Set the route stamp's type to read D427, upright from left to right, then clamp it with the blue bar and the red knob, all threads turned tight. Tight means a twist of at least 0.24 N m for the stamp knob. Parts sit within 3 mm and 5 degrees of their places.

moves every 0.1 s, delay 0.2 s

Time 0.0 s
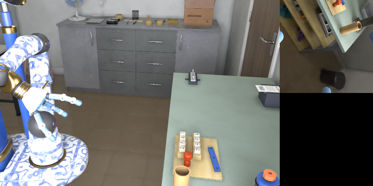C526 R437619455577564501529466410142t500418647i571541647m429541647e394578535

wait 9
Rt500501500i499499500m501499500
Rt500503500i495497501m505497501
Rt500517505i479488506m521488506
Rt500518505i479488505m521488505
Rt500517504i479488504m521488504
Rt500510501i479488501m521488501
Rt500507500i479488500m521488500
Rt500507499i479488498m521488498
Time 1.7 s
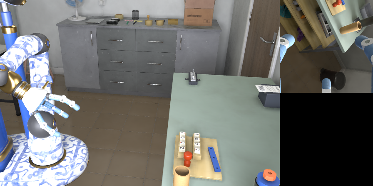C526 R437619455577564501529466410104t500436651i550529652m450529652e394578535

Rt500508499i480488496m520488496
Rt500511498i481489495m519489495
Rt500512497
Rt500512496
hold
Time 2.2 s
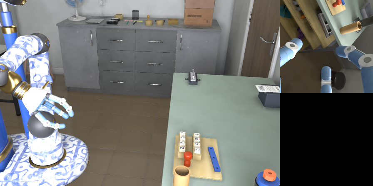C526 R437619455577564501529466410045t500451650i518510649m482510649e394578535

hold
B503503500
B507508499
B512515498
B517521498
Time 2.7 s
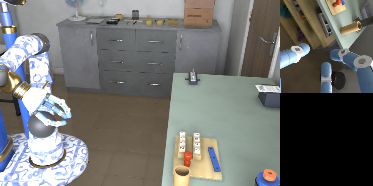C526 R438619455577564501529467410031t500461647i514508647m486508647e395578537

B522526497
B526531496
B530536496
B534541496
B537545495
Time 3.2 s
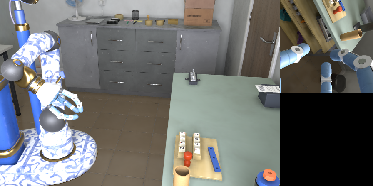C526 R448619469577564500528467410031t500461647i513508647m486508647e408578552

B540548494
B542550494
B544551494
B545553494
B545554494
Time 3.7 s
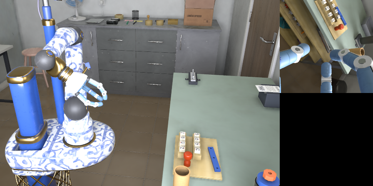C526 R469619494577564499526466410031t500461647i513508647m486508647e431578578

B545554494
B544553494
B544552494
B542550495
B539547495
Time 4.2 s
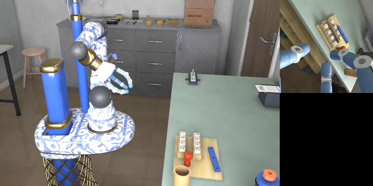C526 R490619519577564497524466409031t500461647i513508647m487508647e451578601

B536543495
B533540495
B530536496
B525530497
B520524497
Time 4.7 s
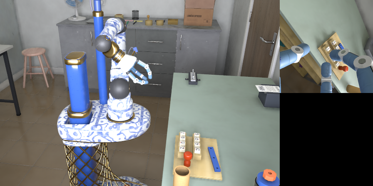C526 R511619543577564495522466409031t500461647i513508647m487508647e474578626

B516519498
B511514498
B506507499
hold
hold
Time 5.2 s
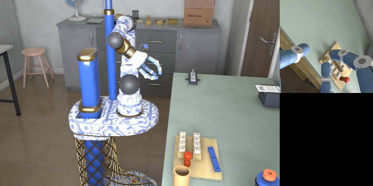C526 R523619555577564495522466408031t500461647i513508647m487508647e486578638

hold
hold
R500500498503502500500
R500501494507505501500
R500503487515510503500
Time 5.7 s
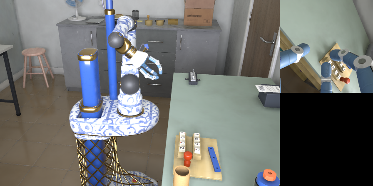C526 R522619554577564495521467408031t500461647i513508647m487508647e486578638

R500505481524516504500
R501508475529521506500
R503510472531524508500
R505513470531526510500
R507515469530527511500
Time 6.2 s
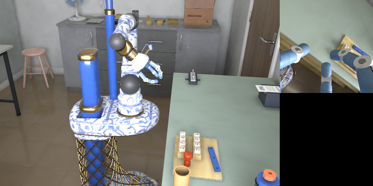C526 R522622545571571501495507400031t500461647i513508647m487508647e489571622

R510517469527527512500
R513519468526528514500
R517522467524530517500
R521525467521531519500
R526527467517532520500
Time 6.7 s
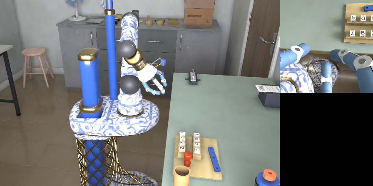C526 R526631530558581510448546428031t500461647i513508647m487508647e490568603

R530530467514532521500
R533530470509530521500
R536530473504527521500
R539530477499523519500
R539531481496519517500e525516466
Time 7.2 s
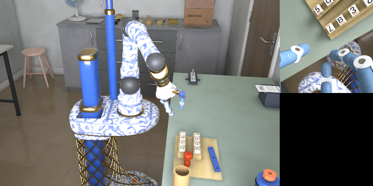C526 R539646512531594513406532486031t500461647i513508647m487508647e492570578

R534528486494513514500e524515474
R528525490493508510500
R521520495494504506500
R513515498496501504500
R507509498
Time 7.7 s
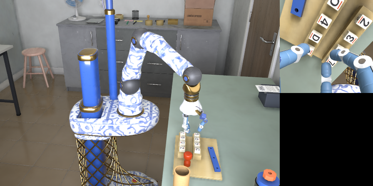C526 R557662502504600504401504516031t500461647i513508647m487508647e505579560

R503504499499499501500
hold
hold
hold
R499501499
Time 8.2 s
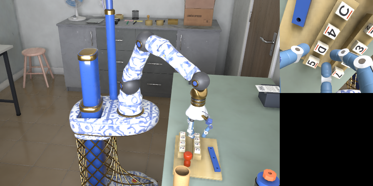C526 R561667501500600500401500517031t500461647i513508647m487508647e509581558

R499503499
R499507499
R499510499499500500500
R500510499
R500508500
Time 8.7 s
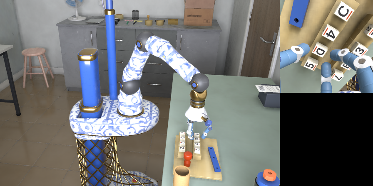C526 R560669500500600500401500517031t500461647i513508647m487508647e509581558

R500505500
R500503501
hold
hold
hold
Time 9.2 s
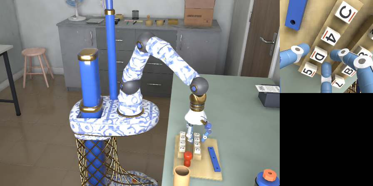C526 R560673500500600499401500517031t500461647i513508647m487508647e510581557

Rt500506500i497498500m503499500
hold
Rt500506500m503498500
Rt500506500i497499500m503498500
Rt500505500i497498500m503498500
Rt500506500i496498499m503498499
Rt500506499i497498499m503498499
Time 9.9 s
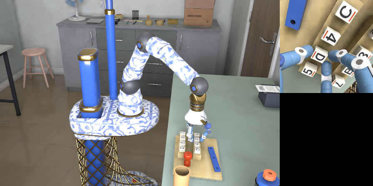C526 R560673500500600499401500517022t500468647i510506647m490506647e510581557

Rt500507499i495497498m504497498
Rt500509498
Rt500510498i495496498
Rt500509497i495496497m504497498
Ri496494497
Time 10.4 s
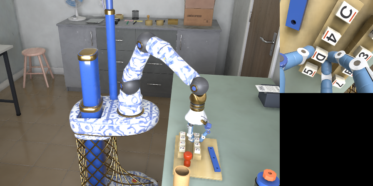C526 R561673500500600499401500517017t500470647i508505647m492505647e510581557

Rt500508497m503496498
R499499500501500501500
R500497499501500502500
R500490499
R500483500
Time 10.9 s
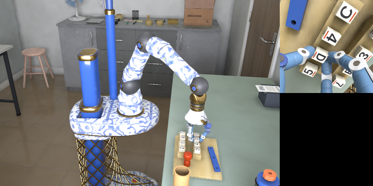C526 R560673500500600500401500517016t500470647i507505647m492505647e510582557

R500474501
R501470503500499500500
R502475509500496500500
R503484518500492501500
R506491531500486501500
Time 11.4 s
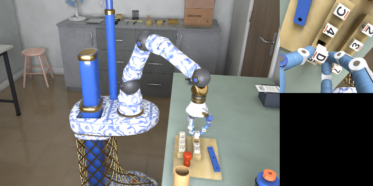C526 R560662501499600500401499516016t500471647i507505647m492505647e509580559

R508494542500481500500e491488522
R509496549500478500500e489488524
R509497551501476500500
R510497553501476500500
R510497553501476500500
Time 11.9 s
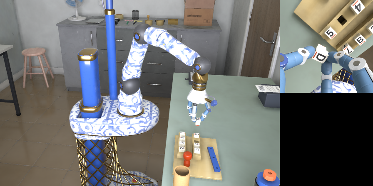C526 R564657519498600499401498488016t500471647i507505647m492505647e505574570

R509497552501476500500
R510497552501476500500
R510497553501476501500
R510498552501476501500
R510498552501476500500
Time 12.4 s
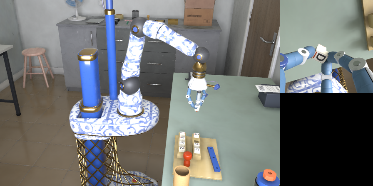C526 R570655547499600498417498444016t500471647i507505647m492505647e502570585

R509498552501476500500
R509499553501477500500
R510499552501477500500
R510499552501476500500
R510499552501476500500
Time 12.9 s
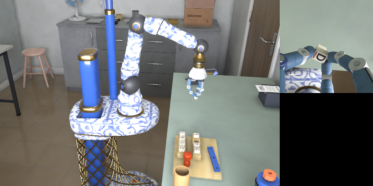C526 R575655576499600498450497413016t500471647i507505647m492505647e500569593

R510500552501477500500
R510500552501477499500
R510500552501476499500e517504493
R509500552501476500500
R510500551501477500500
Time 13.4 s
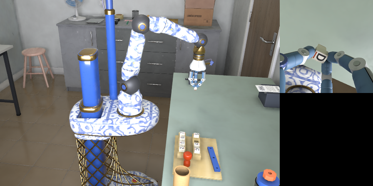C526 R581654605500600497493497400016t500471647i507505647m492505647e504569594

R510501553501476500500
R509501553501476500500
R510502552501476500500
R510502552501476499500e537517509
R510502553501476499500e537519513
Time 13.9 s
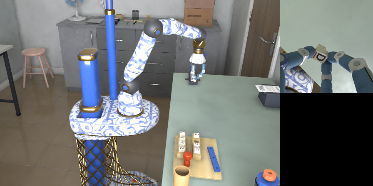C526 R587655637500600498543498410016t500471647i507505647m492505647e524576593

R509502552501476500500e535521520
R509503552500477500500e532523526
R509503552500477499500e529525530
R509503552501476499500
R509503551501476500500
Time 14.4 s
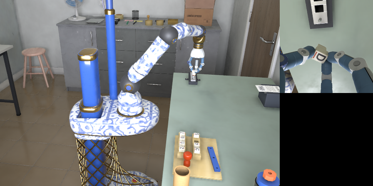C526 R592656662500600498575498434016t500471647i507505647m492505647e540586601

R509504550501477500500
R509507547501479499500
R507509539501482499500
R505514525501488499500
R503518514500493499500
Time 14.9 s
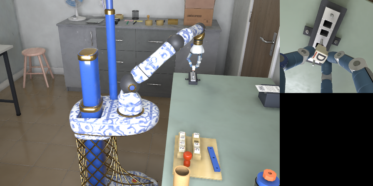C526 R597658690501600499596499472016t500471647i507505647m492505647e551602624

R501516506
R500513501
R500508499
R501503499e503503496
hold
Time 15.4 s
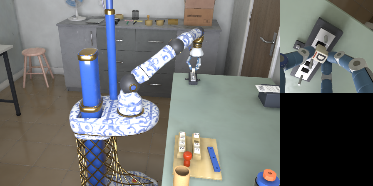C526 R599667698501600499599499485016t500471647i507505647m492505647e553609631

R500500500
hold
hold
R499500500501500500500
R499501500
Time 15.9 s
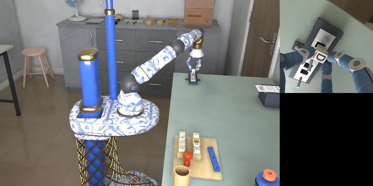C526 R599668698501600499599498485016t500471647i507505647m492505647e554610631

R499503500
R499504500
R499504500
R500503500
R500502500
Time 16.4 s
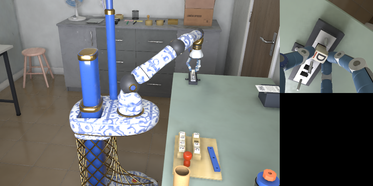C526 R598669698502600500599499485016t500471647i507505647m492505647e554609629

hold
hold
R500502500
R500505500
R500507499
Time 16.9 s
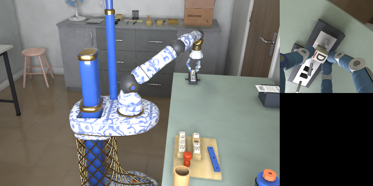C526 R598670698501600500599499485016t500471647i507505647m492505647e554610629

R500507499
R500506500
R500504500
hold
hold
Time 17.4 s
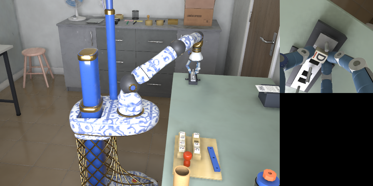C526 R598674698502600500599499485016t500471647i507505647m492505647e555610629

Rt500494500i503502500m497502500
Rt500495499
hold
Rt500494499i503501500m497502500
Rt500493500i503501500m498501500
Rt500495501i503501500
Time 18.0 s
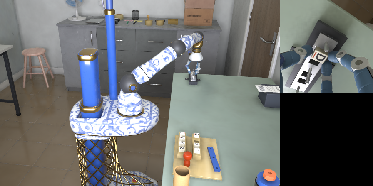C526 R598674698501600500599499485024t500466646i510507647m489507647e555610629

Rm499500500
Rm499500500
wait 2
R500499500
R501497500
R501491499
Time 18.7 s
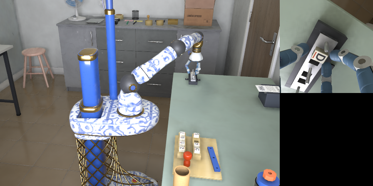C526 R598674698501600500599499485031t500460647i513508647m487508647e555610629

R500484498
R498477492500503500500
R497476484500507500500
R495483470500513500500
R493491459500518501500e494473459
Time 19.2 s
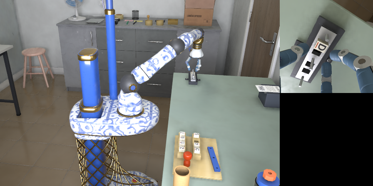C526 R598666696502600500598499481031t500460647i513508647m487508647e553608628

R491496451500521501500e490472454
R490498448500522501500
R490499447500523500500
R490499447500524500500
R490499447500524501500
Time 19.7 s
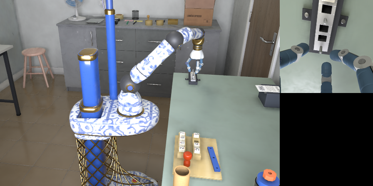C526 R594662671502600500585498447031t500460647i513508647m487508647e547593608

R490499446500523501500e470479472
R490499446500523501500
R491500446500523501500
R491500447500523501500
R490499447499523501500
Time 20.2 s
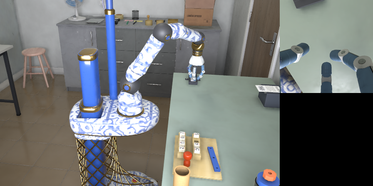C526 R587662639502600500550499413031t500460647i513508647m487508647e526577590

R490499447499523501500
R491499447500523500500
R491500446500523500500
R490500446499523501500
R490500447499523501500
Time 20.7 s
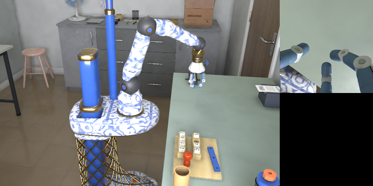C526 R582662613502600500512500401031t500460647i513508647m487508647e510571590

R490499447499523501500
R490499447499523500500
R491500446499523500500
R491500447500523501500
R490500446500523501500
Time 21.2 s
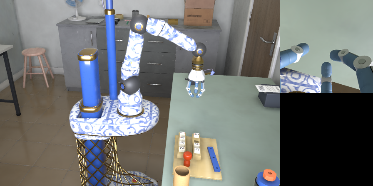C526 R576662581501600499464500407031t500460647i513508647m487508647e501569592

R490500447499523500500
R490500447499523500500e501502483
R491500447499523500500e502504479
R491500446499523500500
R490500447500523500500
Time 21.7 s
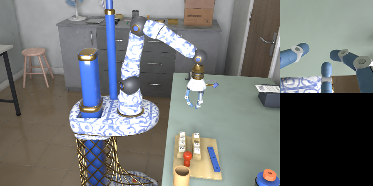C526 R570662551501600500427500431031t500460647i513508647m487508647e501570584

R490500447500523500500
R490500447499523501500
R491500448499523500500
R491500447499523500500
R491500447499523500500
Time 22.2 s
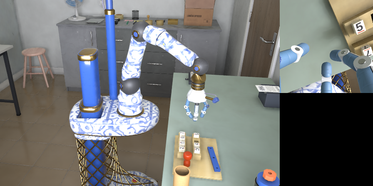C526 R565662525500600500406500465031t500460647i513508647m487508647e504573573

R491501448500522500500e505514470
R491502451500521500500e505516470
R493506460499518500500e505515476
R495510471499513500500
R497511484499507500500
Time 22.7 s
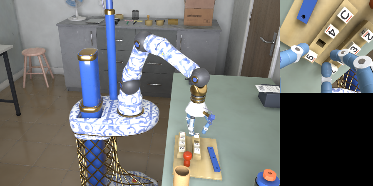C526 R559663496500600501400500510031t500460647i513508647m487508647e508582555

R500510493
R501507499
R500504500
hold
hold
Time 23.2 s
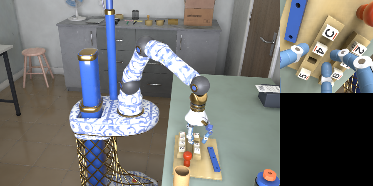C526 R558668491500600500401500516031t500460647i513508647m487508647e509585551

hold
R500502501500501500500
R500505501
R500508500
R500510500
R500508500
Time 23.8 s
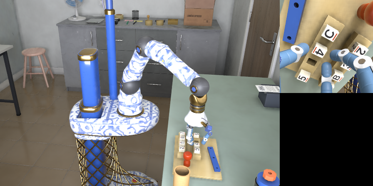C526 R558670491500600500401500517031t500460647i513508647m487508647e509585551

R500505500
hold
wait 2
Rt500507500i497498500m503498500
hold
Rt500507500
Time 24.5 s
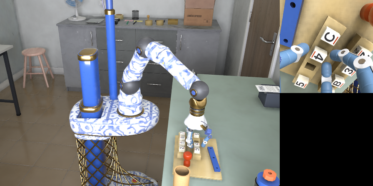C526 R558673491500600500401500517031t500460647i513508647m487508647e509586550

Rt500507499i497498500m503498500
Ri497498500m503498500
Rt500506499i497498499m503498499
Rt500507499i496498499m504497499
Rt500508499i495496498m505497498
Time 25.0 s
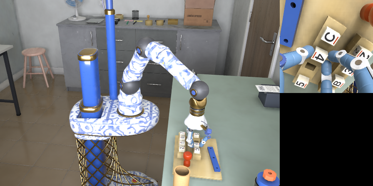C526 R559673491500600500401500517019t500469647i509506648m491506648e509586550

Rt500508498i495496497m505496498
Rt500509497i495495497m505495497
hold
Ri496494497m504494497
R500500500
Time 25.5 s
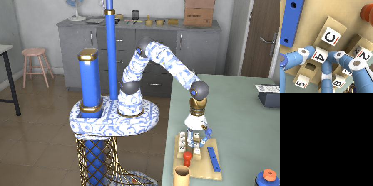C526 R559673491500600500401500517016t500470647i507505647m492505647e509586550

R501499500500500503500
R501497500501500505500
R501491500
R500483500
R500474500500500501500
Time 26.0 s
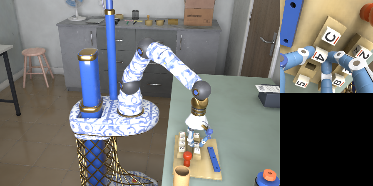C526 R559672491496600501402496517016t500470647i508505647m492505647e511587550

R500467501
R501467504500498500500
R502471510500495500500
R504480522500490500500
R506490533500485500500e491486519
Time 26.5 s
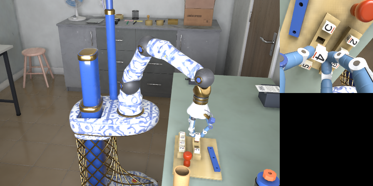C526 R559656492495600501401495515016t500470647i508505647m492505647e510583554

R508495543501481501500
R509498549501478501500
R510500552500477500500
R509500552500477500500
R509499551501478500500
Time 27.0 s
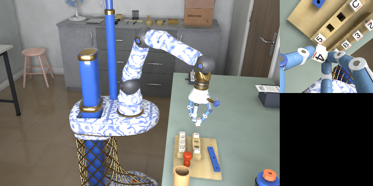C526 R563652514495600499402494481016t500470647i508505647m492505647e506575569

R510499551501478500500
R509500551501477500500
R509500552501477500500
R509499551501477500500
R509499551501477500500
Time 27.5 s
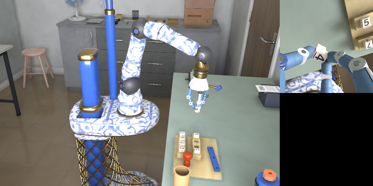C526 R569652542496600496419494441016t500470647i508505647m492505647e502570584

R509500551501478500500
R509500551501478500500
R510499551501477500500
R510499551500477500500
R509500551500477500500
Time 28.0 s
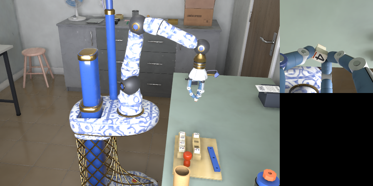C526 R573652567497600495448494415016t500470647i508505647m492505647e500569592

R509500551501477500500
R509500552501477500500
R510500551501478500500e511502494
R510499551501477500500
R509499550501477500500
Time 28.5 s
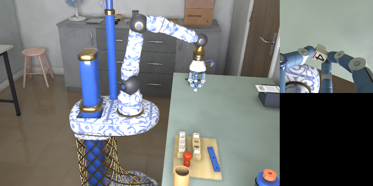C526 R579652595499600494489494401016t500470647i508505647m492505647e501569595

R509500552501477500500
R509501552501478500500
R509500551501478500500
R509500550501477500500
R510500551501477500500
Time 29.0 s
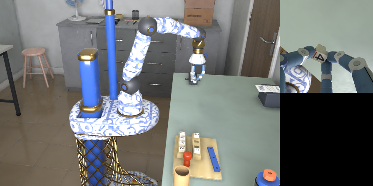C526 R585652626501600494536494407016t500470647i508505647m492505647e517573591

R509500551501477500500e537517509
R509500551501477500500e536519514
R509500551501478500500e533521520
R509501551501478499500e530522526
R509501550501477499500e527523530
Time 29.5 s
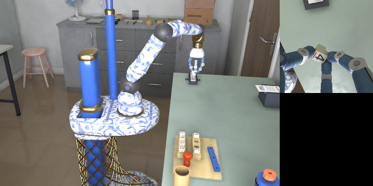C526 R590652652502600495570495429016t500470647i508505647m492505647e533580596

R509500550500477499500e524525535
R509500550500477499500
R508503546501479500500
R507506540501482500500
R505513527501488499500
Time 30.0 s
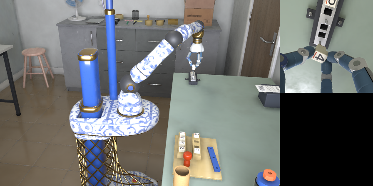C526 R595652680504600497593495465016t500470647i508505647m492505647e548594614

R503519516501493499500
R501522506
R500522502
R500519500
R500514499500500500500
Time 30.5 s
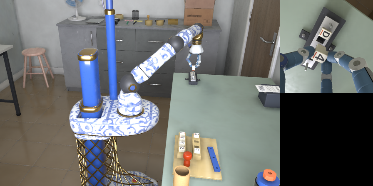C526 R598660693504600499599496484016t500470647i508505647m492505647e552603625

R500508499
R500503500
hold
hold
R500500500
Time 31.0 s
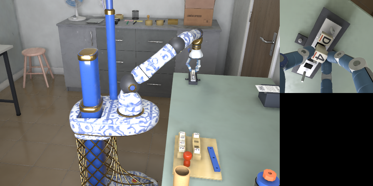C526 R598667693504600498599496484016t500470647i508505647m492505647e553605624

R500502500500499501500e504504499
R500503499e504505498
R501504499
R500504500
R500504500
hold
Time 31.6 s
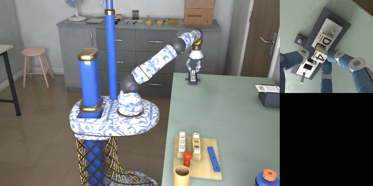C526 R598669693503600499599496485016t500470647i508505647m492505647e554606624

hold
R500500500
hold
hold
R499502500
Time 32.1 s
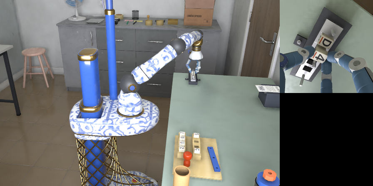C526 R598670693503600499599496485016t500470647i508505647m492505647e554606624

R499504500
R500507500
R500508500
R500506500
R500503499
hold
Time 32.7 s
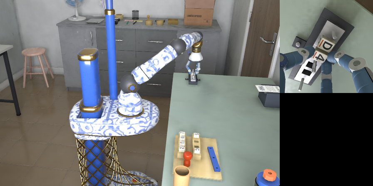C526 R598673693503600499599496485016t500470647i508505647m492505647e555607624

R500500500
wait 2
Rt500494500i503502500m497502500
Rt500495499
hold
Rt500494500i503501500m497501500
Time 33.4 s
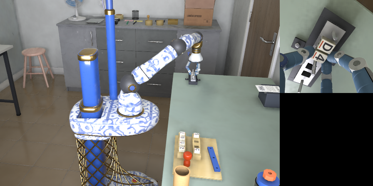C526 R598673693503600499599496485017t500470647i508505647m492505647e555607624

Rt500493500i503501500m497501500
Rt500495500i503501500m497501500
Rt500498500
hold
hold
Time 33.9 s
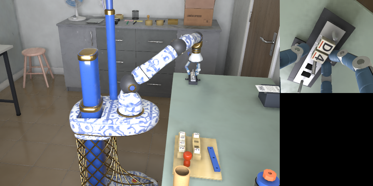C526 R598674693503600499599496485031t500460647i513507647m487507647e555607624

hold
R501498500m500500499
R501491499
R500484498500501500500
R498478493500503500500
R497477486500506500500
R494482473500511500500
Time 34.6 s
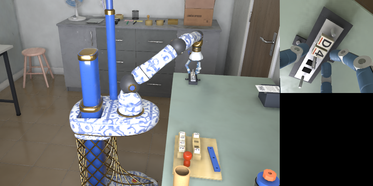C526 R598670693503600499599496485031t500460647i513508647m487507646e554606624

R490490462500516500500e490475465
R488495454500520500500e486473460
R487498450500522500500e480472461
R486500449500522501500e475473464
R487500449500522501500e472475469
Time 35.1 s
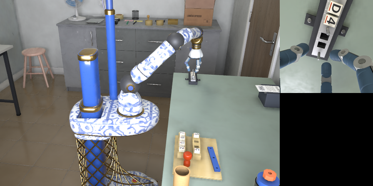C526 R593662674504600498590495457031t500460647i513508647m487507646e545590605

R487499448499523501500e468476473
R487499448499522501500e465477477
R487499449500522500500e463479482
R487499449500522500500
R487499449499522501500
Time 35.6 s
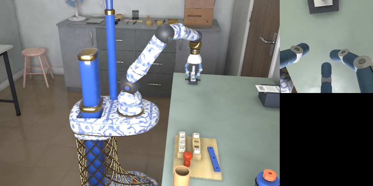C526 R585662645503600497565496424031t500460647i513508647m487508646e526577591

R487500449499522501500
R488500449500522500500
R487499448500522500500
R487499448499522500500
R487499449499522500500
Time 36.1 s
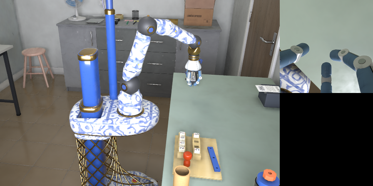C526 R579662621502600496532496405031t500460647i513508647m487508646e508570592

R487500449500522500500
R487500448500522500500
R487500449499522501500
R487499449499522501500
R487500449499522500500
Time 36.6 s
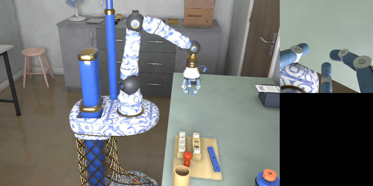C526 R570662589501600497485497401031t500460647i513508647m487508646e495568600

R487500449499522500500
R487500448500522500500
R487500448500522500500
R487500449499522500500
R487500449499522500500
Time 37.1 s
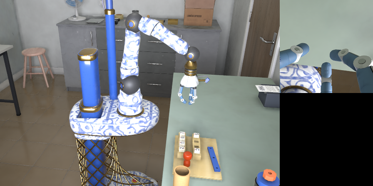C526 R563662561500600498446498416031t500460647i513508647m487508646e496568595

R487500448500522500500
R487500448500522500500
R487500449499522500500e502506471
R488500449499522500500
R487500449500522499500
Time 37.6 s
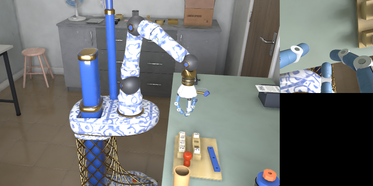C526 R555662533499600499416498446031t500460647i513508647m487508646e498570581

R487500449500522499500
R487500449499522500500
R488501449499522500500
R488501450500521500500
R489502454500519500500
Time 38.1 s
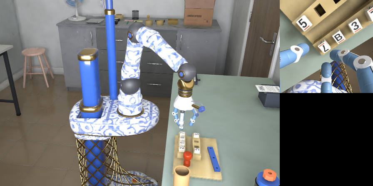C526 R547662505499600500401499485031t500460647i513508647m487508646e500576564

R491506463499516500500e502514474
R494510473499512500500
R497511485499506500500
R500511495499502500500
R500507499
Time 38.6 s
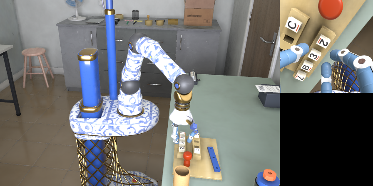C526 R542665485499600501401499516031t500460647i513508647m487508646e501583551

R500503500
hold
hold
R500502500500499499500
R500505500501498499500
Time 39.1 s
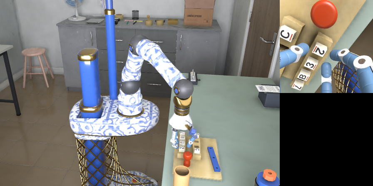C526 R542668484499600500401499516031t500460647i513508647m487508646e501583551

R500509500
R500511500500499500500
R500508500
R500504500
hold
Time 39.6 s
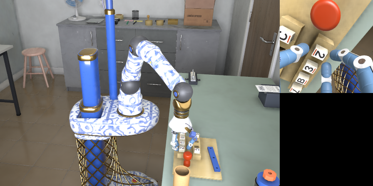C526 R542672484500600501401500514031t500460647i513508647m487508646e501584549

hold
hold
Rt500506500i497498500m503498500
hold
Rt500506500
Rt500506500i497498500m503498500
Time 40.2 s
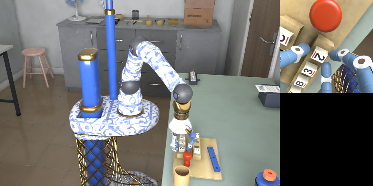C526 R542673484500600500401500514026t500464647i512507647m489506646e501584549

Rt500506500i497498499m503498500
Ri497498499
Rt500506500i496498499m503498500
Rt500507499
Rt500508498
Rt500509497i496497498m504497499
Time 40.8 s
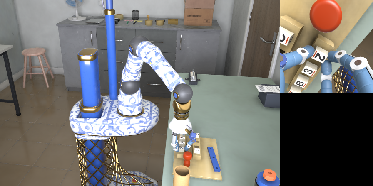C526 R542673484500600500401500514018t500470648i508506647m491505647e501584549

Ri496495497m504496498
Ri495494497m505495497
hold
R500500500500501502500
R501497500500502503500
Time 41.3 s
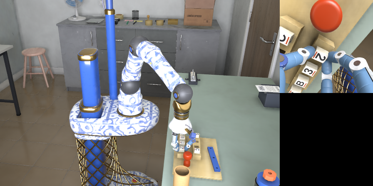C526 R542673484500600500401500514016t500471647i508505647m492505648e501584549

R501490500500501503500
R500482501
R500474501
R501470502500499500500
R503476510500496500500
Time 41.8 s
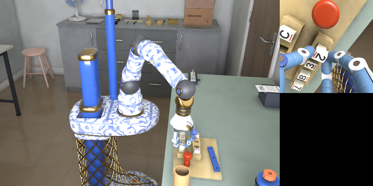C526 R542665484497600500401497516016t500471647i508505648m492505648e503583551

R505485519500491500500
R508493533500485500500
R511498543501481500500e493485526
R513499550501478500500e492485529
R513499551500476500500e494486531
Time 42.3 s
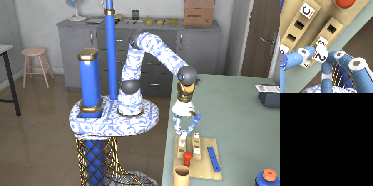C526 R545658495497600499400497498016t500471647i508505648m492505648e502578559

R514499553500476500500
R514500553501477500500
R514500552501477500500
R514499552501476501500
R514499553501476500500
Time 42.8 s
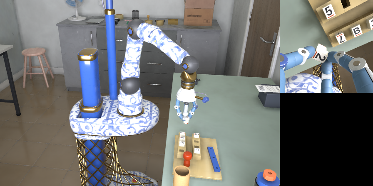C526 R553658524497600498410497456016t500471647i508505648m492505648e499571576

R514500552501476500500
R514500553501476500500
R514499552501476500500
R514499552501477500500
R514499552501477500500
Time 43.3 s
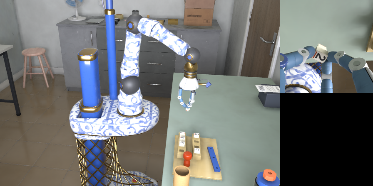C526 R561658555498600496443496418016t500471647i508505648m492505648e496568595

R514500553501476500500
R514500553501476500500
R515500553501476500500
R515499552501477500500
R514499552501477500500
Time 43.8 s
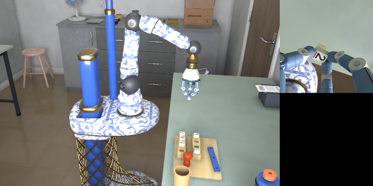C526 R569658584499600495485495401016t500471647i508505648m492505648e494568600

R514500552501476500500
R514500553502476500500
R515499553502476500500e524504482
R514499553501477500500e531507479
R514500552501477500500e537510482
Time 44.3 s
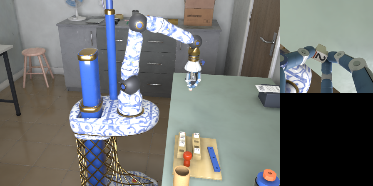C526 R577658613500600496530496405016t500471647i508505648m492505648e503569595

R514500553501476500500e541513489
R514500553501476499500e542515496
R514500552501477499500
R514500552501477500500
R514501553501476500500
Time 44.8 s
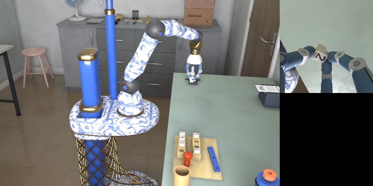C526 R584658639502600496565496425016t500471647i508505648m492505648e521575589

R514501553501476500500
R513500552501477499500e534526527
R513501551501477499500
R512503546501478500500
R510505540501481500500
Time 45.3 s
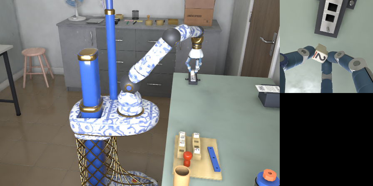C526 R592658670502600498594497465016t500471647i508505648m492505648e546591605

R507511528501488499500
R505517516500493499500
R502516506
R501513501
R500508499
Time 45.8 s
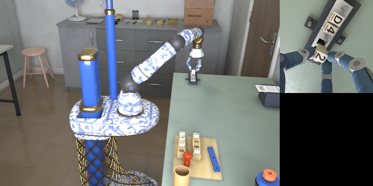C526 R596665684502600498599498485016t500471647i508505648m492505648e552600616

R500504499
hold
hold
hold
R500501500
R500502500500500501500
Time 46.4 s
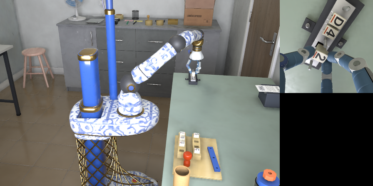C526 R596667684503600499599497485016t500471647i508505648m492505648e552600615

R500503500
R500504500
R499504500e503503498
R499504500
R500503499
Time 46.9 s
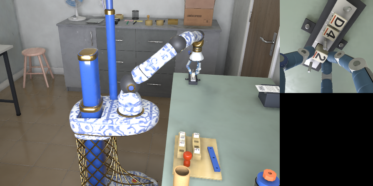C526 R596669684502600499599498485016t500471647i508505648m492505648e553601615

hold
hold
hold
R500502500
R500504500
R500507500
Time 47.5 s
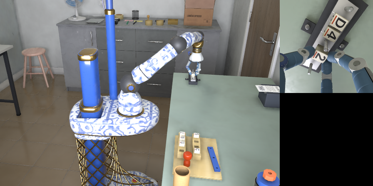C526 R596670684502600499599498485016t500471647i508505648m492505648e554601615

R500508500
R500506500
R500503500
hold
hold
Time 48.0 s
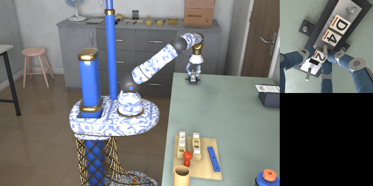C526 R596673684502600499599498485016t500471647i508505648m492505648e554602615

Rt500495500i503502500m497502500
Rt500496499
hold
Rt500495499i504502500m497502500
Rt500493500m498501500
Rm498500500
Ri501500500
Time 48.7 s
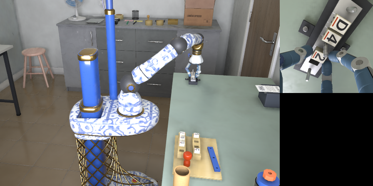C526 R596674684502600499599498485025t500465646i511507647m489507647e554602615

Rm498500499
Ri501500499
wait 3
R501498499
R501491499
R500484499
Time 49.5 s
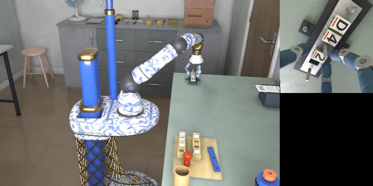C526 R596673684502600499599498485032t500460646i513508646m487508646e554602615

R498479494500503500500
R497477486500508500500
R493483474500514500500
R490490463500519500500e485477469
R488495454499523500500e480476465
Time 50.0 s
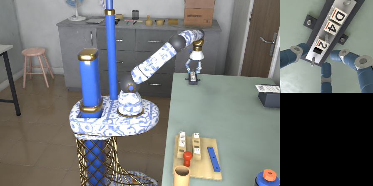C526 R596665681502600499598498480032t500460646i513508646m487508646e551598613

R486498451500526501500
R485500450500527501500
R486500450499526501500
R486499449499527501500
R486499449500527500500e461480484
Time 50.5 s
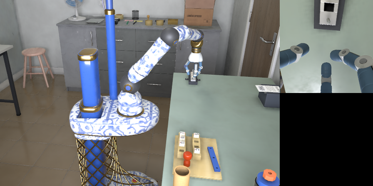C526 R588663654501600498577498436032t500460646i513508646m487508646e534581594

R486499449500526500500e461482489
R486499449499526501500
R486500450499526501500
R486500450500527500500
R486499449500527500500
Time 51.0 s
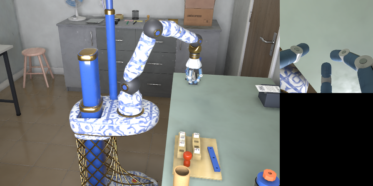C526 R580662629500600498541498409032t500460646i513508646m487508646e516573589

R486499449499526501500
R486500450499526501500
R486500449499526500500
R486499450499526500500
R486500450499526500500
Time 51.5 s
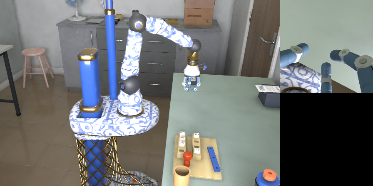C526 R572662598499600498485498401032t500460646i513508646m487508646e496568599

R486500449499526500500
R486500449499526500500
R486500450500526500500
R486500450500526500500
R487500450499526501500
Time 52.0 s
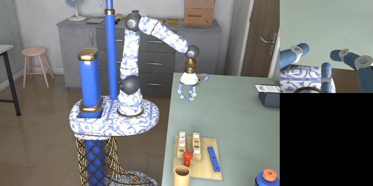C526 R564662574499600499443499418032t500460646i513508646m487508646e494568599

R487500450499526501500
R486500449499527500500
R486500449499527500500
R486500449499526500500
R487500449499526500500e502505472
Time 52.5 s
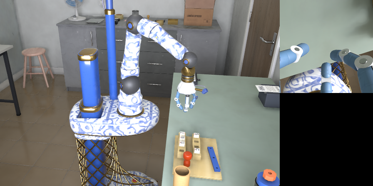C526 R555662543499600500408499460032t500460646i513508646m487508646e497569588

R487501451499526500500
R488502455499524499500
R490506464499518500500
R493510474500513500500
R497512486500507500500
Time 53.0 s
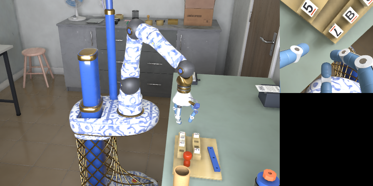C526 R548663519500600500400500504032t500460646i513508646m487508646e498571576

R499511495499503500500
R500507500
R500503500
hold
hold
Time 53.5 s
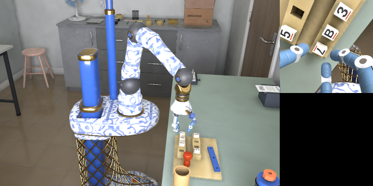C526 R546668512500600500401500517032t500460646i513508646m487508646e499573569

hold
R501502501
R501505501
R500509500
R500511500
R500508500
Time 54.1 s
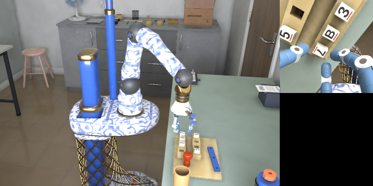C526 R546669512500600500401500517032t500460646i513508646m487508646e499574569

R500504500
hold
hold
hold
Rt500505500i497498500m503499500
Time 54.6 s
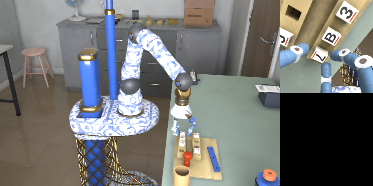C526 R546673512500600500401500517032t500460646i513508646m487508646e500574568

hold
Rt500505500m503498500
Rt500505500i497498500m503498500
Rt500505500i497498500m503498500
Rt500506500
Ri497498500m503498500
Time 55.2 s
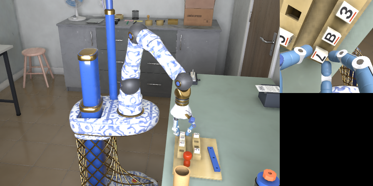C526 R546673512500600500401500517021t500468646i510506647m490506647e500574568

Rt500506500
Rt500506500
Rt500507499i497497499m503497499
Rt500508498i497496499m503496499
Ri497495498m504495498
Ri496494497m504494497
R500500500
R500498500501500501500
R500491500
R500483500
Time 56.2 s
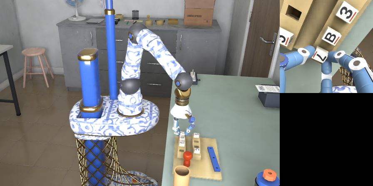C526 R546673512500600500401500517017t500470648i508505648m492505648e500574568

R500474500
R500468501500499500500
R502472507500496500500
R504480515500492500500
R508489527500485500500
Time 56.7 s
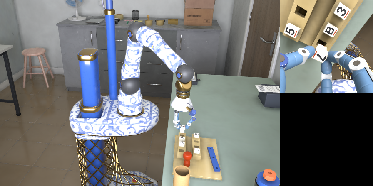C526 R546660513499600501401499515017t500470648i508505648m492505648e499572573

R511496538500479500500
R513499546500475500500
R514500550501473500500
R515500551501473501500
R515499551500473500500
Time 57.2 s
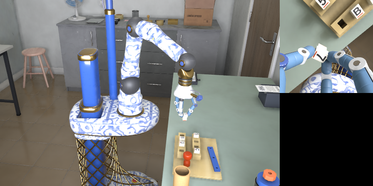C526 R552656532499600500402499479017t500470648i508505648m492505648e497569587

R515499552501472500500
R514500551501472500500
R514500550501472500500
R515500551501472500500
R515499551501473500500e499500512
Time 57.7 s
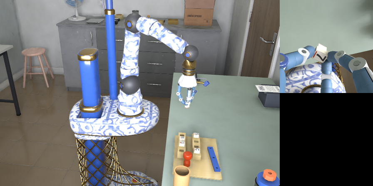C526 R560656559499600499426498433016t500470648i508505648m492505648e494568599

R515500551501473500500
R514500551501473500500
R515500552501472500500
R515499551501472500500
R515499550501472500500
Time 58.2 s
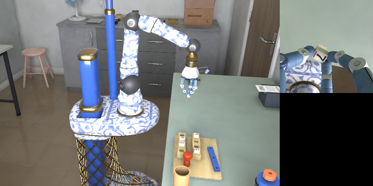C526 R568656588499600498470498405016t500470648i508505648m492505648e494568602

R515500551501473500500
R515500551502473500500
R515500552502472500500
R515500551501472499500e536509480
R515500551501473499500
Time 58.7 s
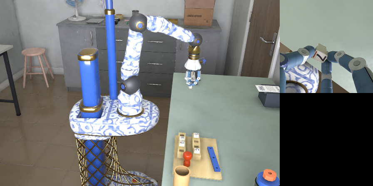C526 R577656616499600498523499403016t500470648i508505648m492505648e505569593

R515500551501473500500
R515500552501472500500
R514500551501473500500
R514500550501473499500e541523514
R514501550501473499500
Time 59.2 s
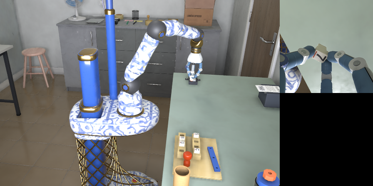C526 R585656644499600498569499428016t500470648i508505648m492505648e529579592

R514501550501473500500
R514501549501473499500
R512505541501477499500
R508510531501483499500
R505516519501490499500e513515513
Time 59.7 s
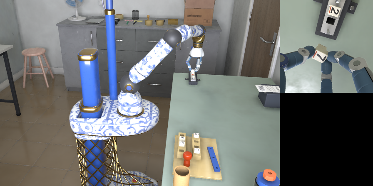C526 R593657671500600499596500471016t500470648i508505648m492505648e548593607

R503519509500495499500
R501517502
R500514500
R500508499
R500504499
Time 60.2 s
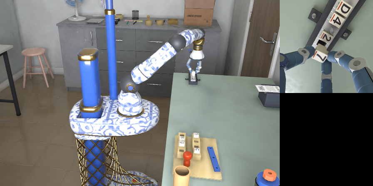C526 R595665678501600499599499485016t500470648i508505648m492505648e552598610

R500501500
hold
hold
hold
R500500499501500501500
R500502499501500502500
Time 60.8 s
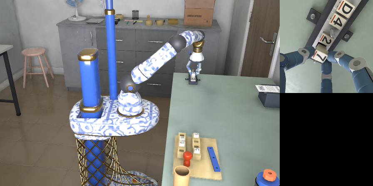C526 R595667678501600499599499485016t500470648i508505648m492505648e552598610

R501503500
R501504500
R500504500
R500504500
R500503500
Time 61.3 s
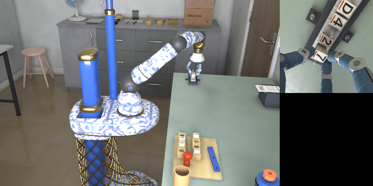C526 R596669678499600500599501485016t500470648i508505648m492505648e553599610

hold
hold
hold
R499502500
R499504500
R500506499
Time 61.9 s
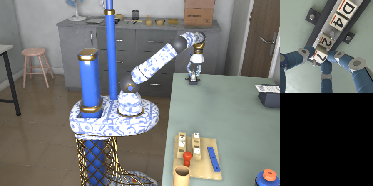C526 R596670678499600500599501485016t500470648i508505648m492505648e553599610

R500508499
R500506500
R500503500
hold
hold
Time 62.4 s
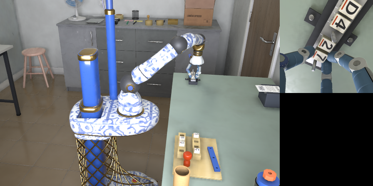C526 R595673678499600500599501485016t500470648i508505648m492505648e554600610

Rt500494500i503502500m497502500
Rt500496499
hold
Rt500495499i503502500m497502500
Rt500494500
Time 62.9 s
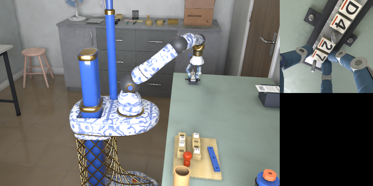C526 R595673678499600500599501485022t500467647i510506647m490506647e554600610

Rt500494500i502501500m498501500
Rt500497500
hold
Ri501500499m499500499
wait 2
Rt500509494i513507489m487507489
R500499500t500510487i515509490m484509490
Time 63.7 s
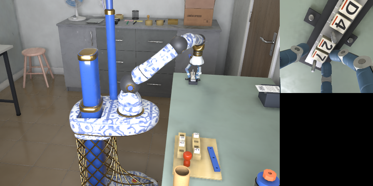C526 R595673678499600500599501485031t500460647i513508646m487508647e554600610

Ri514508491m486508491
Ri506504494m494504494
hold
Rt500501498
Rt500502496i500500499m500500499
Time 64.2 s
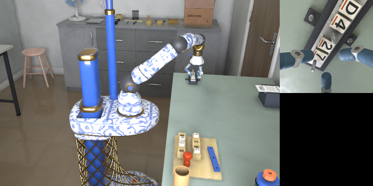C526 R595673678499600500599501485045t500470634i526515636m474515636e554600610

Rt500499499
R500495500t500499500
R501488500
R500481498
R499477495e497495496
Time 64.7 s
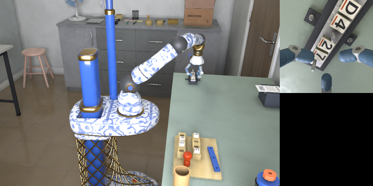C526 R596672678499600500599501485044t500470632i526515633m474515633e553599610

R499480486
R499488473
R497494462500499500500
R497498453
R497499448e483485463
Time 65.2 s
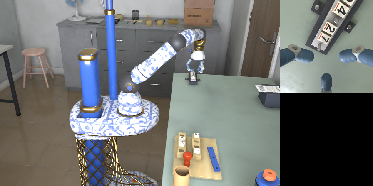C526 R595663669500600500599500485044t500470632i526515633m474515633e548593601

R497499447499499500500e482487464
R496499447e479487466
R496500447499499501500
R496500446499499501500
R496500446e475491473
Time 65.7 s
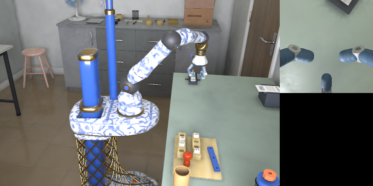C526 R593663641500600500599500487044t500470632i526515633m474515633e537585581

R497499447499499500500e476493474
R497499447e477495477
R496500447499499500500e476496479
R496500447e478498480
R497500447e479499481
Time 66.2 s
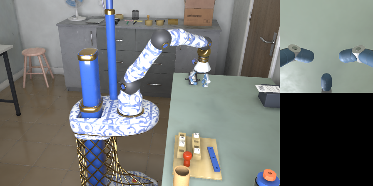C526 R590663612500600499599500488044t500470632i526515633m474515633e523581568

R497500447499499500500e481501482
R496500447e482502482
R496500446499499500500e483504482
R497500447e485505482
R497499448499499500500e487506483
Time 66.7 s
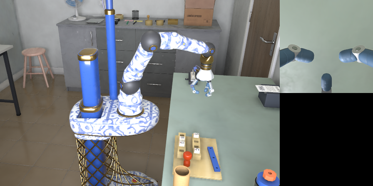C526 R588663583500600499600499490044t500470632i526515633m474515633e511582557

R496499447e488507483
R496500447e489509483
R496501446499499500500e491510484
R496501447e493510484
R497500447e494511484
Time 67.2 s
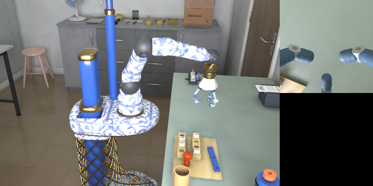C526 R585662553501600499600499492044t500470632i526515633m474515633e505587547

R497500447499500500500e496513484
R496500447498499500500e497514485
R496500448e499514485
R497500447499499500500e502516485
R497501447e504517486
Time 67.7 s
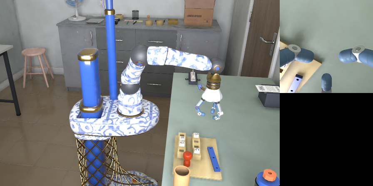C526 R583663527501600498600499493044t500470632i526515633m474515633e503593540

R497500448499499499500e506518487
R496500447e509519487
R496500447e514521488
R498500448498499500500e520523489
R498503452
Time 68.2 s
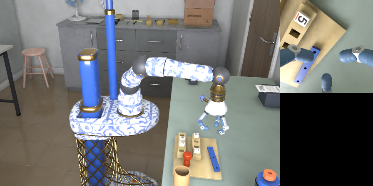C526 R580663495502600499600498495044t500470632i526515633m474515633e507605530

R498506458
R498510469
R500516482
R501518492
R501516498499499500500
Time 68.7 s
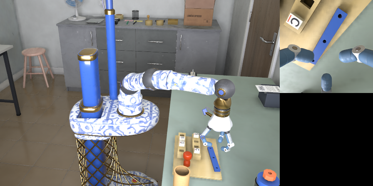C526 R579666473502600498600498496044t500470632i526515633m474515633e517617527

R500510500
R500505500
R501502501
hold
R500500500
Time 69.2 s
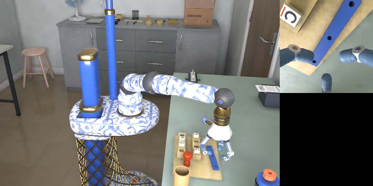C526 R579672472502600497600498497044t500470632i526515633m474515633e516618526

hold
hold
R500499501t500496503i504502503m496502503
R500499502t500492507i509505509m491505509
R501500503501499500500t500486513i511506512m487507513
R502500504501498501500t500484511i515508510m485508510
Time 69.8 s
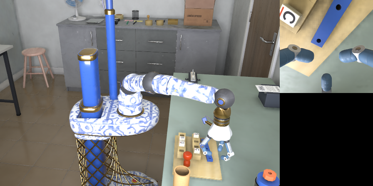C526 R579673472502600497600498497045t500470633i526515633m474515633e516618526

R503500506501498501500t500485507i513508506m487507506
R502500506501497501500m492505502
R502500506501497501500i505503501
R502501506501498500500t500497500i502501500
R502500506501498500500t500498500
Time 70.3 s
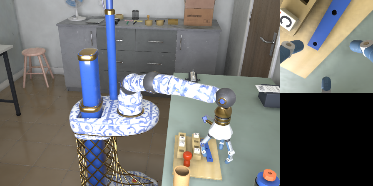C526 R580673474501600499600499500087t500449647i545526647m455526647e517618526

R501500505501498501500
R501500504
R501500502500499500500
hold
hold
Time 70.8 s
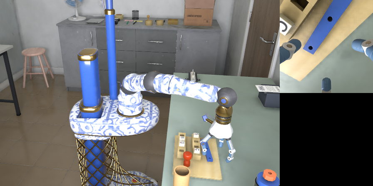C526 R581673477499600500600500504092t500446647i547527647m454527647e517617526

R500502500
R500505500
R500509500
R500512500
R500510500
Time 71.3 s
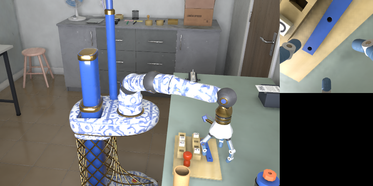C526 R581674477500600500600500505092t500446647i547527647m454527647e517618526

R500507500e498505497
R502503501500499500500e500505498
R505501503500497500500
R509500504500495500500
R513499505500493500500
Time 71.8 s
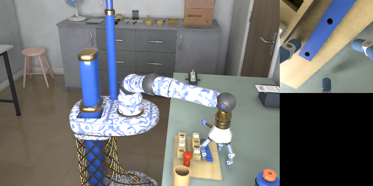C526 R581679477500600500600500505092t500446647i547527647m454527647e516620525

R515499506500492500500
R515500507500492500500
R513500507500492500500
R512500506500493500500
R509500504500496500500
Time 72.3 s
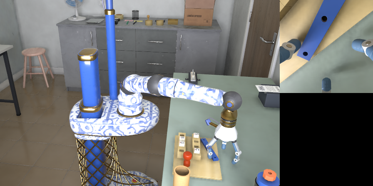C526 R588678480500600500598500518092t500446647i547527647m454527647e522622527

R505500502500498500500
hold
hold
hold
R497499502500499500500t500505500i495497500m504497500
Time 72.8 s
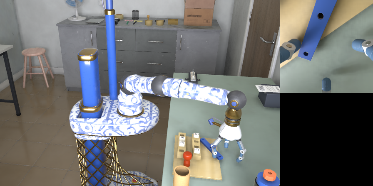C526 R592679482499600500597500525092t500446647i547527647m454527647e526623528

R495499504499498499500t500511499i491494499m509494499
R492499507499498499500t500512497i490494497m510494497
R489499510499497499500t500511493i490494493m510494493
R489499510499496499500t500511490i489494488m511494488
R488499510500496499500t500512489i489494489m510494489
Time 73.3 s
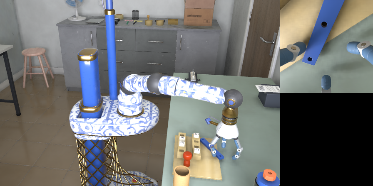C526 R589678484500600499596500528071t500457645i538522645m462522645e521620527

R489499509500497499500t500508497i497499500m502499500
R490498509499497499500t500497503i500500499m500500499e483493497
R492499508t500497501i498499498m502499498
R493500506500498500500t500499497i498499495m502499495
Rt500504494i498498497m503499497
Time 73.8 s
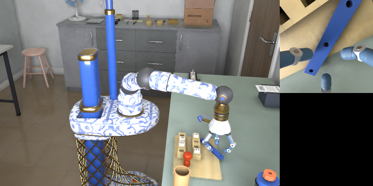C526 R583678490502600497594499534051t500465639i528516636m472516636e508613526

R499499501t500502497
Rt500505496i495497497m505497497
Rt500502499i499500500m501499500
Rt500501501i496498499m503498499
Rt500499501i502501501m498501501
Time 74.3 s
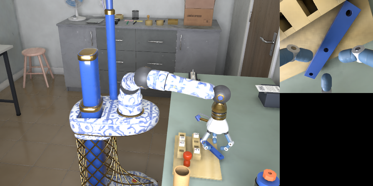C526 R582678491502600497594499535040t500471632i524514631m476514631e507612526

R499500501t500501500i499500500m501500500
R498500503500498500500t500500499i502501501m498501501
R497500504500497500500
R498501504500497500500
R499503503
R500508502
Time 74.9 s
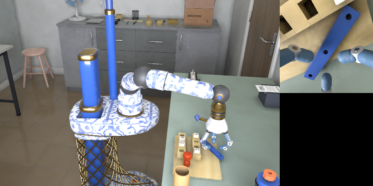C526 R581678492502600497592499538043t500470632i525514632m475514633e505611526

R500511501
R500509500
R499505500
R499502500
hold
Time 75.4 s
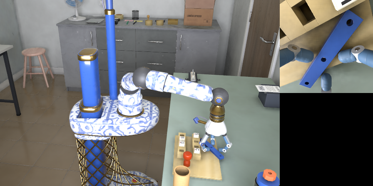C526 R581682493502600497592499539043t500470632i525514633m475515633e505612525

Ri501500500
hold
Rt500504500i498499500m503498500
Rt500506500i496498500m505497500
hold
Rt500504500i496497500m505497499
Rt500498500i496497500m504498499
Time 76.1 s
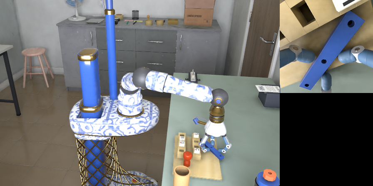C526 R581683493502600497592499539037t500474632i523514632m478513633e505613525

Ri496497500m500500499
Rt500500499i498499499m502499499
Rt500504498i496498497m505497497
Rt500508497i492496495m509494495
Rm509495495
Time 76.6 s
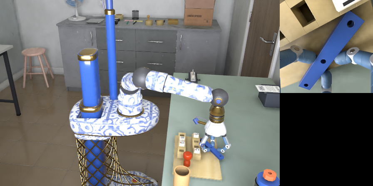C526 R581683493502600497592499539032t500473632i519511633m480512632e505613525

Rt500507498i494495497m507495497
Rt500508498
Rt500508497m502495499
hold
Rt500507496i498494497m501494498
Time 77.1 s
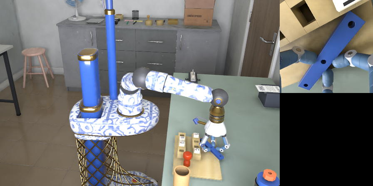C526 R581683493502600497592499539023t500476632i514511631m487511630e505613525

Rt500506497i499494498m500494499
R500497500i500495499m499495499
R500492500i501495499
R500483500t500505497m499495499
R500474500i501495499m498495499
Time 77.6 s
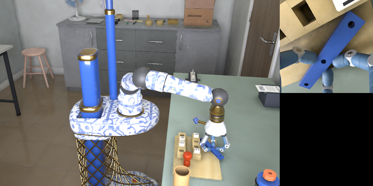C526 R581682493502600497592499539024t500476632i514511631m487510631e505612525

R500468500
R500467501e504492505
R501475506
R501485512t500507497i500495499m500495499
R502492525500502501500t500508496i500494498
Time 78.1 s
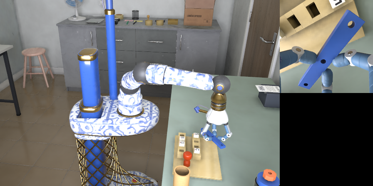C526 R581667493502600497592499539025t500475632i515510631m486510631e506608528

R502498537501503501500
R503499546500504500500e492484510
R503499550500504500500
R503499552501504500500i500495499
R503500553501504500500
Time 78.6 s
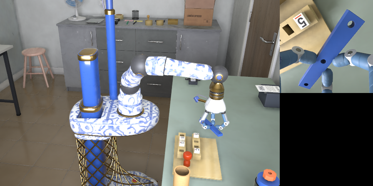C526 R583664514501600496594500534024t500475632i515510631m486510631e503599534

R503500553501504500500e500485514
R504499553501505500500t500507496i501495499m499495499e502487513
R504499552501505499500e504487515
R503499553501504500500e506487517
R503499553501504500500e508489517
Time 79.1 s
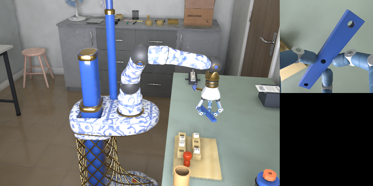C526 R585664543502600496597499525024t500475632i515510631m486510631e504589543

R504500553501504500500
R503500552501504500500
R503499553501504500500
R503499553501504500500e514493518
R504500553501504500500e516495517
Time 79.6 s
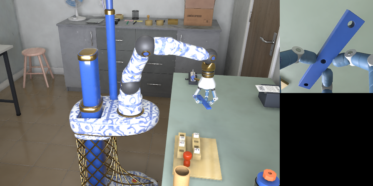C526 R587664571501600496598500517024t500475632i515510631m486510631e509583554

R504500552501504500500e517496518
R503499552501504500500e518497520
R503499552501504500500e519498520
R503500552501504500500e520499521
R503500552501505500500e521501522
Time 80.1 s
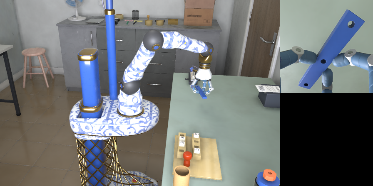C526 R589664600501600496600500510024t500475632i515510631m486510631e519581565

R503499552500505500500e522503522
R503499552500504499500e523505523
R503500552501504499500
R503500552501504500500
R503500553501504500500
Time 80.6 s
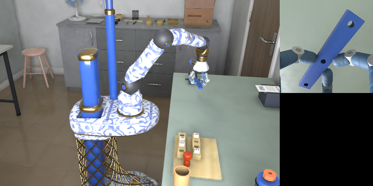C526 R591664626501600496600499502024t500475632i515510631m486510631e530582575

R503500553501504500500e524512529
R503500551500504500500e523514530
R503500551500504499500e520515534
R503500553501504499500e517516537
R503500552501504499500e516518539
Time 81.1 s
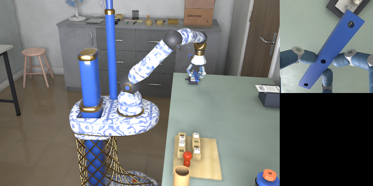C526 R593664658500600496600499493024t500475632i515510631m486510631e545590596

R503501550500504500500
R503502545500504500500
R502504538501503499500
R501506524501502499500
R501506512
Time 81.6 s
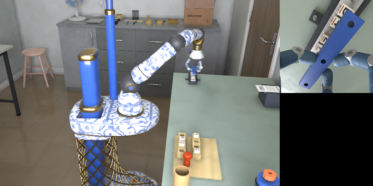C526 R595665684500600496599500485024t500475632i515510631m486510631e552600617

R501504504
R500502501
hold
hold
R500501500500500499500
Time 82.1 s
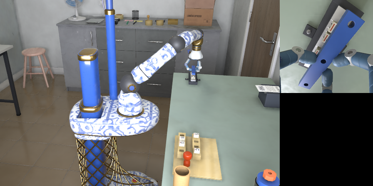C526 R595667687500600496599499485024t500475632i515510631m486510631e552602620

R501502500499499498500
R501502501498499497500
R500502501
R500503500
R500505499
R500507499
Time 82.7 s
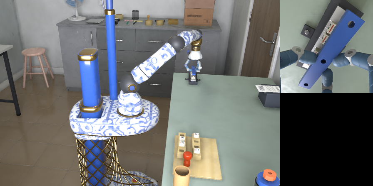C526 R596669687503600494599496486024t500475632i515510631m486510631e552602621

R500507500
R500506500
R500504500
hold
hold
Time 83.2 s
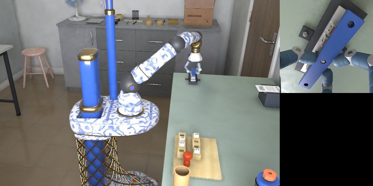C526 R596672687503600494599496486024t500475632i515510631m486510631e553603621

hold
R499502500
R499504500
R500503500
R500502500
hold
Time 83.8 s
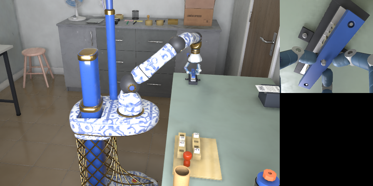C526 R596674687503600494599496486024t500475632i515510631m486510631e553603621

hold
hold
Rt500504498i500497499m499497500
Rt500501500i499500500m501500500
Rt500499500i501501500m499501500
Rt500498500i502501500m498501500
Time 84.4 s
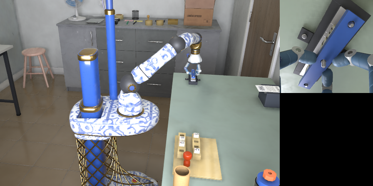C526 R596674687503600494599496486025t500475632i515510631m486510631e553603621

Rt500497500i503501500m497501500
Rt500497500i504501500m496501500
Rt500495500i508503501m492503501
Rt500498500m492503501
hold
Rt500501500i503501500
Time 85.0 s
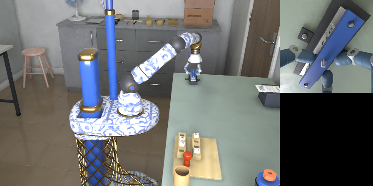C526 R596674687503600494599496486036t500470632i521513632m480513632e553603621

hold
Ri501500500m499500500
R500498500
R500495500
R500489499e500499498
R500482498500499500500
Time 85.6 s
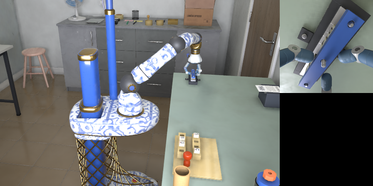C526 R596674687503600494599496486042t500470632i525515632m475514632e553603621

R499480492500498500500
R496482483500497500500
R494488471500496500500
R492494460500494501500
R490498452499492501500e488479458
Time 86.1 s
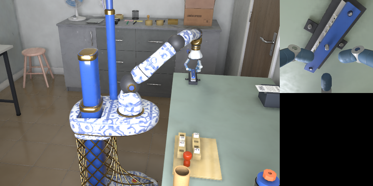C526 R594665682504600495599495489042t500470632i525515632m475514632e550596614

R490499449499491501500e485480457
R490499449500492501500e480481459
R489499448500492501500e476483462
R489499448499491501500e474485465
R490500449499491501500e473486468
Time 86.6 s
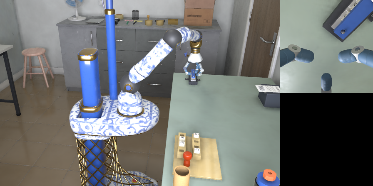C526 R589664655504600495600496504042t500470632i525515632m475514632e539585591

R490500449500492501500e472488470
R490499449500492501500e471490472
R490499448499492501500e471492474
R490500449499492501500e471495474
R490500449500492501500e472498473
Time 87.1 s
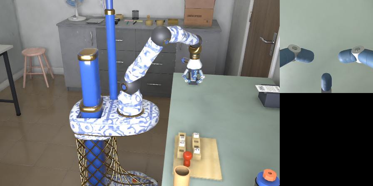C526 R583664630505600496598496519042t500470632i525515632m475514632e525579577

R490499448500492501500e473501472
R490499448499492501500e475505471
R490500448499492501500
R490500448499492501500
R490500448499492501500
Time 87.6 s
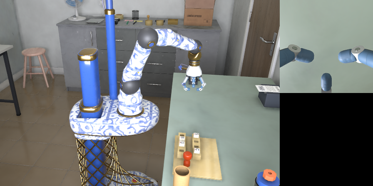C526 R577664599504600497593498535042t500470632i525515632m475514632e506580558

R490500448499492501500
R490500448499492501500e477517472
R490500449499492501500
R490500448500492501500
R490500448500492501500
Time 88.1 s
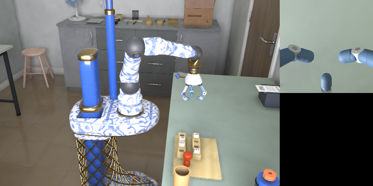C526 R571664574503600497587499548042t500470632i525515632m475514632e495586546

R490500448499492501500
R490500448499492501500
R490500448499492501500e485518484
R491501449499492501500e488519485
R491501448499492501500e490517488
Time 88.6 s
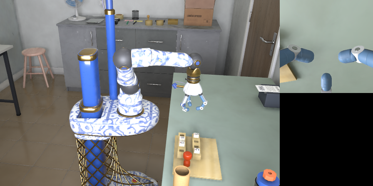C526 R564664543502600499577499563042t500470632i525515632m475514632e481598534

R490500449499492501500e492516489
R490501448499492501500
R491501448499492501500
R491501449499492501500
R491501449499492501500e504515490
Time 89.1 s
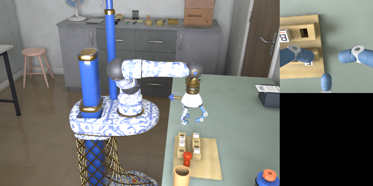C526 R559664518502600499568499574042t500470632i525515632m475514632e477605529

R490501448499492501500e507517489
R491501449499492501500
R491500449499492501500
R492501452499492501500
R492503456499493501500
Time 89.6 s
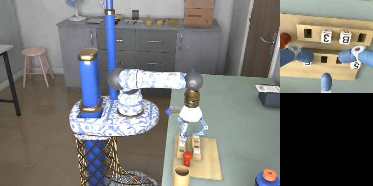C526 R553664490501600500555499583042t500471632i525515632m475514632e479613523

R494505466499495501500e517513493
R497505478499497501500
R500505489499498501500
hold
R501501500
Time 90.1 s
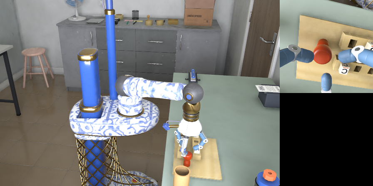C526 R548666469500600501545499589042t500471632i525515632m475514632e487619520

hold
R501500500
R501500500
hold
R500500500500502500500
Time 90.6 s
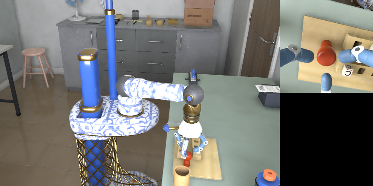C526 R548666468499600500544500590042t500471632i525515632m475514632e488620520

R500500500500504500500
R500500500500508500500
R500500501500514500500
R501502501500515500500
R501506500500512500500
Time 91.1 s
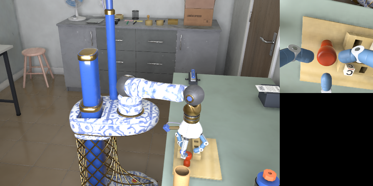C526 R548667468499600500553500585042t500471632i525515632m475514632e488619520

R500509500500507500500
R500511500
R500510500
R500506500
R500503500
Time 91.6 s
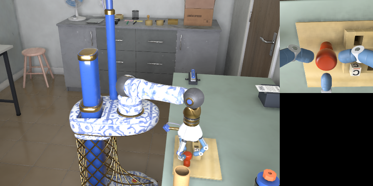C526 R549670468499600500565500576042t500471632i525515632m475514632e487620520

hold
hold
hold
Rt500506500i496498500m504498500
hold
Ri496498500m504498500
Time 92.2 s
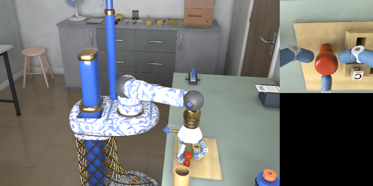C526 R549672468499600500565500576042t500471632i525514632m475514632e487621520

Rt500503500i496497500m504498500
Rt500502500i496497500m504498500
Rt500498500i500499500m502499500
Rt500504497i493496495m507496495
Rt500510493i485492489m514491489
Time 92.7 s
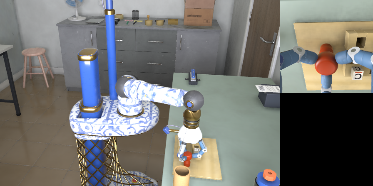C526 R549672468499600500565500576031t500477633i520512633m480512633e487621520

Rt500515491i480489485m519489485
Rt500511495i485492491m514492491
Rt500509495i487493492m513493492
hold
Rm513492492
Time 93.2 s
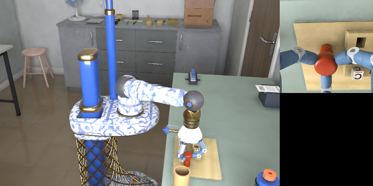C526 R549672468499600500565500576029t500477632i519511631m481511631e487621520

hold
hold
R500497500
R500492500
R500483501e503497501
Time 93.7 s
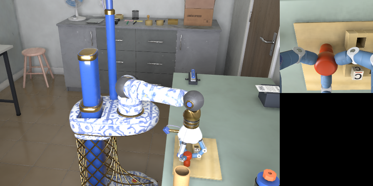C526 R549672468499600500565500576029t500477632i519511631m481511632e487621520

R500474501
R500469502
R501469506500498500500
R503477516500493500500
R506487526500489500500
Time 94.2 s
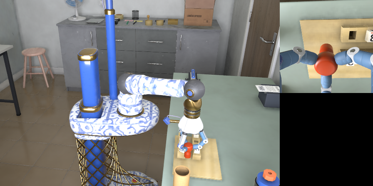C526 R549658470500600500564500577029t500477632i519511631m481511632e490615522

R508494537500484500500e484484509
R509498546501480500500t500510494i486492491m513491491
R509499551501479500500t500511493i484491489m515490489
R510500551501479500500t500513492i483490487m517489487
R510500552501479500500i482489487m518489487e490495504
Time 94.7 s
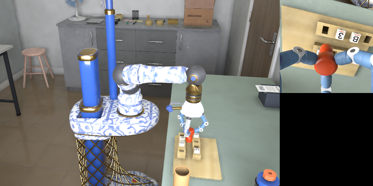C526 R553655488499600499541501591029t500477632i519511631m481511632e484609525

R510499552501478499500e493497503
R510500552501478499500e497497502
R510500552501479500500e502498501
R510500552501479500500
R510500552502478500500
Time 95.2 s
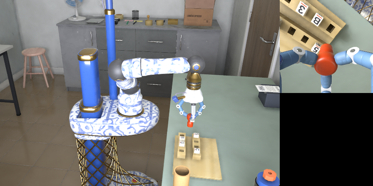C526 R559655519499600499498501600029t500477632i519511631m481511632e479604529

R511499551501478500500
R511499552501478500500
R510499552501478500500e519500499
R510500552501478500500
R511500551501479500500
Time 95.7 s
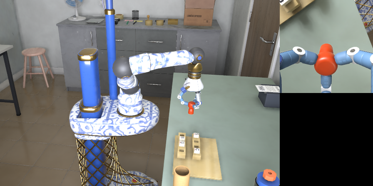C526 R564655547499600499458501591029t500477632i519511631m481511632e486602530

R511500552501479500500
R510499552501478500500
R510499552501478500500
R510500551501479500500
R510500552501479500500
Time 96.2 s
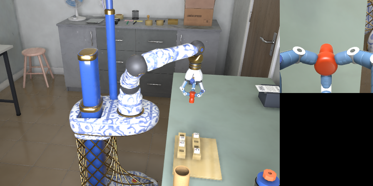C526 R570655575499600499425500566029t500477632i519511631m481511632e502600533

R510500552501478500500e539501514
R510500551501478500500
R510500551501479500500
R510499551501479500500
R510499551501479499500i483489488m517489487
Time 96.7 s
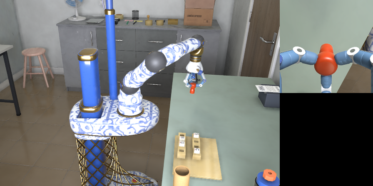C526 R576655603499600498405500531029t500477632i519511631m481511632e523599543

R510500551501479499500
R510500551501479500500
R510500552501479500500e535507536
R510500551501479499500e533509537
R510500550501479499500e529509540
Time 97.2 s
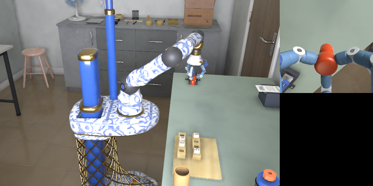C526 R581655628499600499400499495029t500477632i519511632m481511632e539599557

R510500550501479499500e526509542
R510500551501479499500e523510545
R510501550501479500500e519511547
R510501550500478499500e516513549
R510500551500478499500
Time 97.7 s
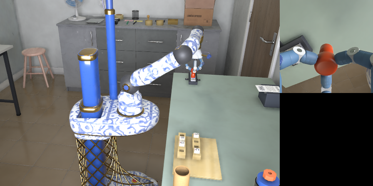C526 R587655656499600499410499455029t500477632i519511632m481511632e555604580

R510500550501480499500
R510502545501482499500
R509503538501484499500
R506504526501489499500
R504505514500493499500
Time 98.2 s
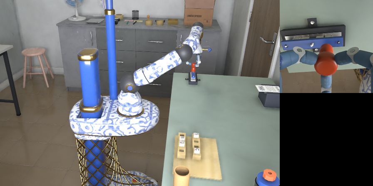C526 R592655683499600499434499425029t500477632i519511632m481511632e561611608

R502504505t500511493i485490490m515490490
R501502502t500509495i489492493m511492493
hold
hold
hold
hold
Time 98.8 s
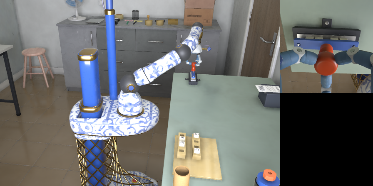C526 R594657689500600499441499419029t500477632i519511632m481511632e561613617

R500501499501500500500
R500502499502500500500
R500502498
R500502499501500500500
R500502500
R501503499e503504498
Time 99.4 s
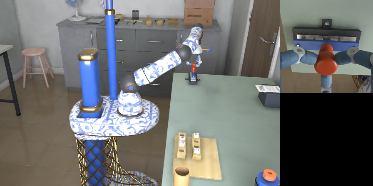C526 R594658688500600501441501419029t500477632i519511632m481511632e561613615

R500504499e503505497
R500505500
hold
R500502500
hold
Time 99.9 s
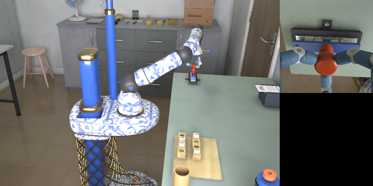C526 R594660688500600501441501419029t500477632i519511632m481511632e562615615

Ri488492492m511491492
Rt500511493i486491491m513490490
Rt500512492i485490489m515489488
R500500500500501500500t500513492i484489489m516489488
R500500500500509500500t500510494i488492492m511491492
R500500500500519500500t500509495i489493493m510492493
R500500500500534500500
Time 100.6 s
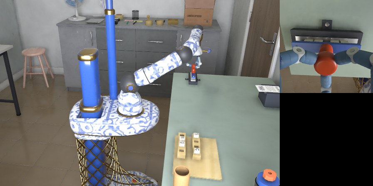C526 R594661688500600501439501421029t500476632i519510632m481510632e562615615

R500500500500547500500e496494498
R500500499500553500500t500510494i488492492m511491492
R500500499500554500500t500512493i486491491m513490490
R500500499500554500500t500514492i485490489m516489488e495493501
R500500499500554500500t500514491i484489488m517489487
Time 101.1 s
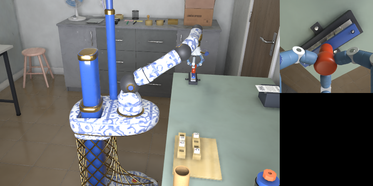C526 R594661689502600500400502496029t500476632i519510631m481510632e560611615

R501501499500555500500
R500501499500555500500e495493503
R500501499500555500500
R501501499500554501500
R501500498500554500500
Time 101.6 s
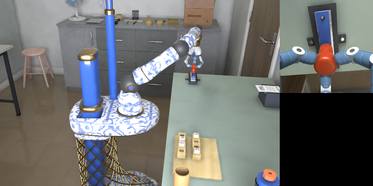C526 R594661689502600499437502578029t500476632i519510631m481510632e557607617

R500500498500554500500e496494502
R500501498500554500500
R501501498500554500500
R500501498500555500500t500513492i484489489m516488488
R500501498500555500500e495495502
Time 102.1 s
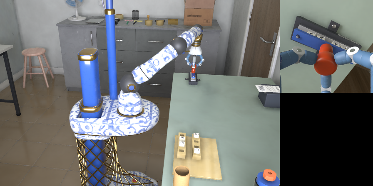C526 R594661689500600498534502594029t500477632i519510631m481510632e554604619

R500501498500554501500
R500501498500554501500
R499500498500555500500
R499500499500554500500e494494502
R499500499500554500500
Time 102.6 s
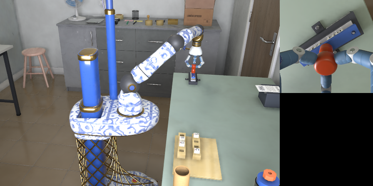C526 R594661689499600500600502509029t500476632i520510632m481510632e550599621

R499501499500554500500i484490489m514488489
R499500499500554501500
R500500499500554501500
R500500500500554500500e494495503
R499500500500555500500
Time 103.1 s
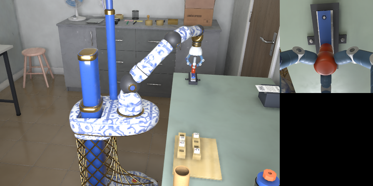C526 R594661688498600501559502420029t500476632i520510632m481510632e546596623

R499500500500554500500
R499500500500552500500
R500500500500540500500
R500500500500526500500
R500500500500513500500t500512493i487492492m512490491
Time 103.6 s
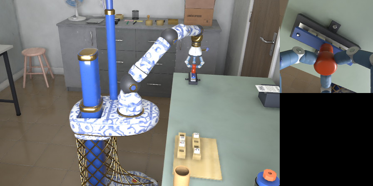C526 R594661688500600502470502405029t500476632i519510632m481510632e541593625

Rt500509494i490493494m509491493
hold
hold
Rt500505497i495497497m505496497
R500500500500498500500t500501500i499500500m501500500
R500500500500491500500t500499500i501501500m499501500
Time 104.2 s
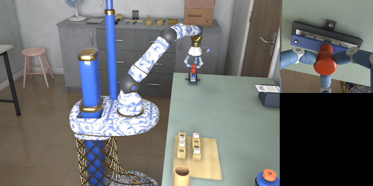C526 R594661688500600502459502409029t500476632i519510632m481510632e541592626

R501500500499481500500t500498500i502501500m499501500
R501500500499465500500t500498500i502501500m498501500e509506496
R500499500500452500500t500498500i502501500m498502500
R500499500500447500500i502500500
R500499501499446500500i502501500m498502500
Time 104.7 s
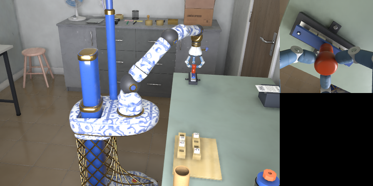C526 R594661688500600501498501400034t500474632i521512632m479511632e543594625

R501499501499446500500
R501499500500445499500e509506494
R500499499500445499500i500501500
R500500500500445500500m500501500
R500500501500445500500
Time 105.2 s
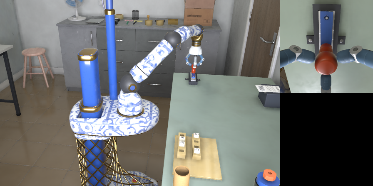C526 R594660688500600500590500456038t500472632i523513632m477513632e548597622

R500500500500445500500t500501501e509507494
R500500499500445500500
R500500499500446500500
R499500500500446500500
R500500500500445500500e508510497
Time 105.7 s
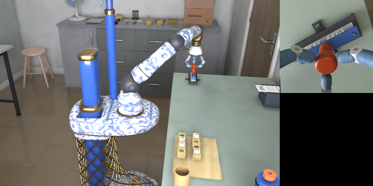C526 R594660689500600500588500547038t500473633i523513632m477514632e551600620

R500500500500446500500
R500500500500445500500
R500500500500445499500e508509497
R500500500500445499500
R500500500500446500500
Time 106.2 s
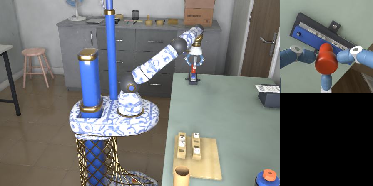C526 R594660689500600500504500600038t500473633i523513632m477514632e555604618

R499500500499446500500
R500500500500445499500e507509498
R500500500500445499500
R500500499500445500500
R499499500500445500500e505508500
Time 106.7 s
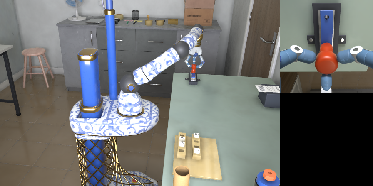C526 R594660689500600500411500546038t500473633i523513632m477514632e559609616

R500500500500446500500
R500500500500445499500
R500500500500445499500e505509499
R500500500500448500500
R500500500500460500500
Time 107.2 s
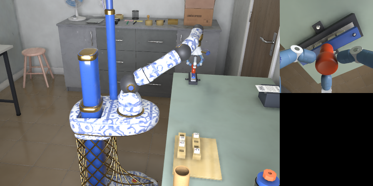C526 R594660689500600500411500455038t500473633i523513632m477514632e561612616

R499499500500473500500
R499499500500487500500
R500500500
hold
R500500499500500500500
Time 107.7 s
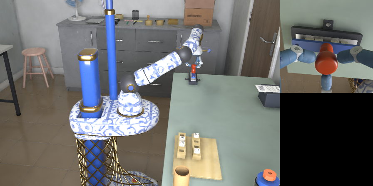C526 R594660689500600500446500416038t500473633i523513632m477514632e562615616

hold
R500500500t500503500i498499501m502499501
R500500500500501500500t500505500i496498501m504498501
R500500500500504500500m504498500
R500500500500511500500t500504500i495498500m505497500
R500500500500519500500t500502498i495497497m505497497e500500499
R500500500500534500500t500509494i486492490m513491491
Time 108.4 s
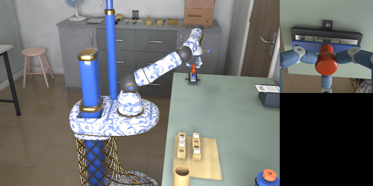C526 R594660689500600500440500420031t500477633i520511633m480513633e562615616

R500500500500547500500t500511493i484491488m516490488
R500500500500553500500m515490489e496494500
R500500500500555500500t500511493i483491488m516489488
R500500500500555500500t500512492i482491487m517489487
R500500500500554500500e496493500
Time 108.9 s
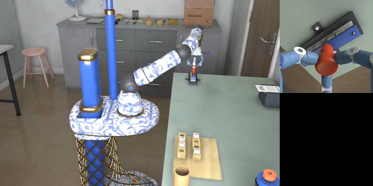C526 R594661689500600500400500493029t500478632i520511632m481512632e560612616

R500500499500554501500
R500500500500555501500i483491488m516489488
R500500500500555500500t500511493e495493502
R500500500500555500500
R500500499500555500500i484491489
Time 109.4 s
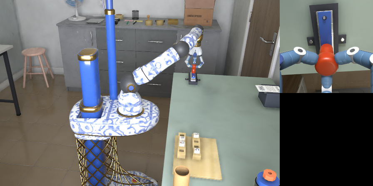C526 R594661689500600500443500582029t500478632i519511632m481512632e557607617

R500500499500554500500
R500500500501554500500m515489489e496494501
R501500500501555501500
R501500500500555501500
R500500500500555500500
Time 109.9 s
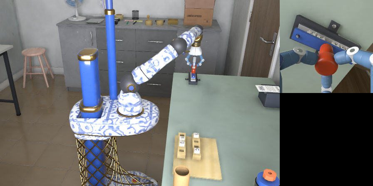C526 R594661689500600500532500595029t500478632i519511632m481512632e555604618

R500500500500555500500e493492502
R500500499500554500500
R500500499500554500500
R500500500500555500500e493494503
R501500500500555500500
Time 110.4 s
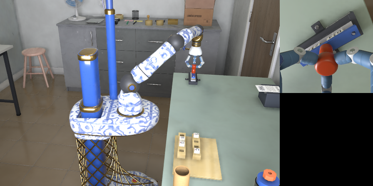C526 R594661689500600500598500521029t500478632i520510632m481512632e551600620

R500500500500554499500
R500500500500555499500
R500500499501554500500e494496503
R500500499501554500500
R500499500500555500500
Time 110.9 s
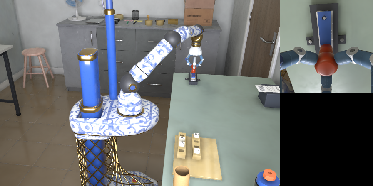C526 R594661689500600500560500420029t500478632i519510632m481511632e546596623

R500500500500554500500
R500500500500551500500e495496504
R500500499500540500500
R500500500500527500500
R500499500499513500500
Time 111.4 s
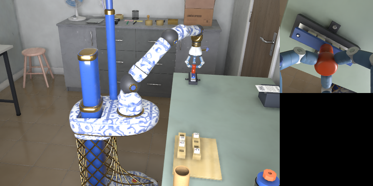C526 R594661689500600500475500403029t500477632i519510632m481511632e543594626

Rt500508496i488495493m511491493
Rm510491493
hold
Rt500506497i491496495m508494495
Rt500502499i497498499m503498499
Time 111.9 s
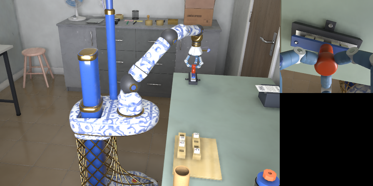C526 R594661689500600500459500409029t500477632i519510632m480511632e542594627

R500500500500498500500t500499500i501500500m500501500
R500500500500491500500t500498500m499501500
R500500500500481500500t500498500i502501500m499501500
R500499500500465500500t500498500i502501500m498501500
R500499500500452500500t500498500i503501500m498502500
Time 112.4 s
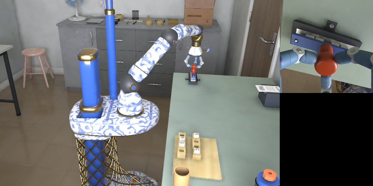C526 R594661689500600500468500405032t500476632i520511632m479512633e542594627

R500499499500447500500e508504492
R499500500500445500500i502501500m499501500
R500500500500445500500i501501500
R500499500500446500500
R500499500500446500500e509507493
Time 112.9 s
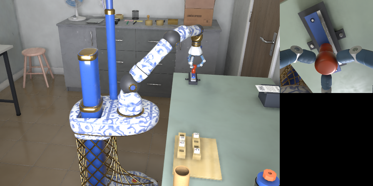C526 R594661689500600500557500418037t500473632i523513633m477513633e545595624

R500500500500446500500
R500500500500445500500
R500500500500445500500
R500500500500446500500
R500500499500446500500e509509495
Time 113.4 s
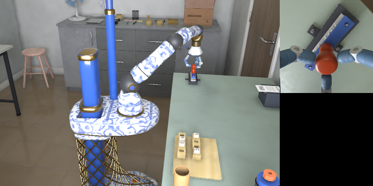C526 R594660689500600500600500507038t500473632i523513633m477513633e549598621

R499500500500445500500
R500499500500446500500
R500500500500445500500
R500500500500445500500e508509497
R500500500500445500500
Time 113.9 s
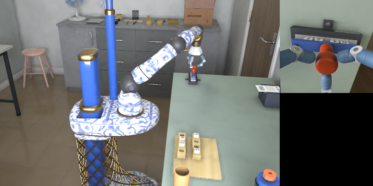C526 R594660689500600500545500589038t500473632i523513633m477513633e553602618

R500500500500446499500
R499500500500446499500e507509498
R500499500499445500500
R501500499499445500500
R500500500500445500500e506508497
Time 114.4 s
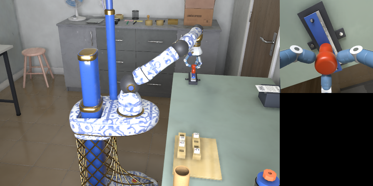C526 R594660689500600500445500584038t500473632i524513633m477513633e557607617

R499500500500445500500
R500500500500446499500
R499500500500446499500e505509498
R500500500500446500500
R501500500500446500500
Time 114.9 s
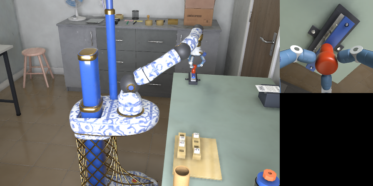C526 R594660689500600500401500485038t500473632i524513633m477513633e561612616

R500500500500448500500
R499500500500459500500e503507499
R500500500500474500500
R500499500500487500500
hold
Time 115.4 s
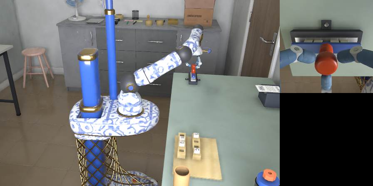C526 R594661689500600500444500417038t500473632i523513633m477513633e562616616

hold
hold
R500500500500501500500t500505500i495498500m504497500
R500500500500504500500
R500500500500511500500m504497500
R499500499500520500500t500499500i499500499m501500499
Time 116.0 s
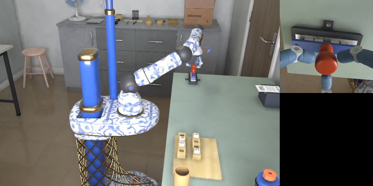C526 R594660689500600500446500416034t500475632i522512633m478512633e562615616

R499500499500534500500t500505497i491495494m510494494e499497498
R500500500500547500500t500512492i483490487m517490487
R501500500500553500500t500513492i482490487m517489487
R500500500500554500500t500514492i481490487m518489487e496493500
R500500500500555500500t500515491i480489485m519488485
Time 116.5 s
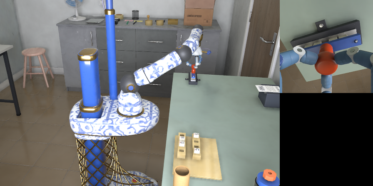C526 R594661689500600500412500453029t500477632i519510632m481511632e561614616

R500500500500555500500i479489485
R500500500500555501500i480489486e495494500
R500500500500555501500t500514491i481490486m518488486
R500500500500554500500t500513492i481490487
R500500500500554500500m517488487e495493500
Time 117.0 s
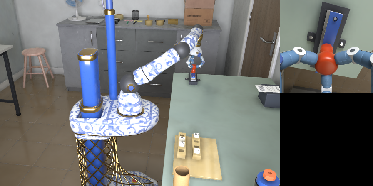C526 R594661689500600500415500552029t500478632i519511632m481511632e559609617

R500500500501554500500i482490487
R500500500501555500500i482491488
R500500500500555500500e494493502
R500500500500555501500
R501500499500554501500
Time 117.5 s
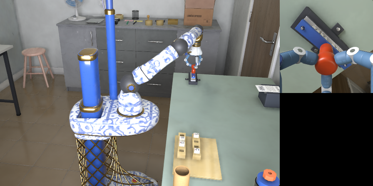C526 R594661689500600500501500600029t500478631i519511632m481511632e555604617

R501500499500555500500
R500500500500555500500t500512493m516488488e494494502
R500500500500554500500
R500500500500554500500
R500500500500554500500i483491489
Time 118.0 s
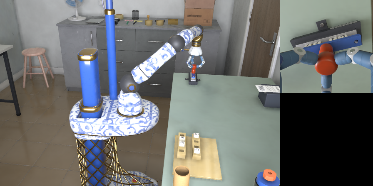C526 R594661689500600500592501540029t500478632i519511632m481511632e551600620

R500500499500555500500e494494502
R500500500500555499500i484491489
R500500500500555499500
R500500500500555500500
R500501500500555500500
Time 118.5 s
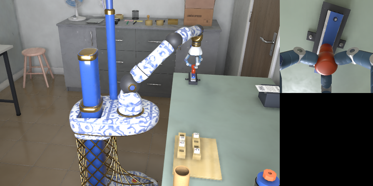C526 R594661689500600500581500442029t500478632i519511632m481511632e547597623

R500500500500554500500e494496503
R500500500500554500500
R500501500500552500500m515489489
R500501500500540500500
R500500500500526500500
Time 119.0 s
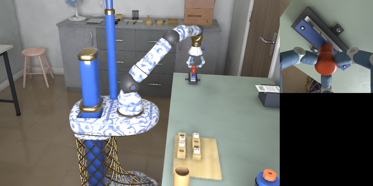C526 R594661689500600500492500400029t500478632i519511632m481511632e543594626

R500500500500513500500
Rt500510494i486493492m513489491
Rt500508495i489495494m510491493
hold
Rt500506497i492496496m508493495
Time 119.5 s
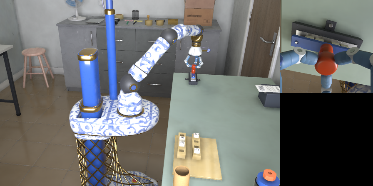C526 R594661689500600500459500409029t500477632i519511632m480511632e542593627

Rt500502499i497498499m503498499
R500500500500498500500t500499500i501500500m500501500
R500500500500491500500i501501500m499501500
R500500500500481500500t500498500i502501500m498501500
R500500500500465500500t500497500i502501500m498501500e506504495
R500500500500452499500i502501500m498502500
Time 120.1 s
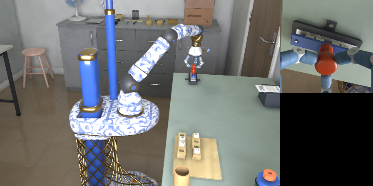C526 R594661689500600500468500405032t500476632i520512632m479512632e542594626

R501500500500447499500m499501500
R500499500500446500500i502501500m499501500
R500499500500445500500e509507494
R500499499500445500500
R500500499500445500500
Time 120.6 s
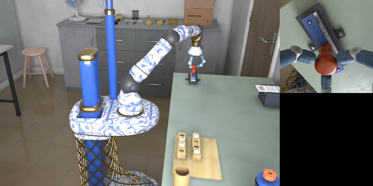C526 R594661689500600500557500418037t500473632i523513632m477513632e546596623

R500500500500446500500t500500501
R500500500500446500500e509507495
R500500500500446500500
R500500500500445500500
R500500500500445499500e508507495
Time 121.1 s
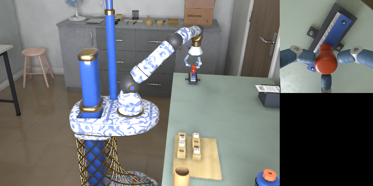C526 R594661689500600500600500496038t500473633i523514632m477513633e549599621

R500500500500446499500
R500500499500446500500
R499500500500446500500e508509497
R500500500500445500500
R501500500499445500500
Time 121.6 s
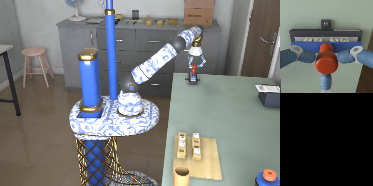C526 R594661689500600500554500584038t500473633i523514632m477513633e553602618

R500500500499445499500e507509498
R499500500500446499500
R500500499500446500500
R500499500500445500500
R500500500500445500500e506510499
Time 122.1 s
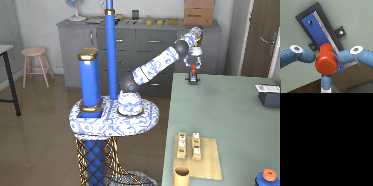C526 R594661689500600500446500584038t500473633i523514632m477513633e558608617

R500500500500445500500
R500500500500445500500
R499500500500445499500e505507499
R499500500500446499500
R500500500500446500500
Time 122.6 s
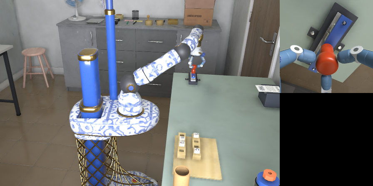C526 R594661689500600500400500505038t500473633i523514632m477513633e560612616

R500500500500448500500e505509500
R500500500500460500500
R500500499500474500500
R500500500500487500500
hold
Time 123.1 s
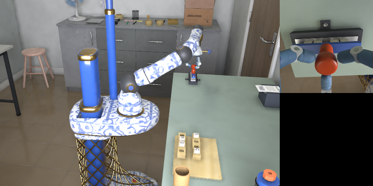C526 R594661689500600500440500420038t500473633i523514632m477513633e562616616

hold
hold
R499499500500501499500t500505500i495497500m504498500
R500499500500503500500i491495500
R500500500500510500500t500505500i496498500m504498500
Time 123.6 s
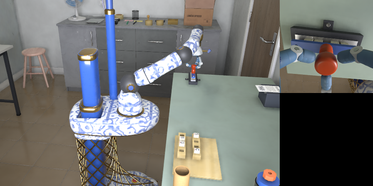C526 R594661689500600500446500416037t500474633i523513632m477513633e562616616

R500501500500518500500t500499500i500500499m501500500
R500501500500531500500t500505496i492495494m509494494e499498499
R500501500500544500500t500512491i482490487m518489487
R500500499500549500500t500518488i476487481m523486481
R500500500500550500500t500517490i477488483m522487483e496494500
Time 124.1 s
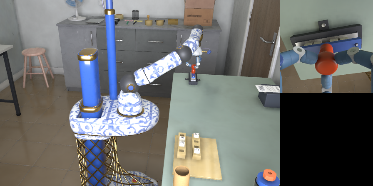C526 R594661689500600500414500449029t500477632i519510631m481512632e562614616

R500500500500550500500
R500500500500550500500
R500500500500550501500t500516489e496495500
R500500500501550501500
R500500500500550500500
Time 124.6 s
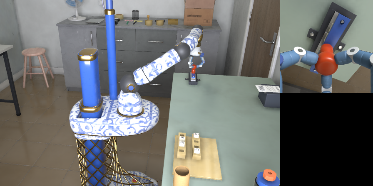C526 R594661689500600500409500541029t500478632i519511632m481512632e559610616

R500500500500550500500e496494501
R500500500500549500500
R501500500500550500500
R500500500500550500500
R500500500501548500500e496494500
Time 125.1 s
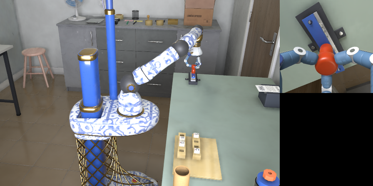C526 R594661689500600499479501598029t500478632i519511632m481512632e556606618

R500500500501537500500
R500500500500524500500i477488482m521486482
R500500500500512500500t500514491i478489484m520487484
Rt500511494i483491489m515489489
hold
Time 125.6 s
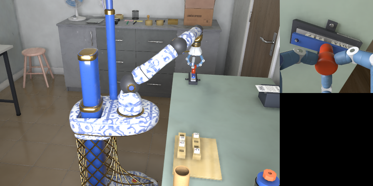C526 R594661689500600500538500593029t500478632i519511632m481512632e554604618

Rt500513492i481490486m518488486
R501500499500501500500t500515490i478489483m521486483
R501500499500507500500i479489484m520487484
R500500500500516500500t500512493i482491488m516489488
R500500500500530500500t500513491i480490485m519487485
R500500500500541500500t500513492i481490486m518488486
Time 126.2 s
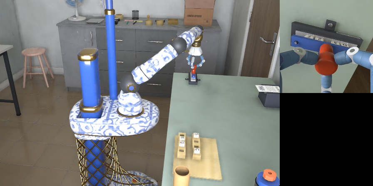C526 R594661689500600500549500587029t500478632i519511632m481512632e554603619

R500500500500546500500t500511494i483492489m515489489e496495501
R500500500500544500500t500512493i482491488m516488488
R501500499501535500500t500511494i483492489m515489489
R500500499500523500500t500512493i481492488m516488488
R500500500500512500500t500514491i479491485m518487485
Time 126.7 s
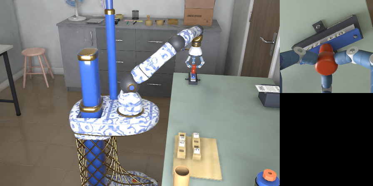C526 R594661689500600500594500535029t500477632i519510632m481511632e552601620

Rt500516490i477490483m519486484
Rt500517489i476489481m520485482
hold
R500500500500502500500i476490481
R500500500500508500500
R500500500500517500500
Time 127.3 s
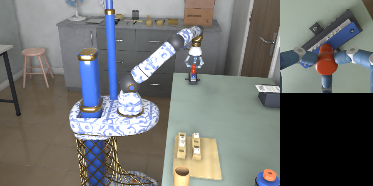C526 R594661689500600500598500519029t500478632i520510632m481512632e551600620

R500500500500531500500
R500500500500540500500
R500500500500535500500e496498502
R500500500500524500500
R500500500500512500500i474492481m518482482
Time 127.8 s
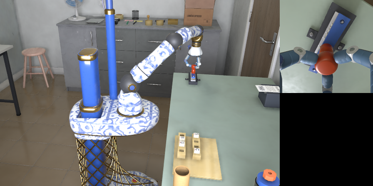C526 R594661689500600500595500468029t500478632i521508632m482513632e549598621

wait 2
Rt500513493i480492487m515488488
R500499500t500504498i492498497m505494497
Rt500499500i500500501m499500500
Rt500498500i501501500m499501500
R500499500t500498500i502501500m498501500
R500497500t500498500i502502500m498501500
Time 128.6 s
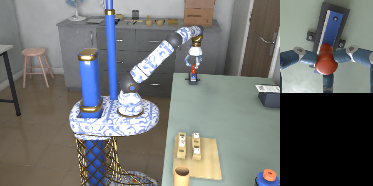C526 R594661689500600501591500458031t500476633i522508633m482514632e548598621

R500489500t500495500i504504500m494502500
R500482500t500493500i505506500m493502500
R499478499500500499500i504505500m493501500
R497476497502500497500t500497500i502504500
R492477493505500494500
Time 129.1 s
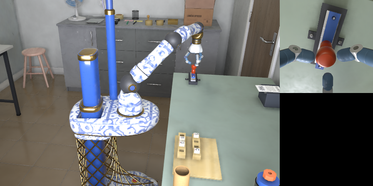C526 R594655689500600501591500458043t500470633i526513633m476516632e547597622

R487479488508500491500
R483481485510500489500
R481482484511500488500e457464461
R482483484511500488500
R484486486510500490500
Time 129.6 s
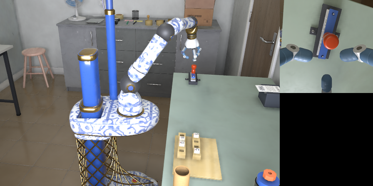C526 R588644684516598513590491457047t500468633i527515633m473516632e535583610

R489491491506500494500
R495496496503500497500
R499499499
R500499499
R500499499500500500500
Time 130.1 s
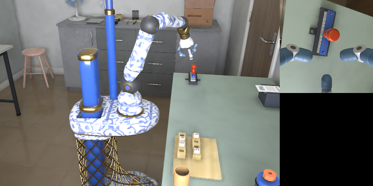C526 R583639679529592525588484455047t500468633i527515633m473516632e514572600

hold
hold
hold
hold
hold
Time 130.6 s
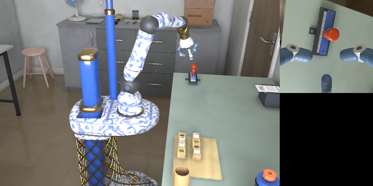C526 R583639679530592525588484455047t500468633i527515633m473516632e514572600

hold
hold
hold
hold
hold
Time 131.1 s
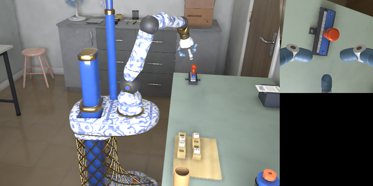C526 R583639679529592525588484455047t500468633i527515633m473516632e514572600

done
